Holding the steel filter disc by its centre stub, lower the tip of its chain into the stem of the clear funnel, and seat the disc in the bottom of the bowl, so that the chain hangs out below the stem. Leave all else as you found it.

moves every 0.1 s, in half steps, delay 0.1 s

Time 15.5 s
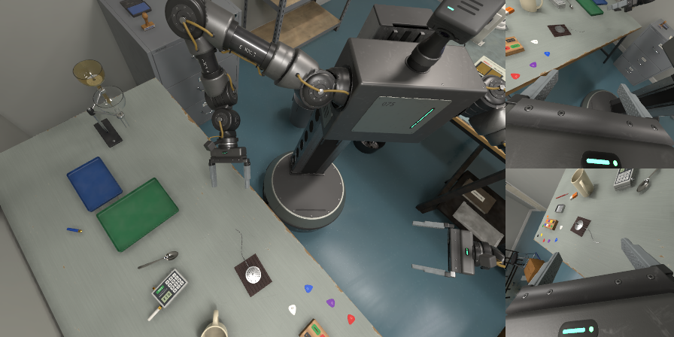C565 R498692320509554416410541516110e470601402 L632673274418553524519485597110e734651297

hold
R502502496
R504502488502498502492e500510500
R511506474504496506500e494516496
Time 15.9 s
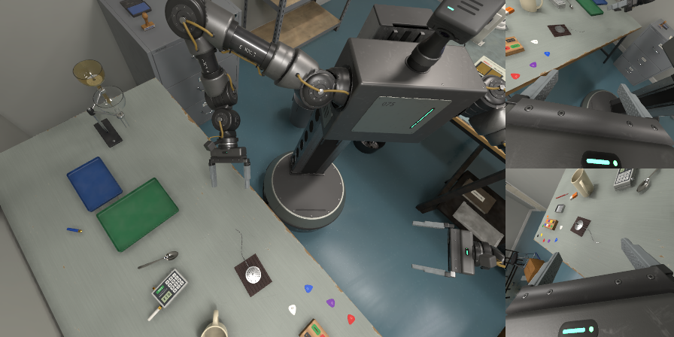C565 R499692319509554416410541516103e470601402 L632673274418553524519485597110e734651297

R516510455506492510488e489524480
R526516437508490512500
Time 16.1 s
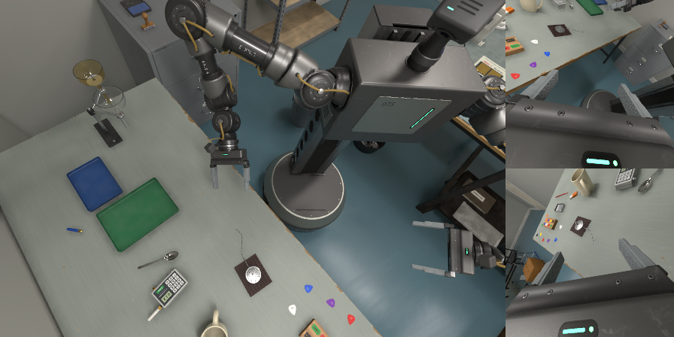C565 R500692317510556417409538515095e469603400 L632673274419553524519485597110e734650297

R529522419511488516489
R534524407513486518500
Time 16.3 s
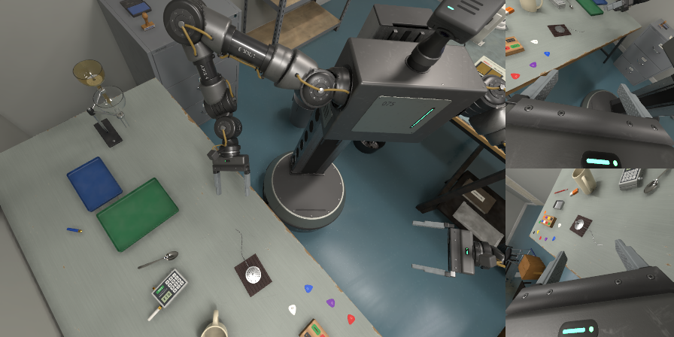C565 R501694312510557419407535513090e467605398 L632673274419553524519485597110e734651297

R534524403515484517489
R536524403515484519500
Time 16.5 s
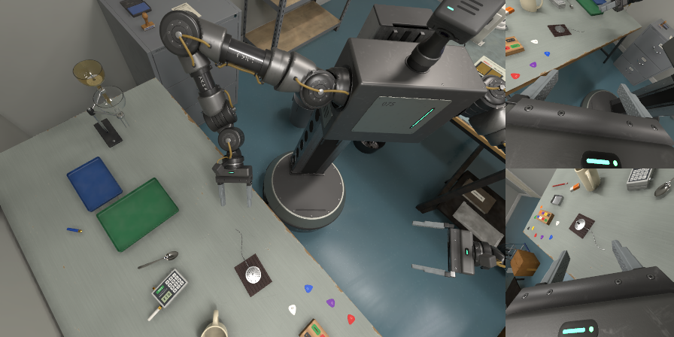C565 R505697301511562423404528509072e464612387 L631673274419553524519485597110e734651297

R534524403515484519489
R534524401513484520500
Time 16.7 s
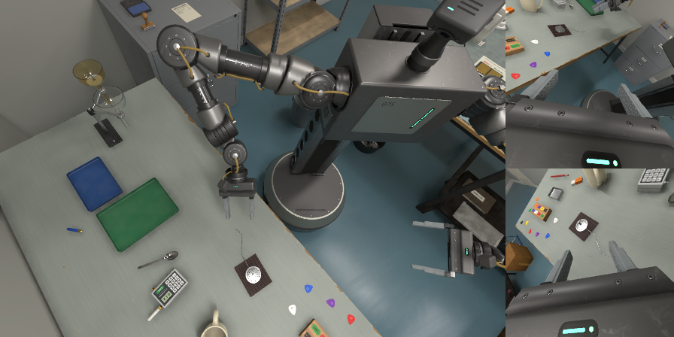C565 R509699291511567426403522505061e462621379 L632673274419553524519485597110e734651297

R532524399513484520489
R534524403515486519500
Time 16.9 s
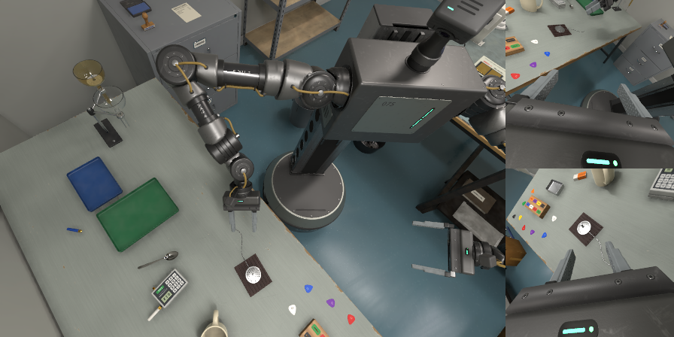C565 R512702281510570430401516501050e461632370 L632673274419553524519485597110e734651297

R534526405515486519492e529610375
R531534413513486518500
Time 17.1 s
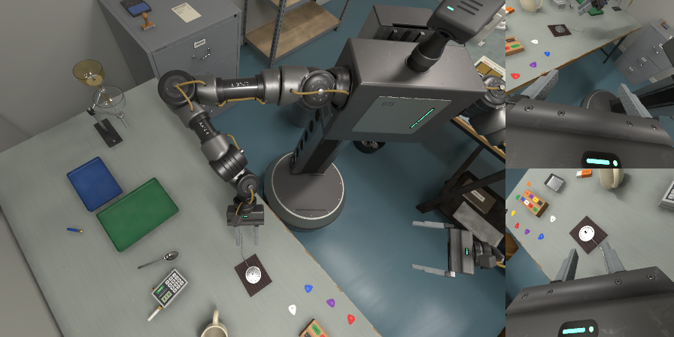C565 R514703274510573432401511498046e462639364 L631673274419553524519485597110e734651297

R525544423511488516500
R520552443508492512500
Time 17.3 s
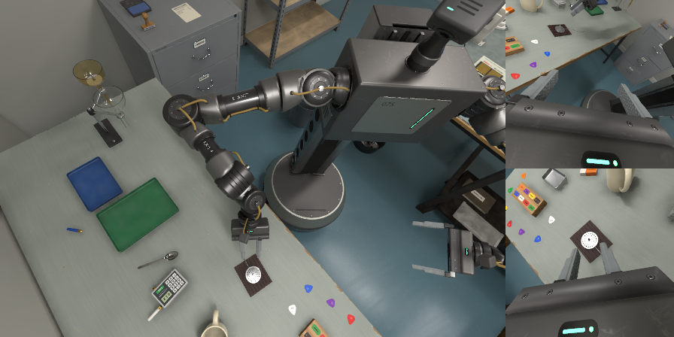C565 R517706265509576436400505493038e466647352 L631673274419553524519485597110e734651297

R513552461504496508500
R505544478502498504500
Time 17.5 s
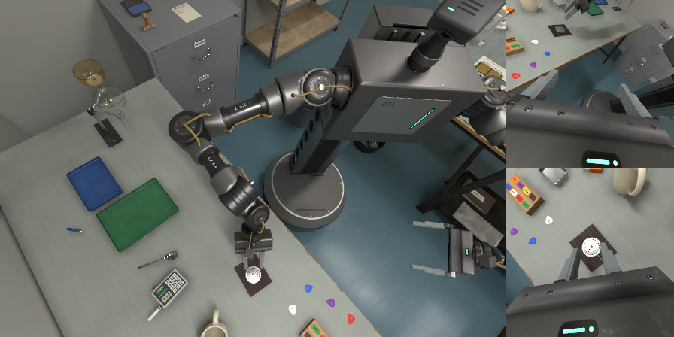C565 R519711259507579439401502490038e469653345 L632673273419553524519485597110e734651297

R502534488
R500520496
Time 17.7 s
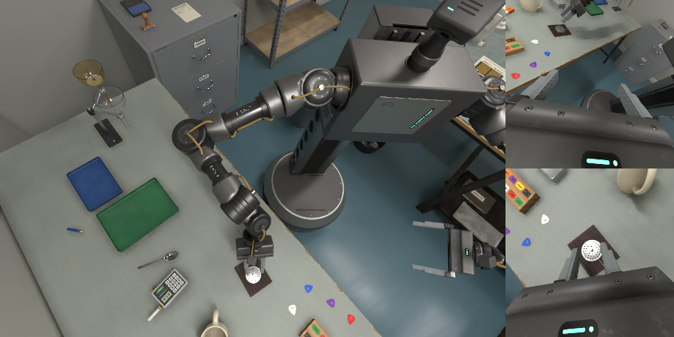C565 R520716256507579439401500489038e471656342 L632673273419553524519485597110e734651297

hold
R500500500
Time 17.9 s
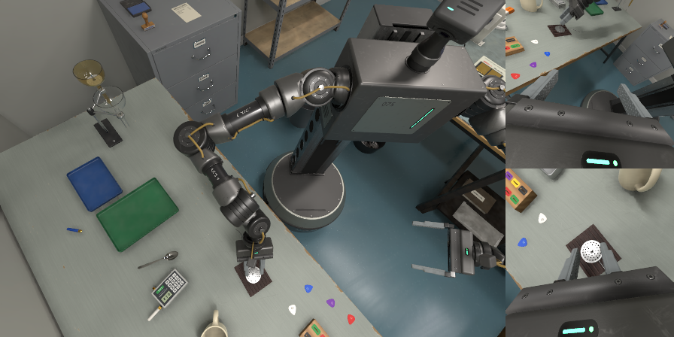C565 R520718255507579440401500489038e472657342 L632673274419553524519485597110e734651297

hold
hold
R502506498500500500497
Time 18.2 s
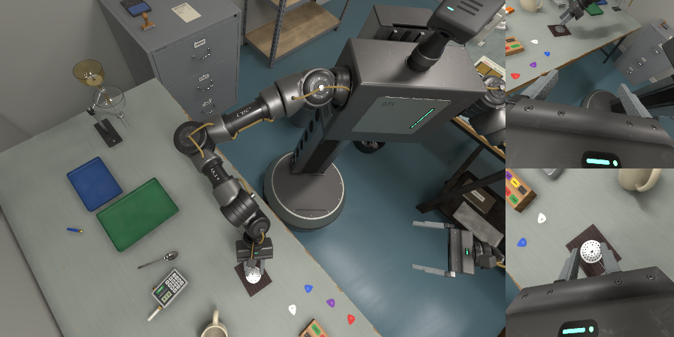C565 R520718255507579440401500489038e472657342 L632673274419553524519485597110e734651297

R502514494500500500485
R504528490
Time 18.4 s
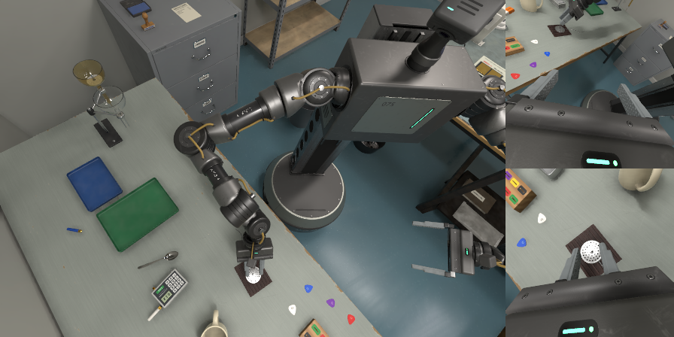C565 R520719255507579440401500489023e472658342 L632673274419553524519485597110e734651297

R504534488500498502497
R502532490
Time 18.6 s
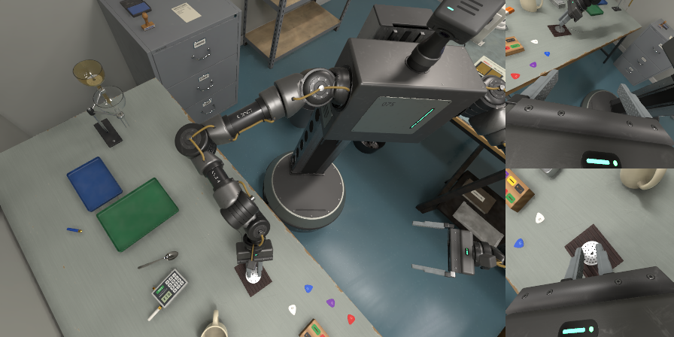C565 R521723253507580440401500489020e473660341 L632673274419553524519485597110e734651297

R500522492
R502512496
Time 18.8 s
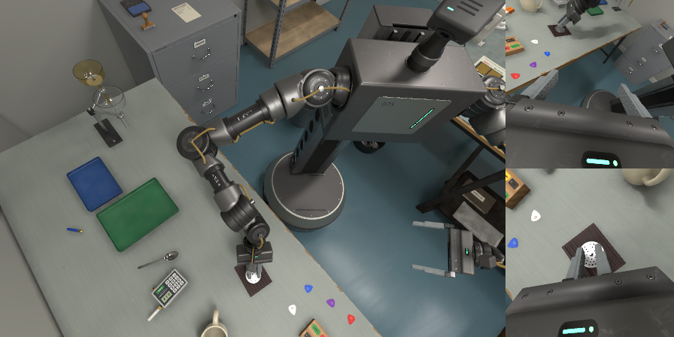C565 R521725252506580440401499488020e474661341 L632673274419553524519485597110e734651297

R502504498
hold
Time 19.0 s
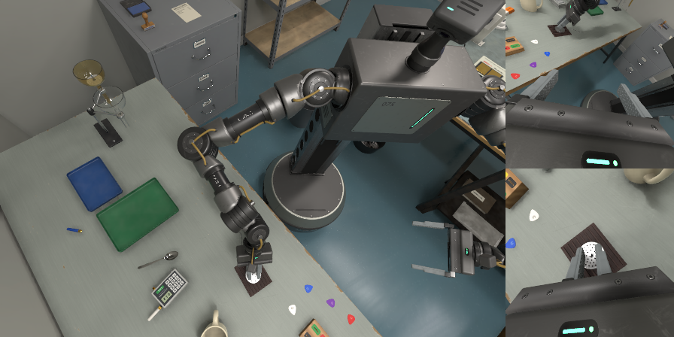C565 R521726252507580440401499488020e474662341 L632673274419553524519485597110e734651297

R500498500500500500480
hold
hold
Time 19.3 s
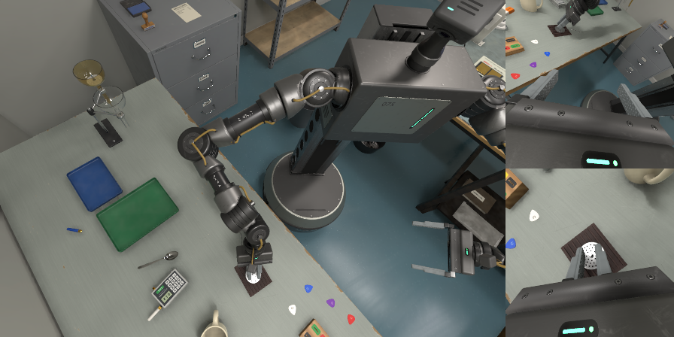C565 R521726252507580440401499488020e474662340 L632673274419553524519485597110e734651297

hold
R500500500
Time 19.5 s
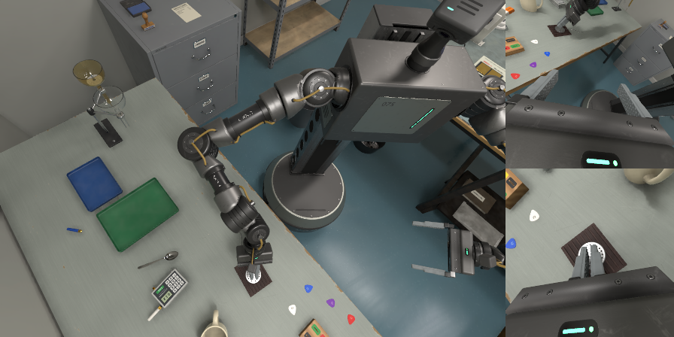C565 R521726252507580440401499488004e474662340 L632673274419553524519485597110e734651297

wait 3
R500494500
R500486500500502500500
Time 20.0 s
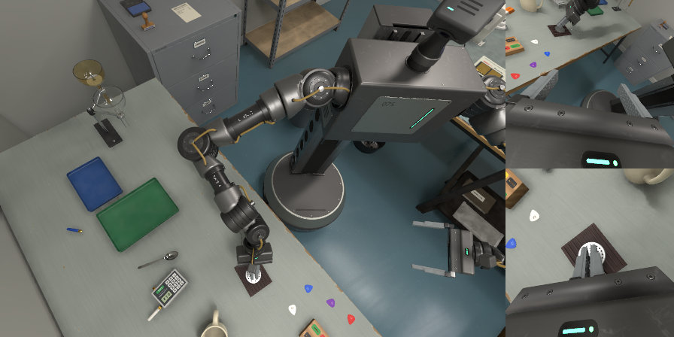C565 R521726252507580440401500488004e474662340 L632673274419553524519485597110e734651297

R500470500
R500454500
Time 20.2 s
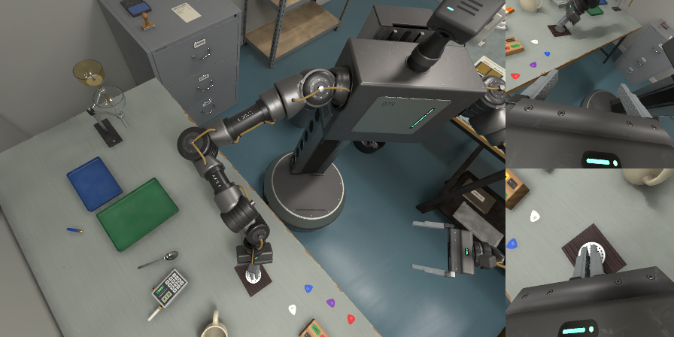C565 R521724252506580440401500489004e474661340 L631673274419553524519485597110e734651297

R500434500500502500500
R500422500500504500500
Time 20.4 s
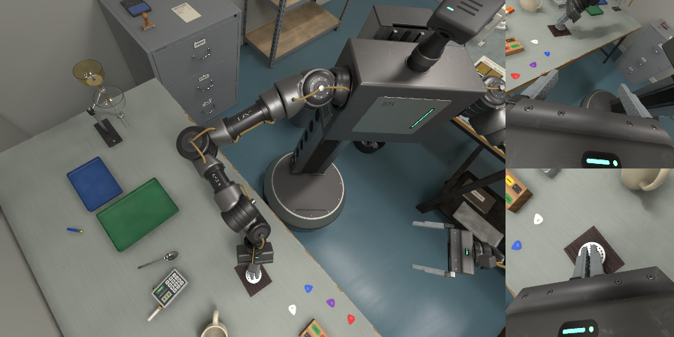C565 R521719252506579440401500489004e473658339 L632673274419553524519485597110e734651297

R500404500500506500500
R498392500500506500500
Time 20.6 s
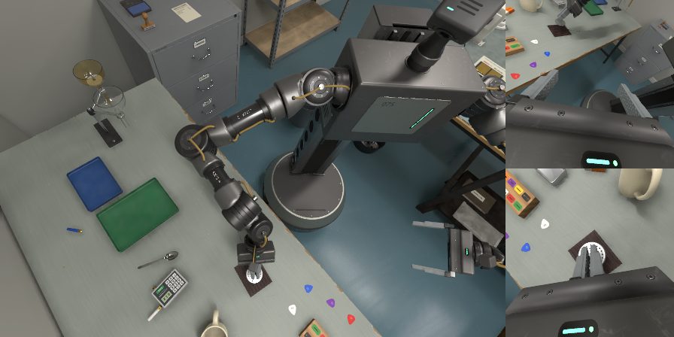C565 R521713252506579439400500490004e473657338 L631673274419553524519485597110e734651297

R498382500500506500500e501432468
R498380500502506500500e499414468
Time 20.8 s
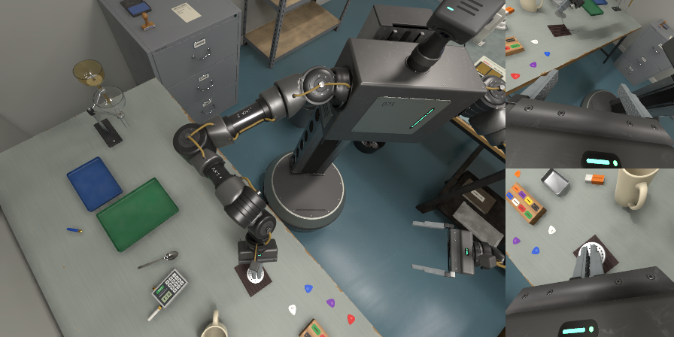C565 R521701252504579439400500493004e473649335 L632673274419553524519485597110e734651297

R496378498502508500500e503402468
R492382496502508500500e503404476
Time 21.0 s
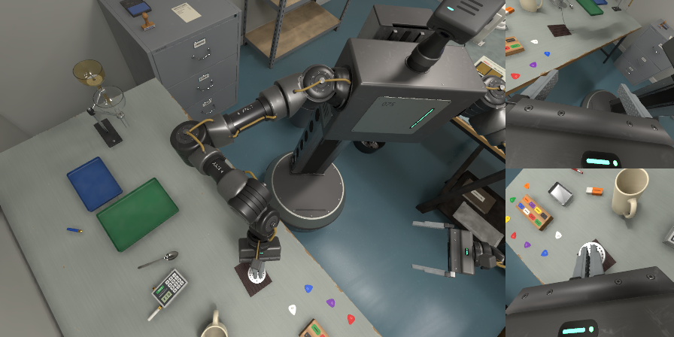C565 R520689252503579439400500495004e473640332 L631673274419553524519485597110e734650297

R488380494500510500500e505400484 Le500500500
R484382493500510500500e508394492
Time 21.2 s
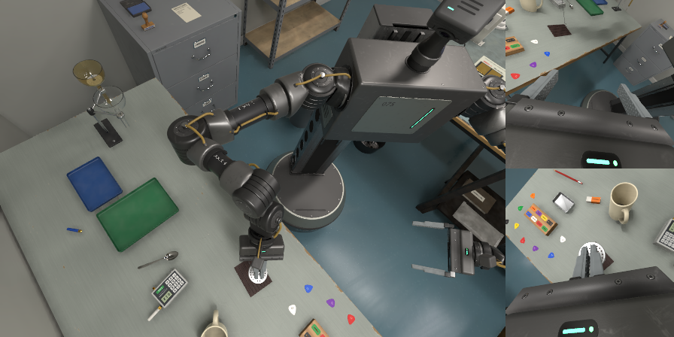C565 R520678252501579439400500498004e473631330 L632674274419553524519485597110e734651297

R478382491500512500500e510390500
R473384487502514500500e512386508
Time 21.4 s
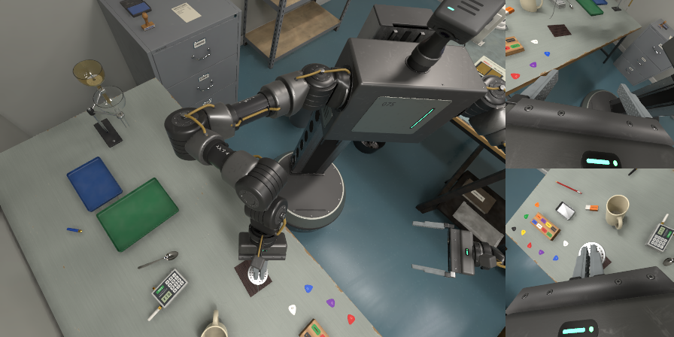C565 R518666251499579439400500501004e474620330 L631673274419553524519485597110e734650297

R469384485500514500500e518390511
R467382483500514500500e523394513
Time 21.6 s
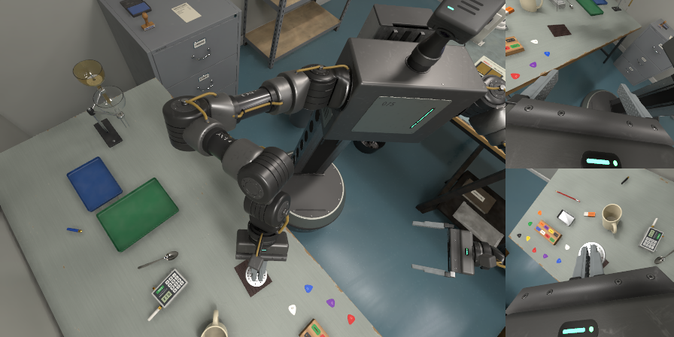C565 R515655250497580440400501506004e475610331 L632673274419553524519485597110e734651297

R465384483500516500500e527400515
R465386483500516500500e533402513
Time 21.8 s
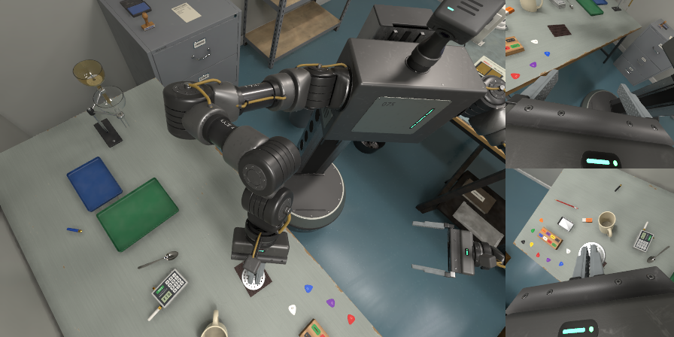C565 R513647249495580440400501509004e476605332 L632673274419553524519485597110e734651297

R463392481500516502500e537408515
R459402480500514502500e539412517
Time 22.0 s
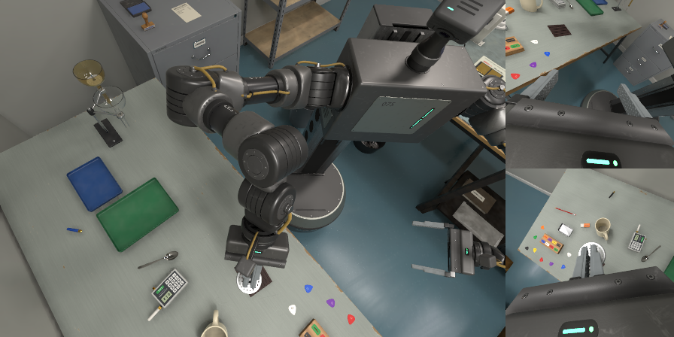C565 R509636247492580440401501515004e479595333 L631673274419553524519485597110e734651297

R459418480500514502500e539424517
R459432482498512500500e535436515
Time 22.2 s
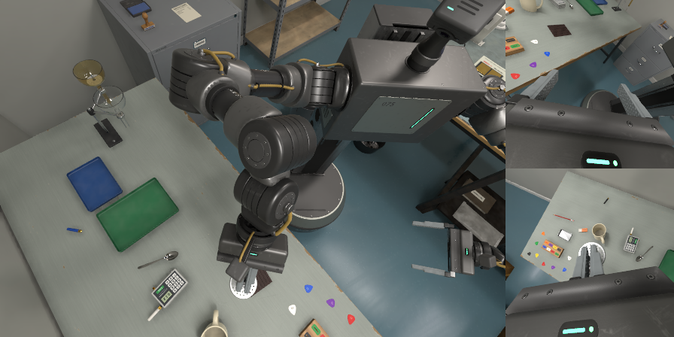C565 R506626245489580441402500519004e483587335 L632673274419553524519485597110e734651297

R465452483498510500500e528452511
R467464485500508500500e524464507
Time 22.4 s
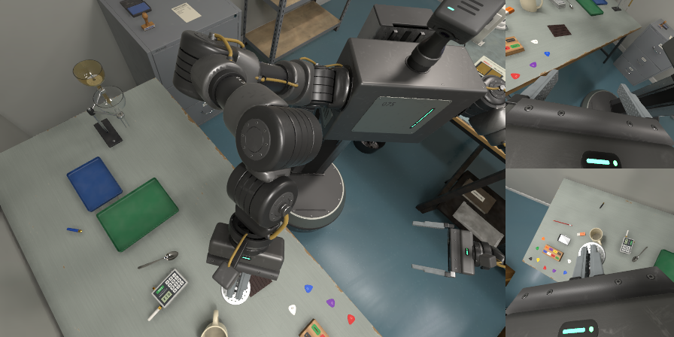C565 R501618243486580441403501524004e488578337 L632673274418553524519485597110e734651297

R475480487e516480501
R482492491
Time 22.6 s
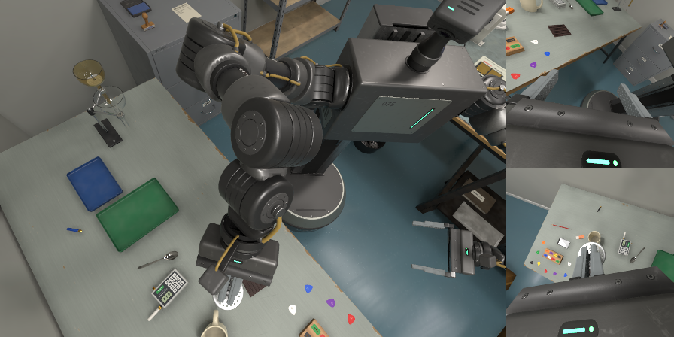C565 R498615242484580442404501527004e490576337 L631673274419553524519485597110e734651297

R492498494
R496500498498502500500
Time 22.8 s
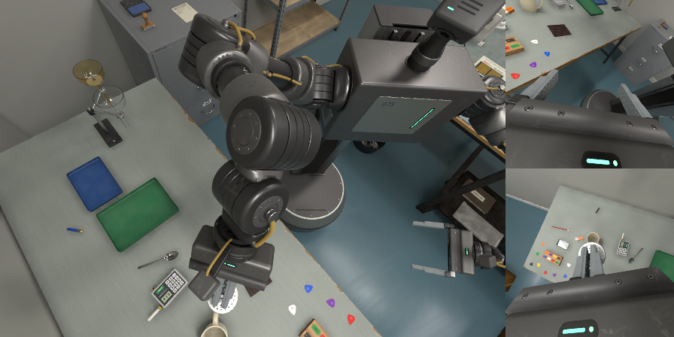C565 R496615241484580442404501527004e490575337 L632673274419553524519485597110e734651297

hold
hold
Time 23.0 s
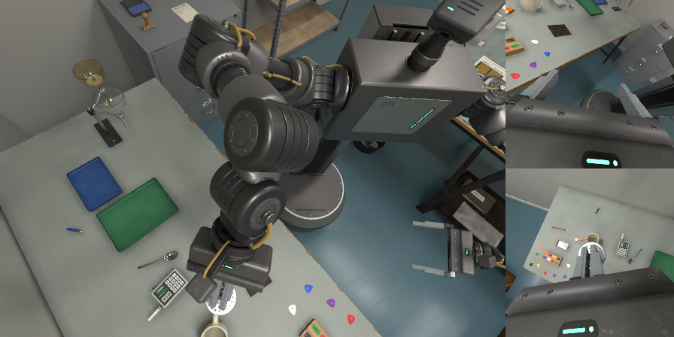C565 R496615241484579441404501527004e490576337 L631673274419553524519485597110e734651297

hold
hold
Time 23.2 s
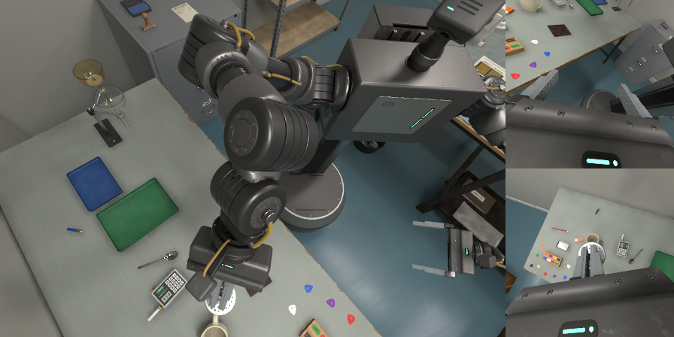C565 R496614241484579441404501528004e490576337 L632673274419553524519485597110e734651297

hold
hold
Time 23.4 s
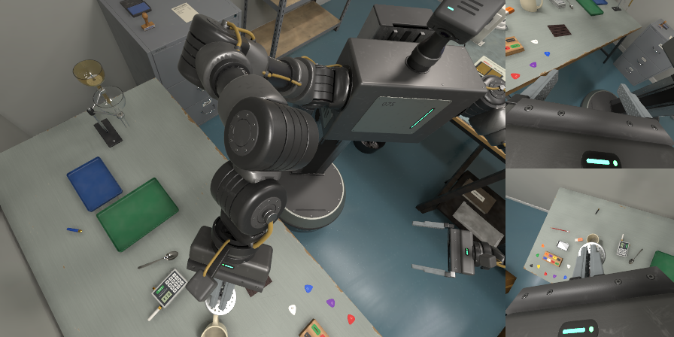C565 R496615241484579441404501528004e490576337 L632673274419553524519485597110e734651297

hold
hold
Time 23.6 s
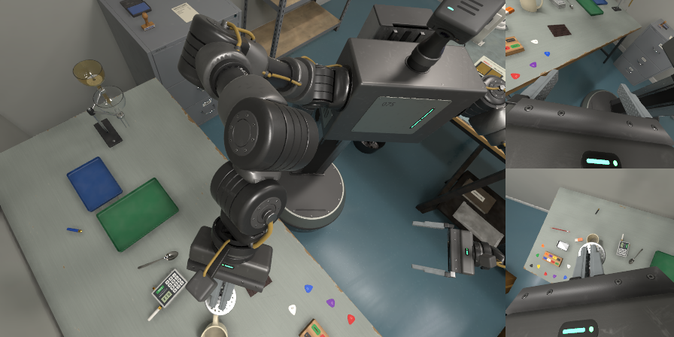C565 R496615241484579441404501528004e490576337 L632673274419553524519485597110e734651297

hold
hold
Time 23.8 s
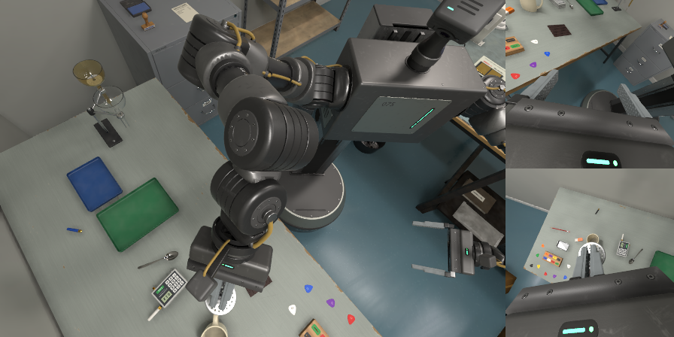C565 R496615241484579441404501528004e490576337 L632673274419553524519485597110e734651297

hold
hold
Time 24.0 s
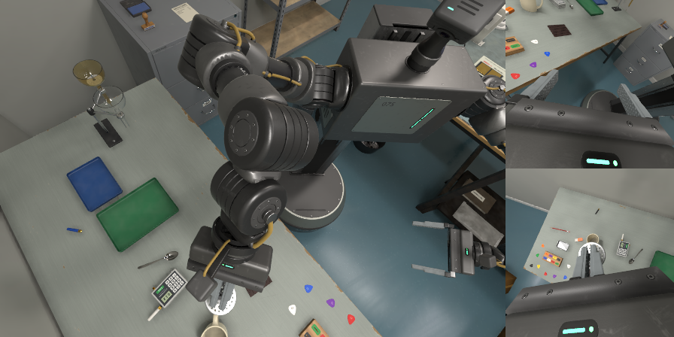C565 R496615241484579441404501528004e490576337 L632673274419553524519485597110e734651297

B500500499
B502500493
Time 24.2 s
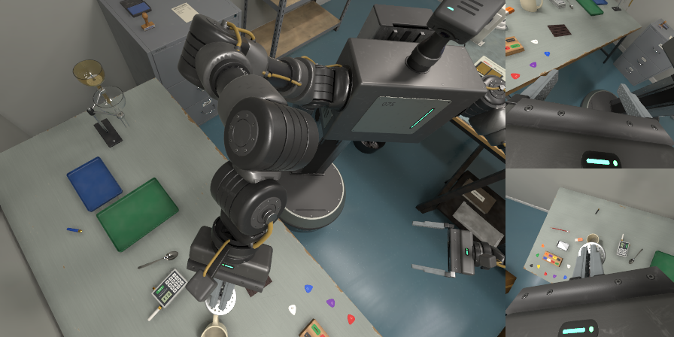C565 R496615241484579441404501528004e490576337 L632673274419553524519485597110e734651297

B506500484
B509500473
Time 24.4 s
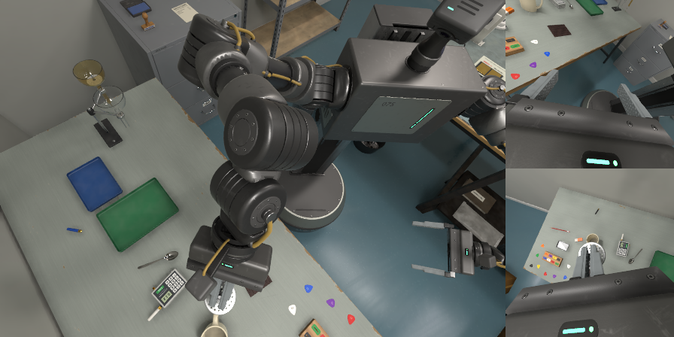C565 R494614242483579441404501529004e489576338 L630673273419553525520485597110e732651294

R496502500 B512500464
L496500498 B515499454
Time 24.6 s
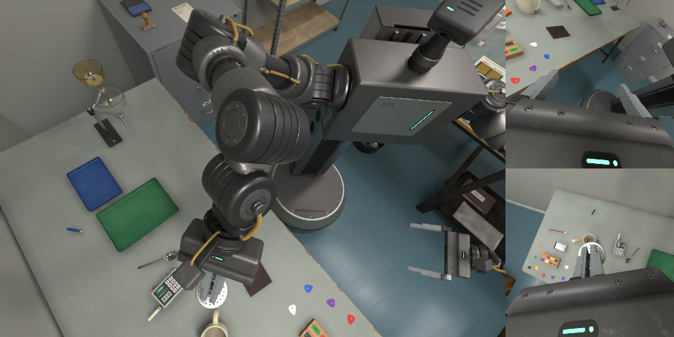C565 R490614244481579442405501531004e488576340 L627673271419552528523485596110e730651291

B518499446
R498500502 B521499438
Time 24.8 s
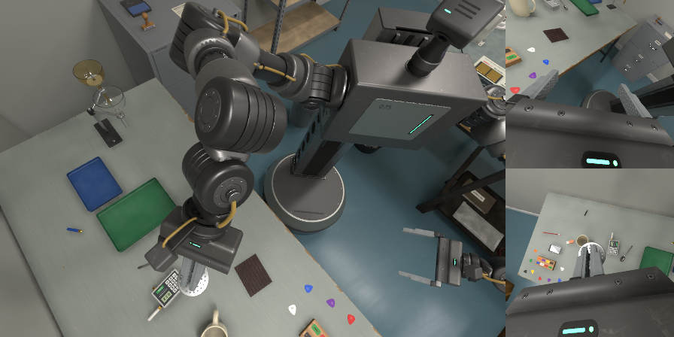C565 R478614252477579444408501539004e482576350 L616673267422552534531485594110e718651275

L498500500 B523499433
R498500500 B525498426
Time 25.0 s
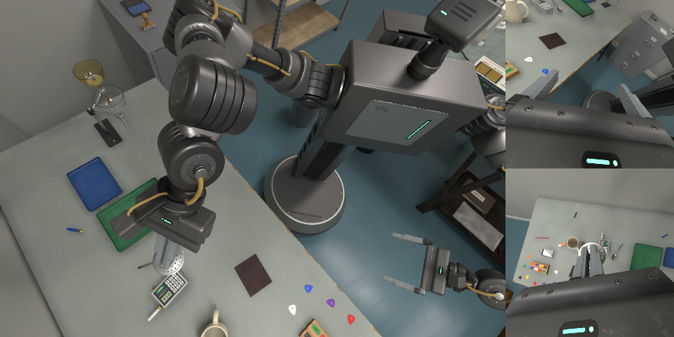C565 R465614261472579446412501547004e478576358 L605673264425553541539485591110e707650262

B526498421
L498500502 B527498419
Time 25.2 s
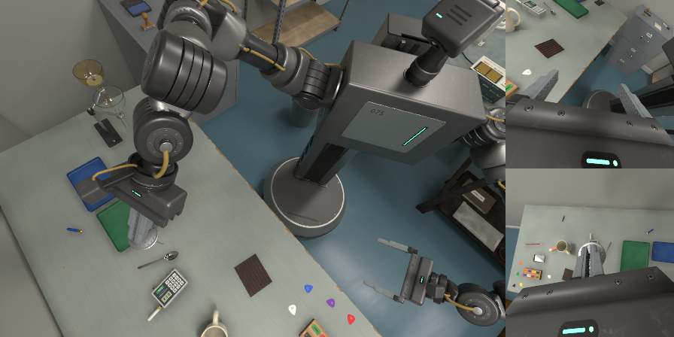C565 R455615270467579449416501554004e477576364 L594673262429552547546485587110e699651255

R498500504 B528498418
B529498413
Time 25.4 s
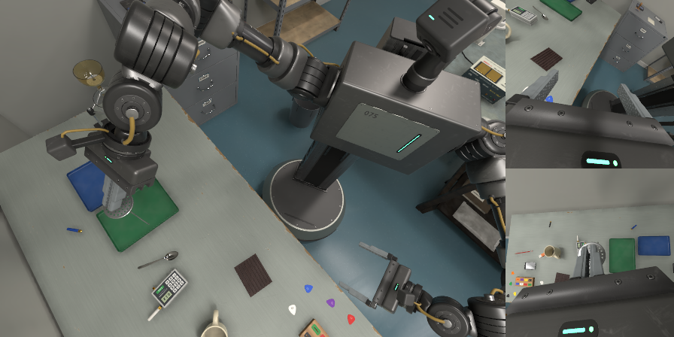C565 R441615284462579453423501563004e474576375 L579673260435553555556485581110e682651241

B529497413
B528497415
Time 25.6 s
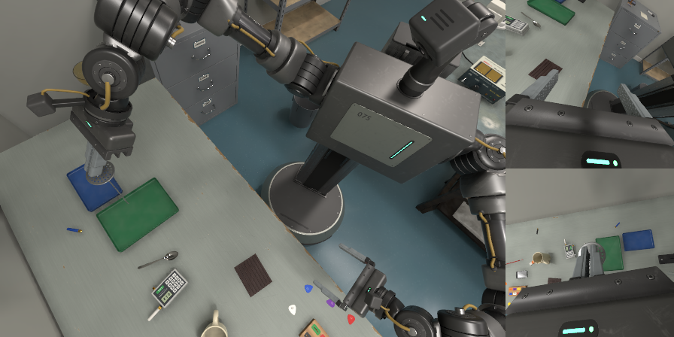C565 R426614306455579459434501575004e472576394 L558673261444552564568485572110e652651223

B527498420
B526498424
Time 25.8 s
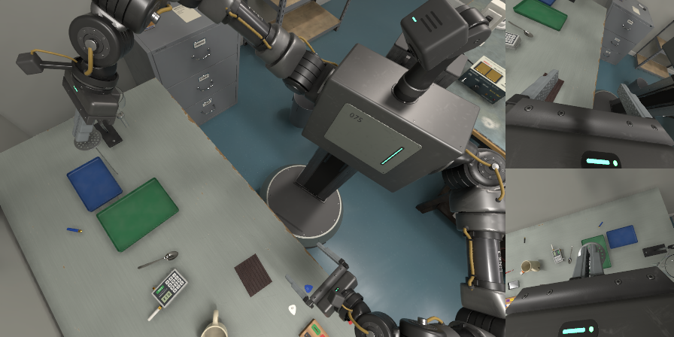C565 R418615321451579464441501581004e472576401 L545674263451552569575484565110e641651219

B525498427
B524498430
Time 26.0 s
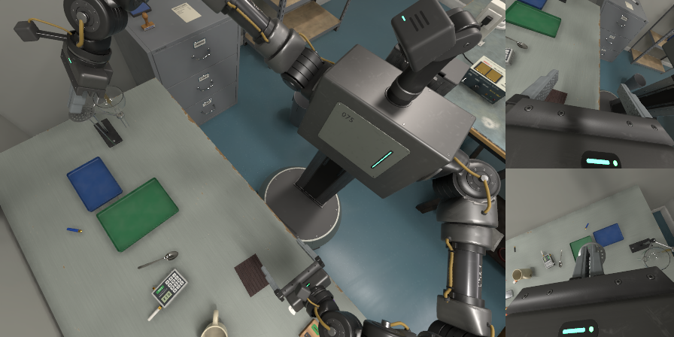C565 R411615338448579469450501587004e474576411 L531673267458553574581485556110e622651213

R498502500 B521498439
R500500500 B518499445
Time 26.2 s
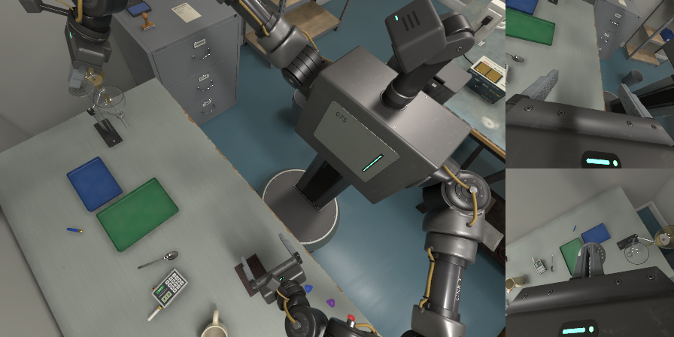C565 R406614355445579474459501591004e476576421 L519673272466553578587485548110e603651209

R502498498 B515499454
B513499463
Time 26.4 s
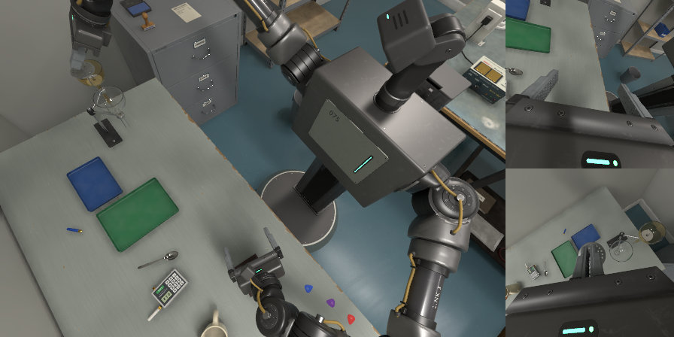C565 R403615369443579479467501594004e479576429 L508674277473553581590484540110e587651207

R504496496502500500500 L504498498 B510499471
L502500498 B506499481
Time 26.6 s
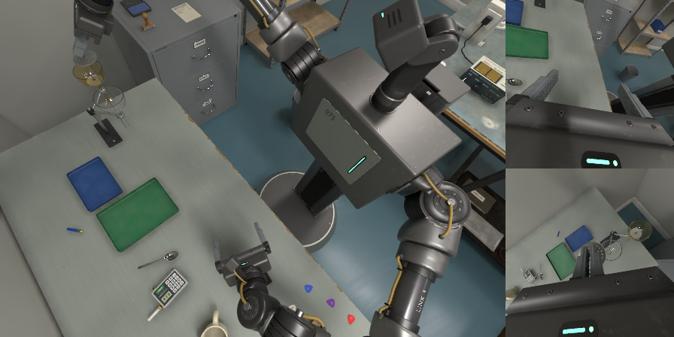C565 R402615378442579482472501596004e481576434 L502673281477553582592485535110e577651206

L502500498
R504498498
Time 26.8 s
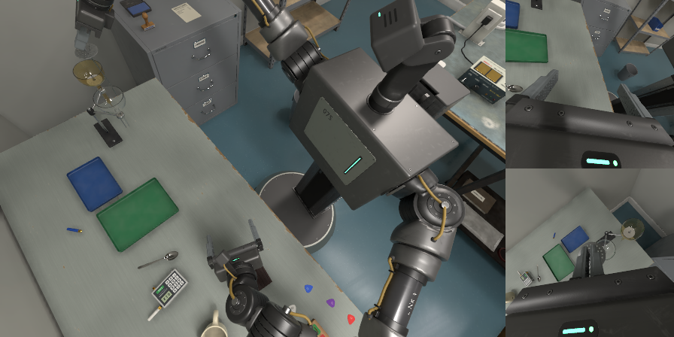C565 R402615383442580485475500597004e482575437 L498674283480553583593484532110e571651206

L504498498
hold
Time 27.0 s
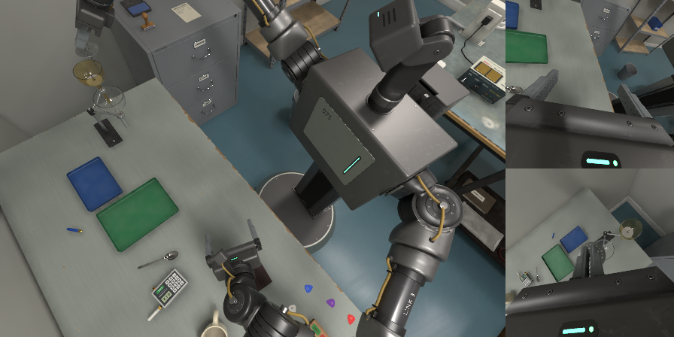C565 R402615383441580485475500597004e482575436 L499673283480553583593485532110e571651206

hold
hold
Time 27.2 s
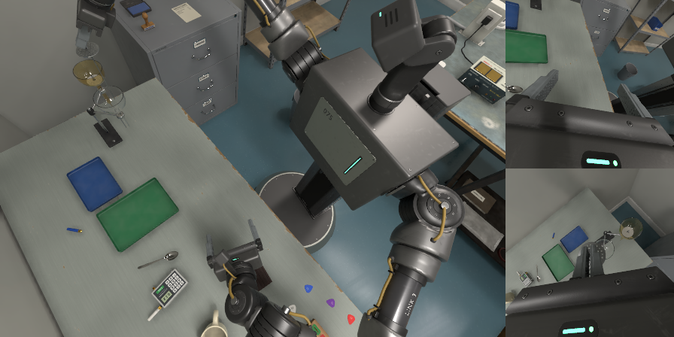C565 R402614383441580485475500597004e482575436 L499673282480553583593485532110e571650206

hold
R502498500
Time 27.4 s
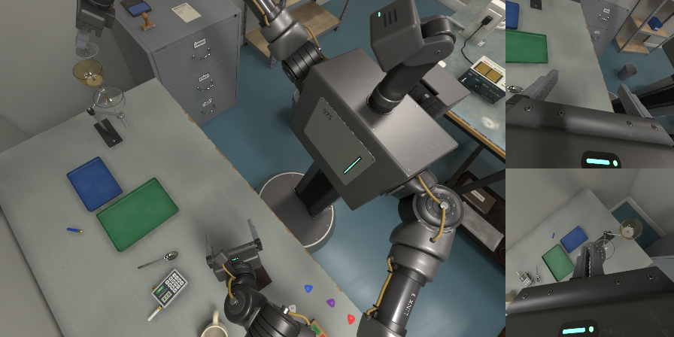C565 R402615383441580485475500597004e482575436 L499673282480553583593485532110e571651206

hold
hold
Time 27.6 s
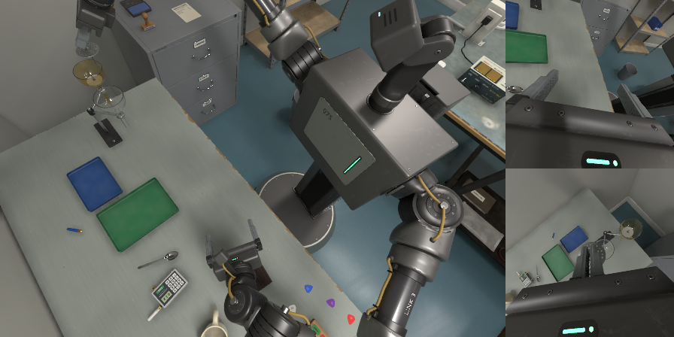C565 R402615383441580485475500597004e482575436 L499673282480553583593485532110e571651206

hold
B500500500
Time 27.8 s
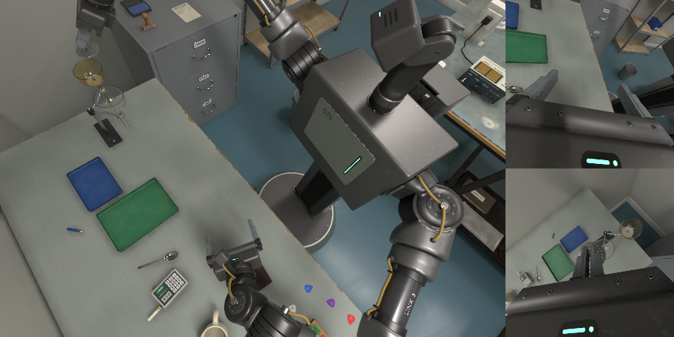C565 R402615383441580485475500597004e482575436 L499673282480553583593485532110e571651206

hold
hold
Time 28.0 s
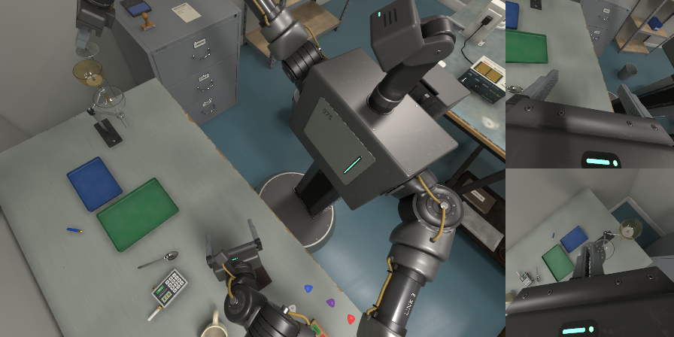C565 R402615383441580485475500597004e482575436 L499673282480553583593485532110e571651206

hold
hold
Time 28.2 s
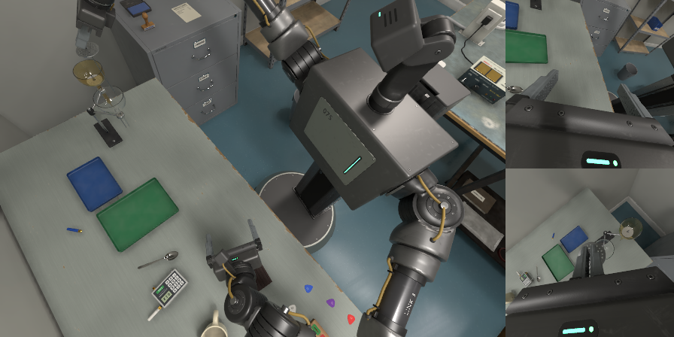C565 R402615383441580485475500597004e482575436 L499673282480553583593485532110e571651206

hold
hold
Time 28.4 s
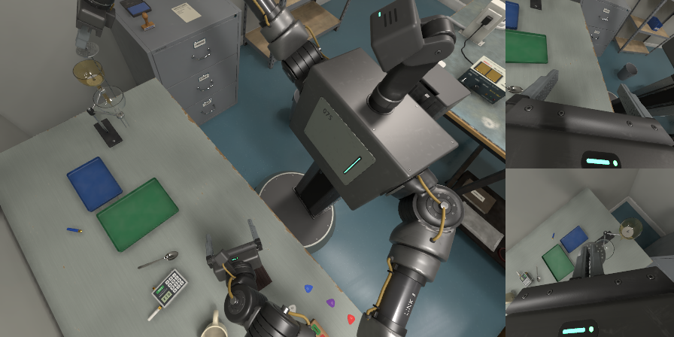C565 R402615383441580485475500597004e482575436 L499673282480553583593485532110e571651206

hold
hold
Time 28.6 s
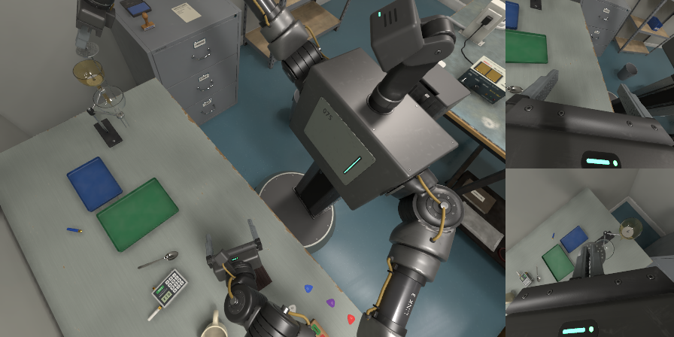C565 R402615383441580485475500597004e482575436 L499673282480553583593485532110e571651206

hold
hold
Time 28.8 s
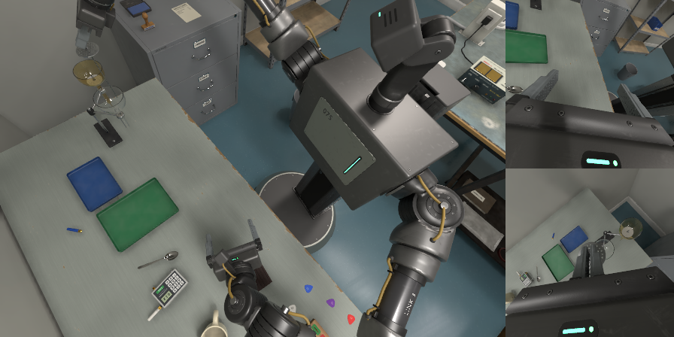C565 R402615383441580485475500597004e482575436 L499673282480553583593485532110e571651206

hold
R496500502
R492502504
R482504511
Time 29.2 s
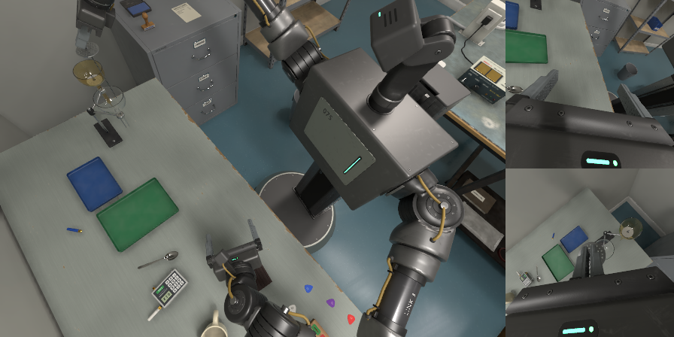C565 R402615383441580485475500597004e482576436 L499673282480553583593485532110e571651206

R477508515
R471514517500502500500
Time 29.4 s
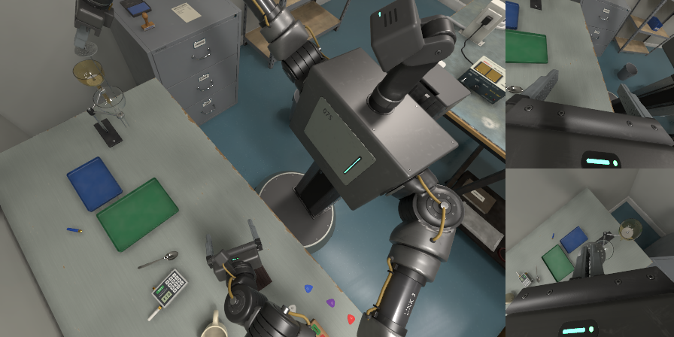C565 R401615384441580485475500597004e481576436 L499673282480553583593485532110e571651206

R469522517
R469532515
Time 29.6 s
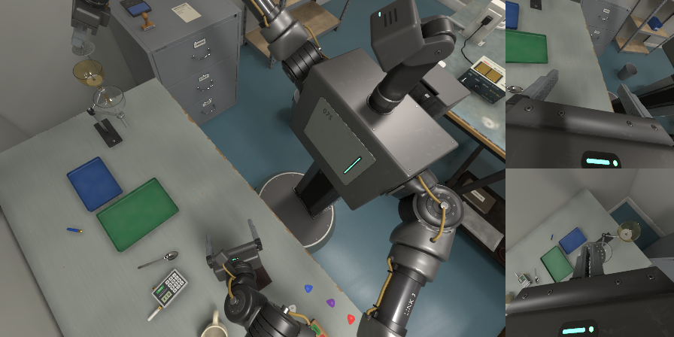C565 R397617386442580485476500597004e480578436 L499673282480553583593485532110e571651206

R473544515
R478556513
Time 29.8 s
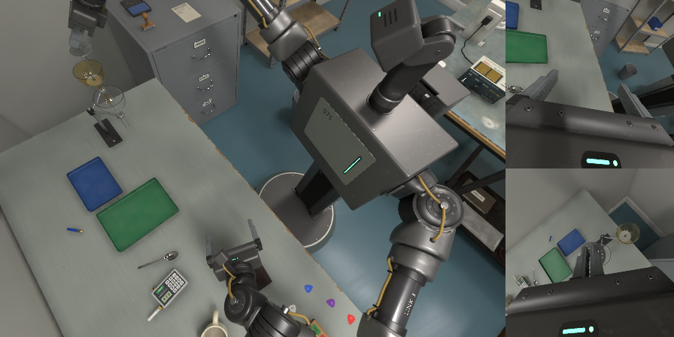C565 R395619387442580485476500597004e479579436 L499673282480553583593485532110e571651206

R484562511
R492568504
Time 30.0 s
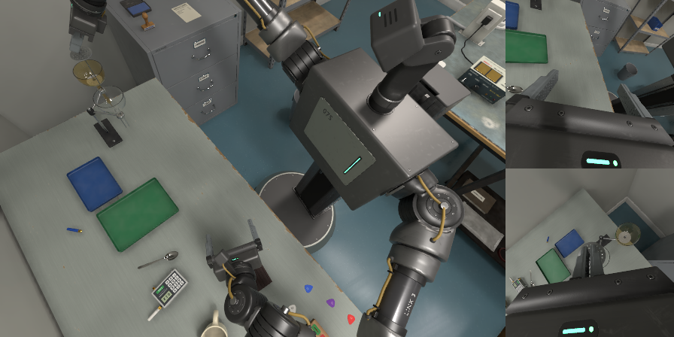C565 R392626389442580486476500597004e477583438 L499673282480553583593485532110e571651206

R498574502
R502578498
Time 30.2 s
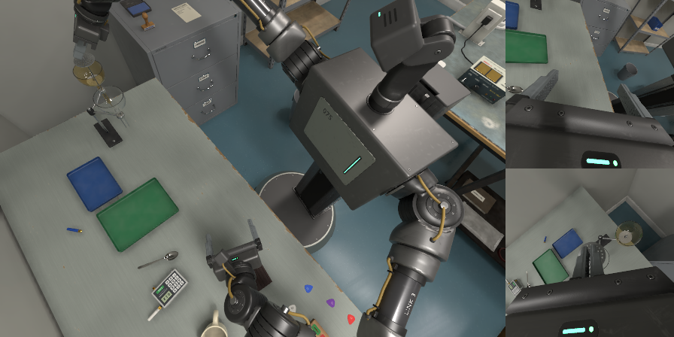C565 R391631389441580486476500597004e476585439 L499673282480553583593485532110e571650206

R502582500
R502584500e483554519
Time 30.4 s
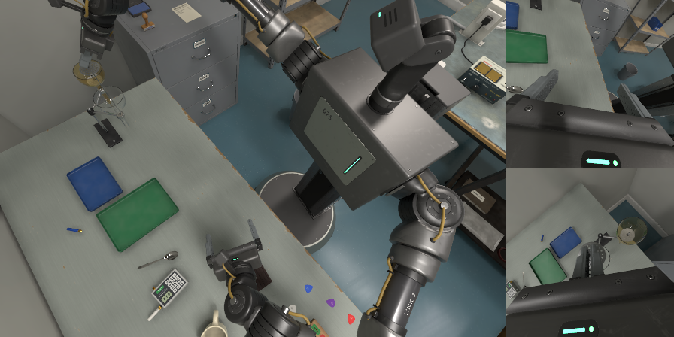C565 R391640389441580486476500597004e474591442 L499673282480553583593485532110e571650206

R502590500e481564519
R500590500
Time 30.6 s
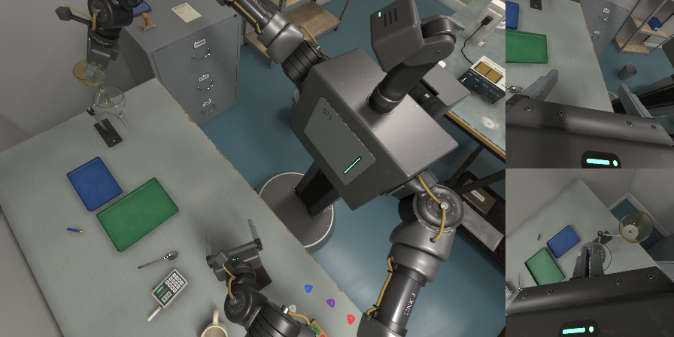C565 R391646389441580486476500597004e474594443 L499673282480553583593485532110e571650206

R500590500
R500582500
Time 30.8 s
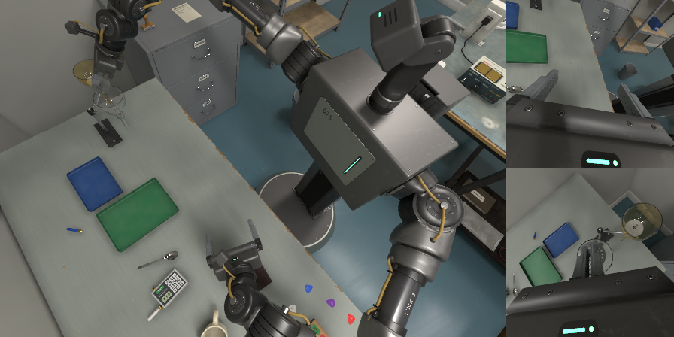C565 R391655389441580486476500597004e472600445 L499673282480553583593485532110e571651206

R502576500
R502564500
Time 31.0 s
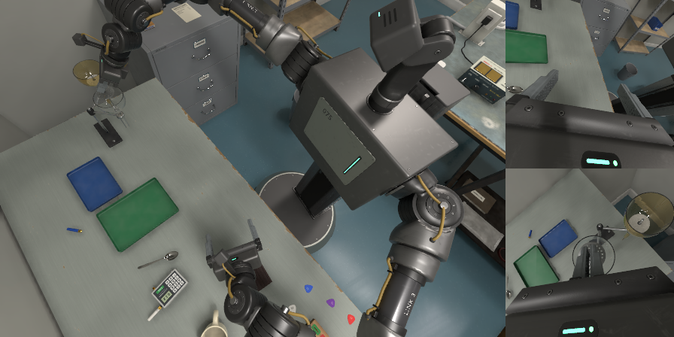C565 R391664389441580486476500597004e471604446 L499673282480553583593485532110e571651206

R502556500
R500542500
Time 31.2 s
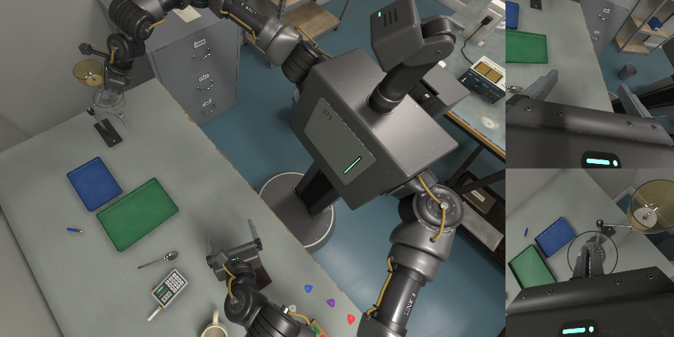C565 R391671389441580486476500597004e470608446 L499673282480553583593485532110e571651206

R500532500
R500522500
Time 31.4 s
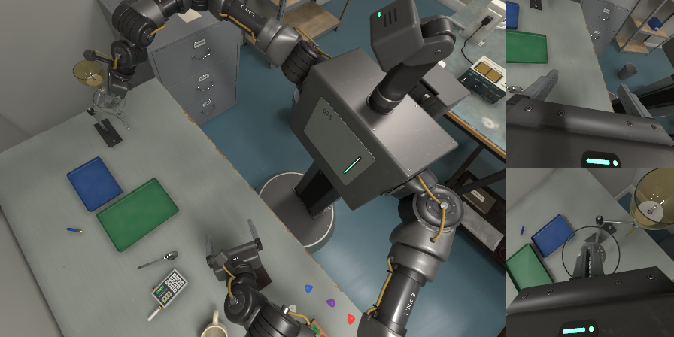C565 R391676389441580485476500597004e470610446 L499673282480553583593485532110e571651206

R500516500
R500510500
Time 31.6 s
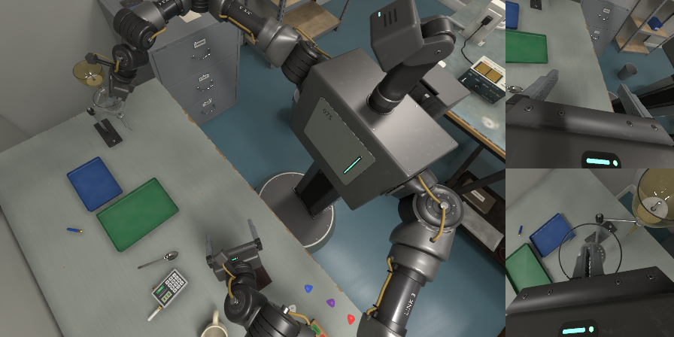C565 R391678389441580485476500597004e469611446 L499673282480553583593485532110e571651206

R500506500e498512502
Re498512502
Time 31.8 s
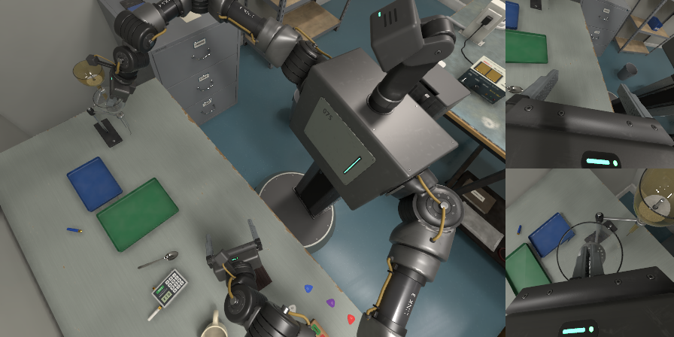C565 R391679389441580485476500597004e469612446 L499673282480553583593485532110e571650206

hold
hold
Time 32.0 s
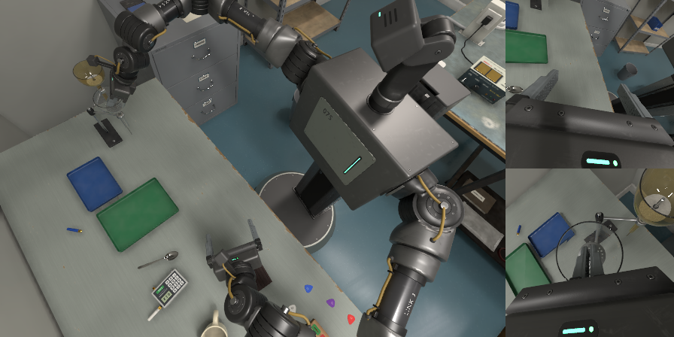C565 R391679389441580485476500597004e469613447 L499673282480553583593485532110e571650206

hold
hold
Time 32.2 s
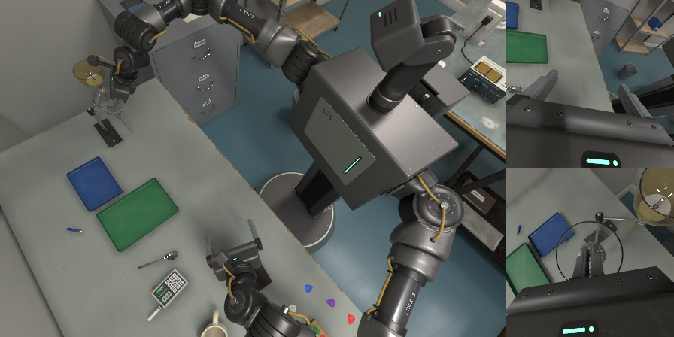C565 R391679389441580485476500597004e469613447 L499673282480553583593485532110e571650206

hold
hold
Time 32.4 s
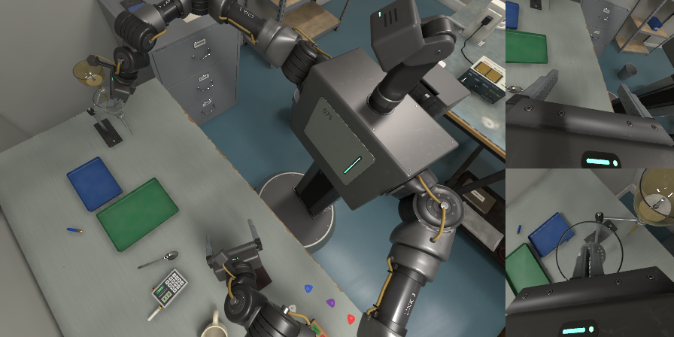C565 R391679389441580485476500597004e469613447 L499673282480553583593485532110e571650206

hold
hold
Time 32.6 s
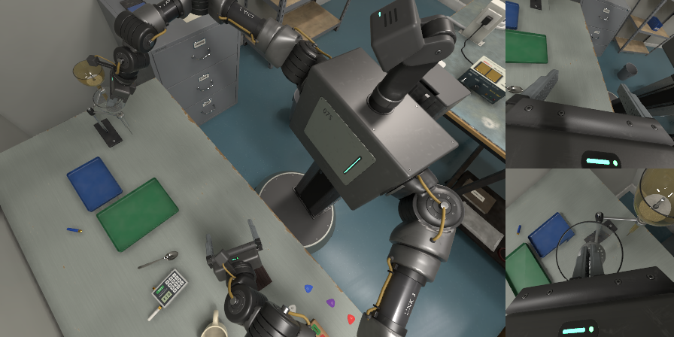C565 R391679389441580485476500597004e469613447 L499673282480553583593485532110e571650206

hold
hold
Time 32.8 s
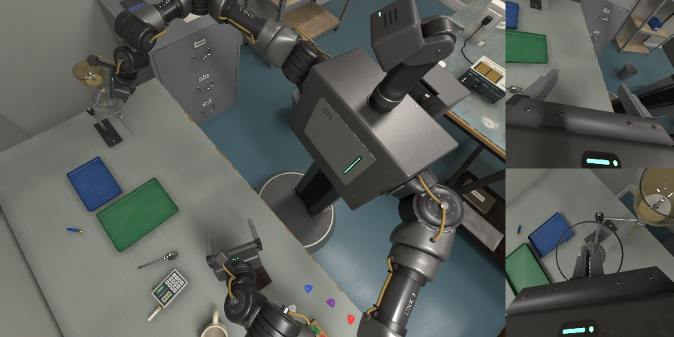C565 R391679389441580485476500597004e469613447 L499673282480553583593485532110e571650206

hold
hold
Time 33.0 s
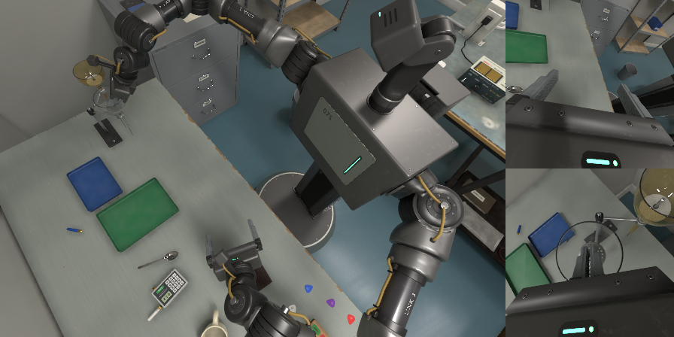C565 R391679389441580485476500597004e469613447 L499673282480553583593485532110e571650206

hold
hold
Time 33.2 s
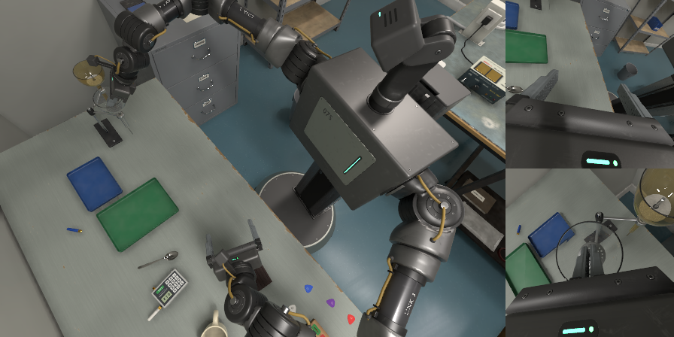C565 R391679389441580485476500597004e469613447 L499673282480553583593485532110e571650206

hold
hold
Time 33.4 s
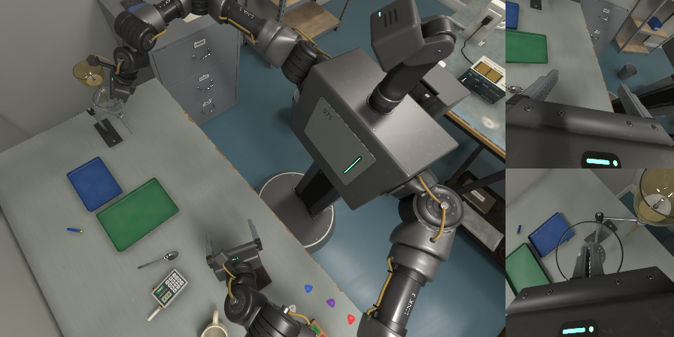C565 R391679389441580485476500597004e469613447 L499673282480553583593485532110e571650206

hold
hold
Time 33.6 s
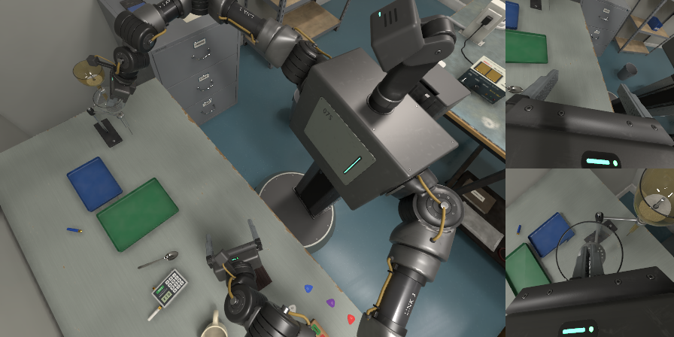C565 R391679389441580485476500597004e469613447 L499673282480553583593485532110e571650206

hold
hold
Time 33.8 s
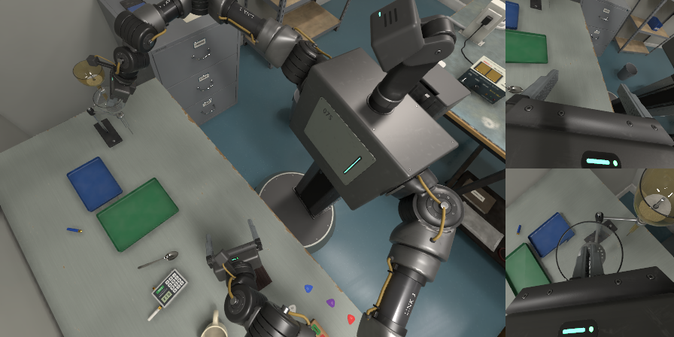C565 R391679389441580485476500597004e469613447 L499673282480553583593485532110e571650206

hold
hold
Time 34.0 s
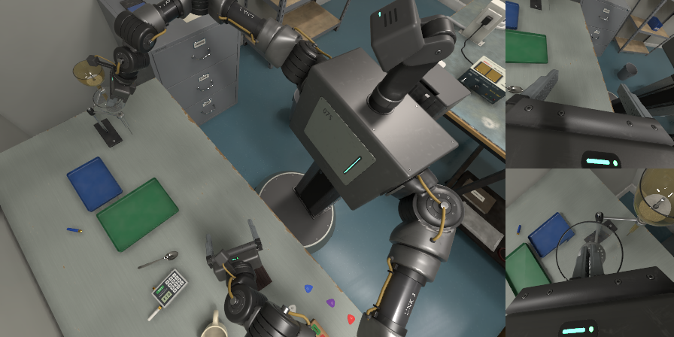C565 R391679389441580485476500597004e469613447 L499673282480553583593485532110e571650206

R502500500500502500511
hold
R500500500
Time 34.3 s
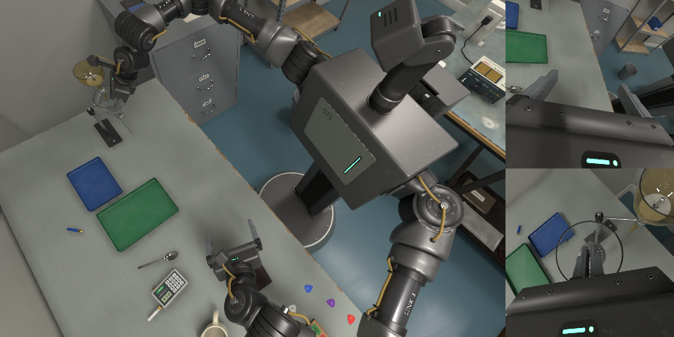C565 R391679389441580486477500597010e469613447 L499673282480553583593485532110e571650206

hold
R500498500
R502490500
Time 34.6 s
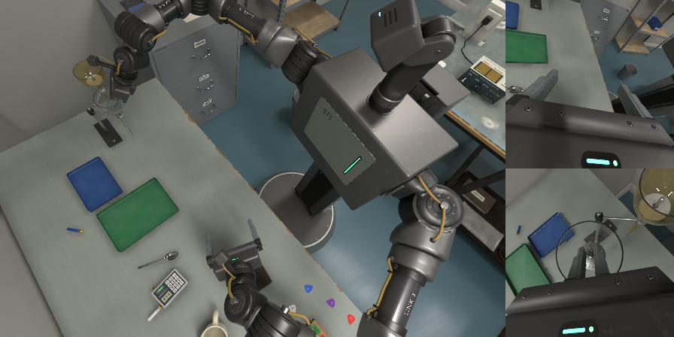C565 R391679389441580486477500597015e469613447 L499673282480553583593485532110e571650206

R506476500
R510456502
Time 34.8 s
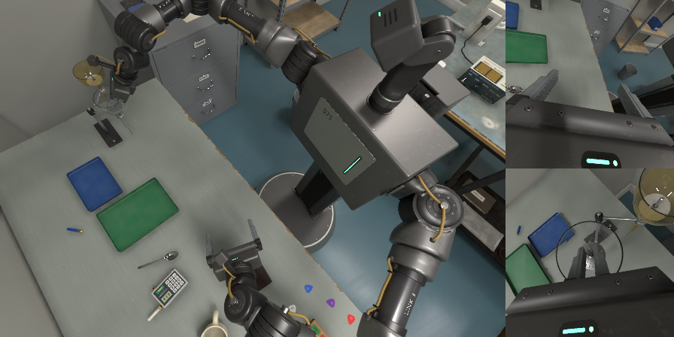C565 R391678389441580486477500597015e469612447 L499673282480553583593485532110e571650206

R516440503
R528428507
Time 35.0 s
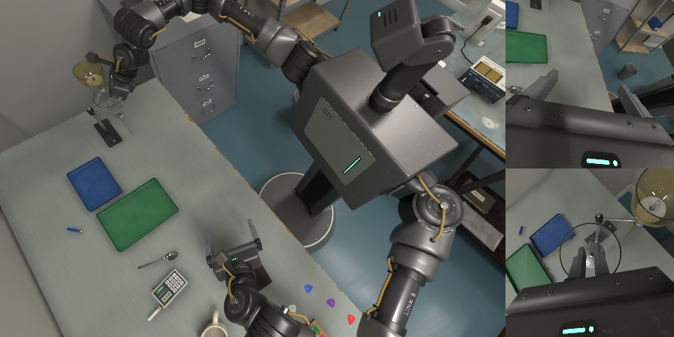C565 R392673389441580486477500597015e470610448 L499673282480553583593485532110e571650206

R543428512500500500540
R557430516500500500540
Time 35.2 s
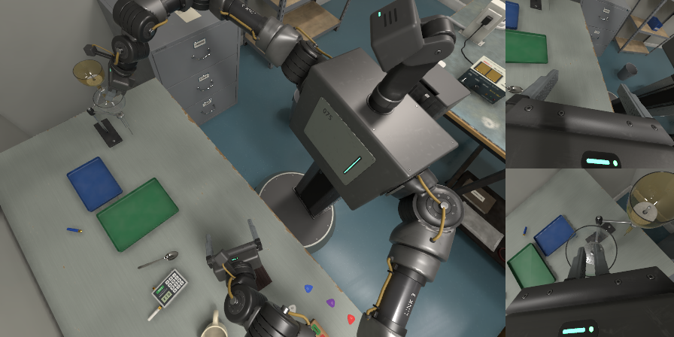C565 R394668390441580486477500597015e471609448 L499673282480553583593485532110e571650206

R567438517500500500540
R567446515500500500540
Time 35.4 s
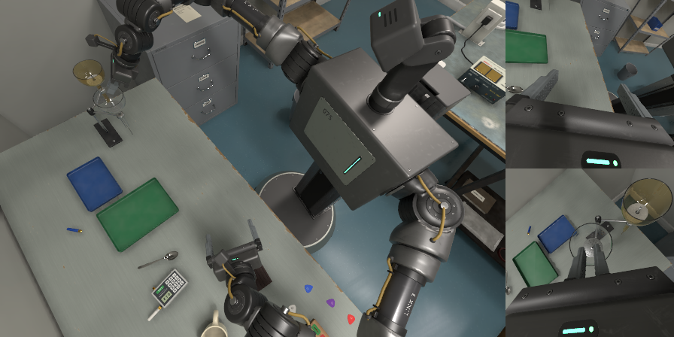C565 R401660391441579486477500597025e475606453 L499673282480553583593485532110e571650206

R557458514502500500540e523482523
R540470510502500498540e519480515
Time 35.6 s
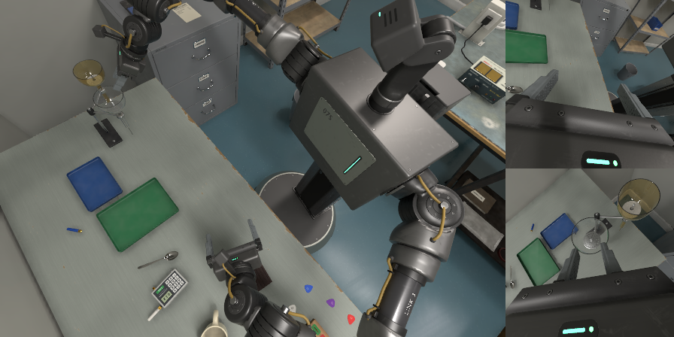C565 R406656393440579485477500597047e476606455 L499673283480553583593485532110e571651206

R524482505502500498540e512482508
R512492502500500498534
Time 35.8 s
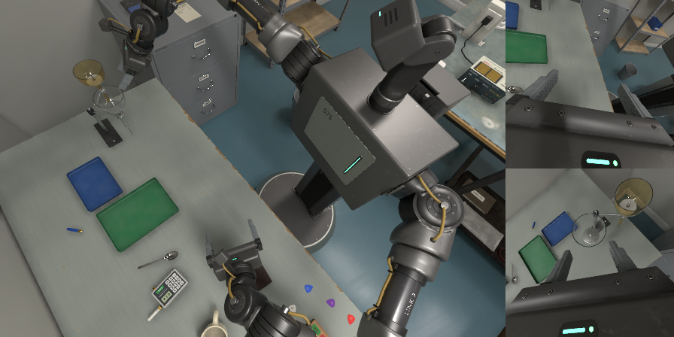C565 R411652394440579486477500597076e478604456 L499673283480553583593485532110e571650206

hold
hold
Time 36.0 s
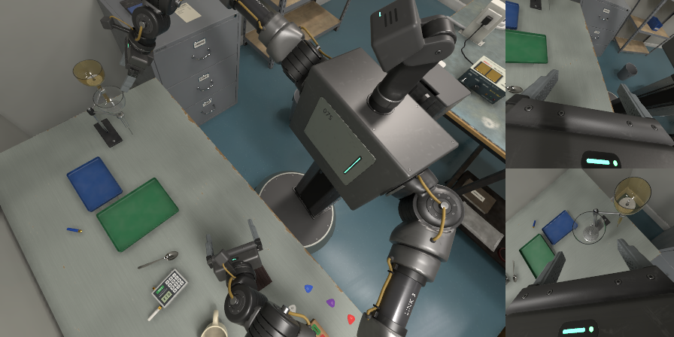C565 R412651394441579486477500597104e479603457 L499673282480553583593485532110e571651206

hold
hold
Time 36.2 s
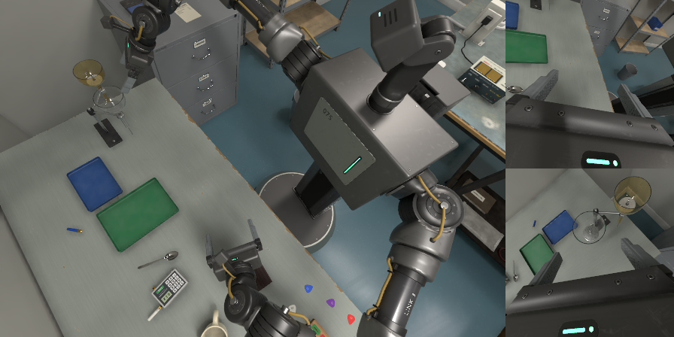C565 R412651394441580486477500597110e479603457 L499673282480553583593485532110e571650206

R500500500
hold
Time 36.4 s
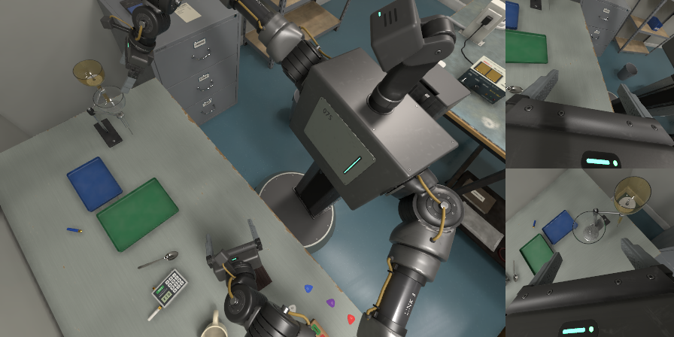C565 R412651394441580486477500597110e479603457 L499673282480553583593485532110e571650206

hold
hold
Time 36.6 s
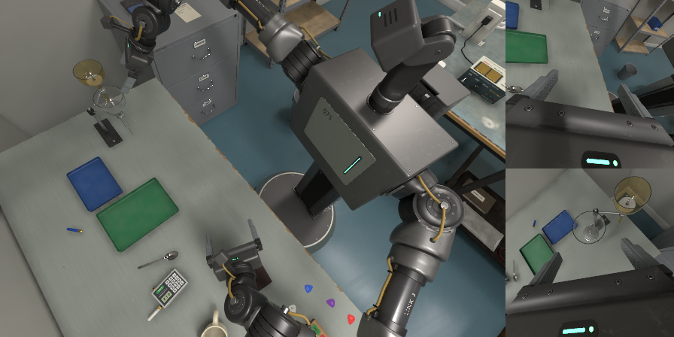C565 R412651394441580486477500597110e479603457 L499673282480553583593485532110e571650206

hold
hold
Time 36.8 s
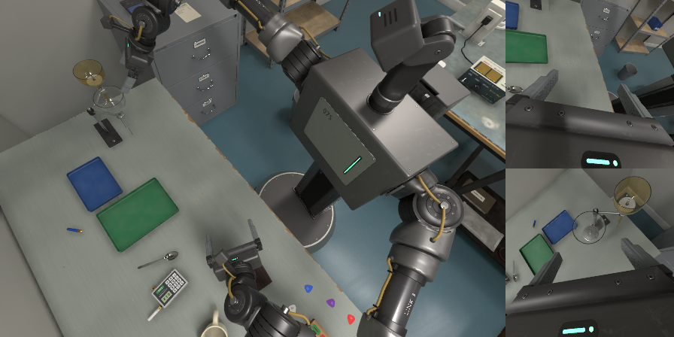C565 R412651394441580486477500597110e479603457 L499673282480553583593485532110e571650206

done
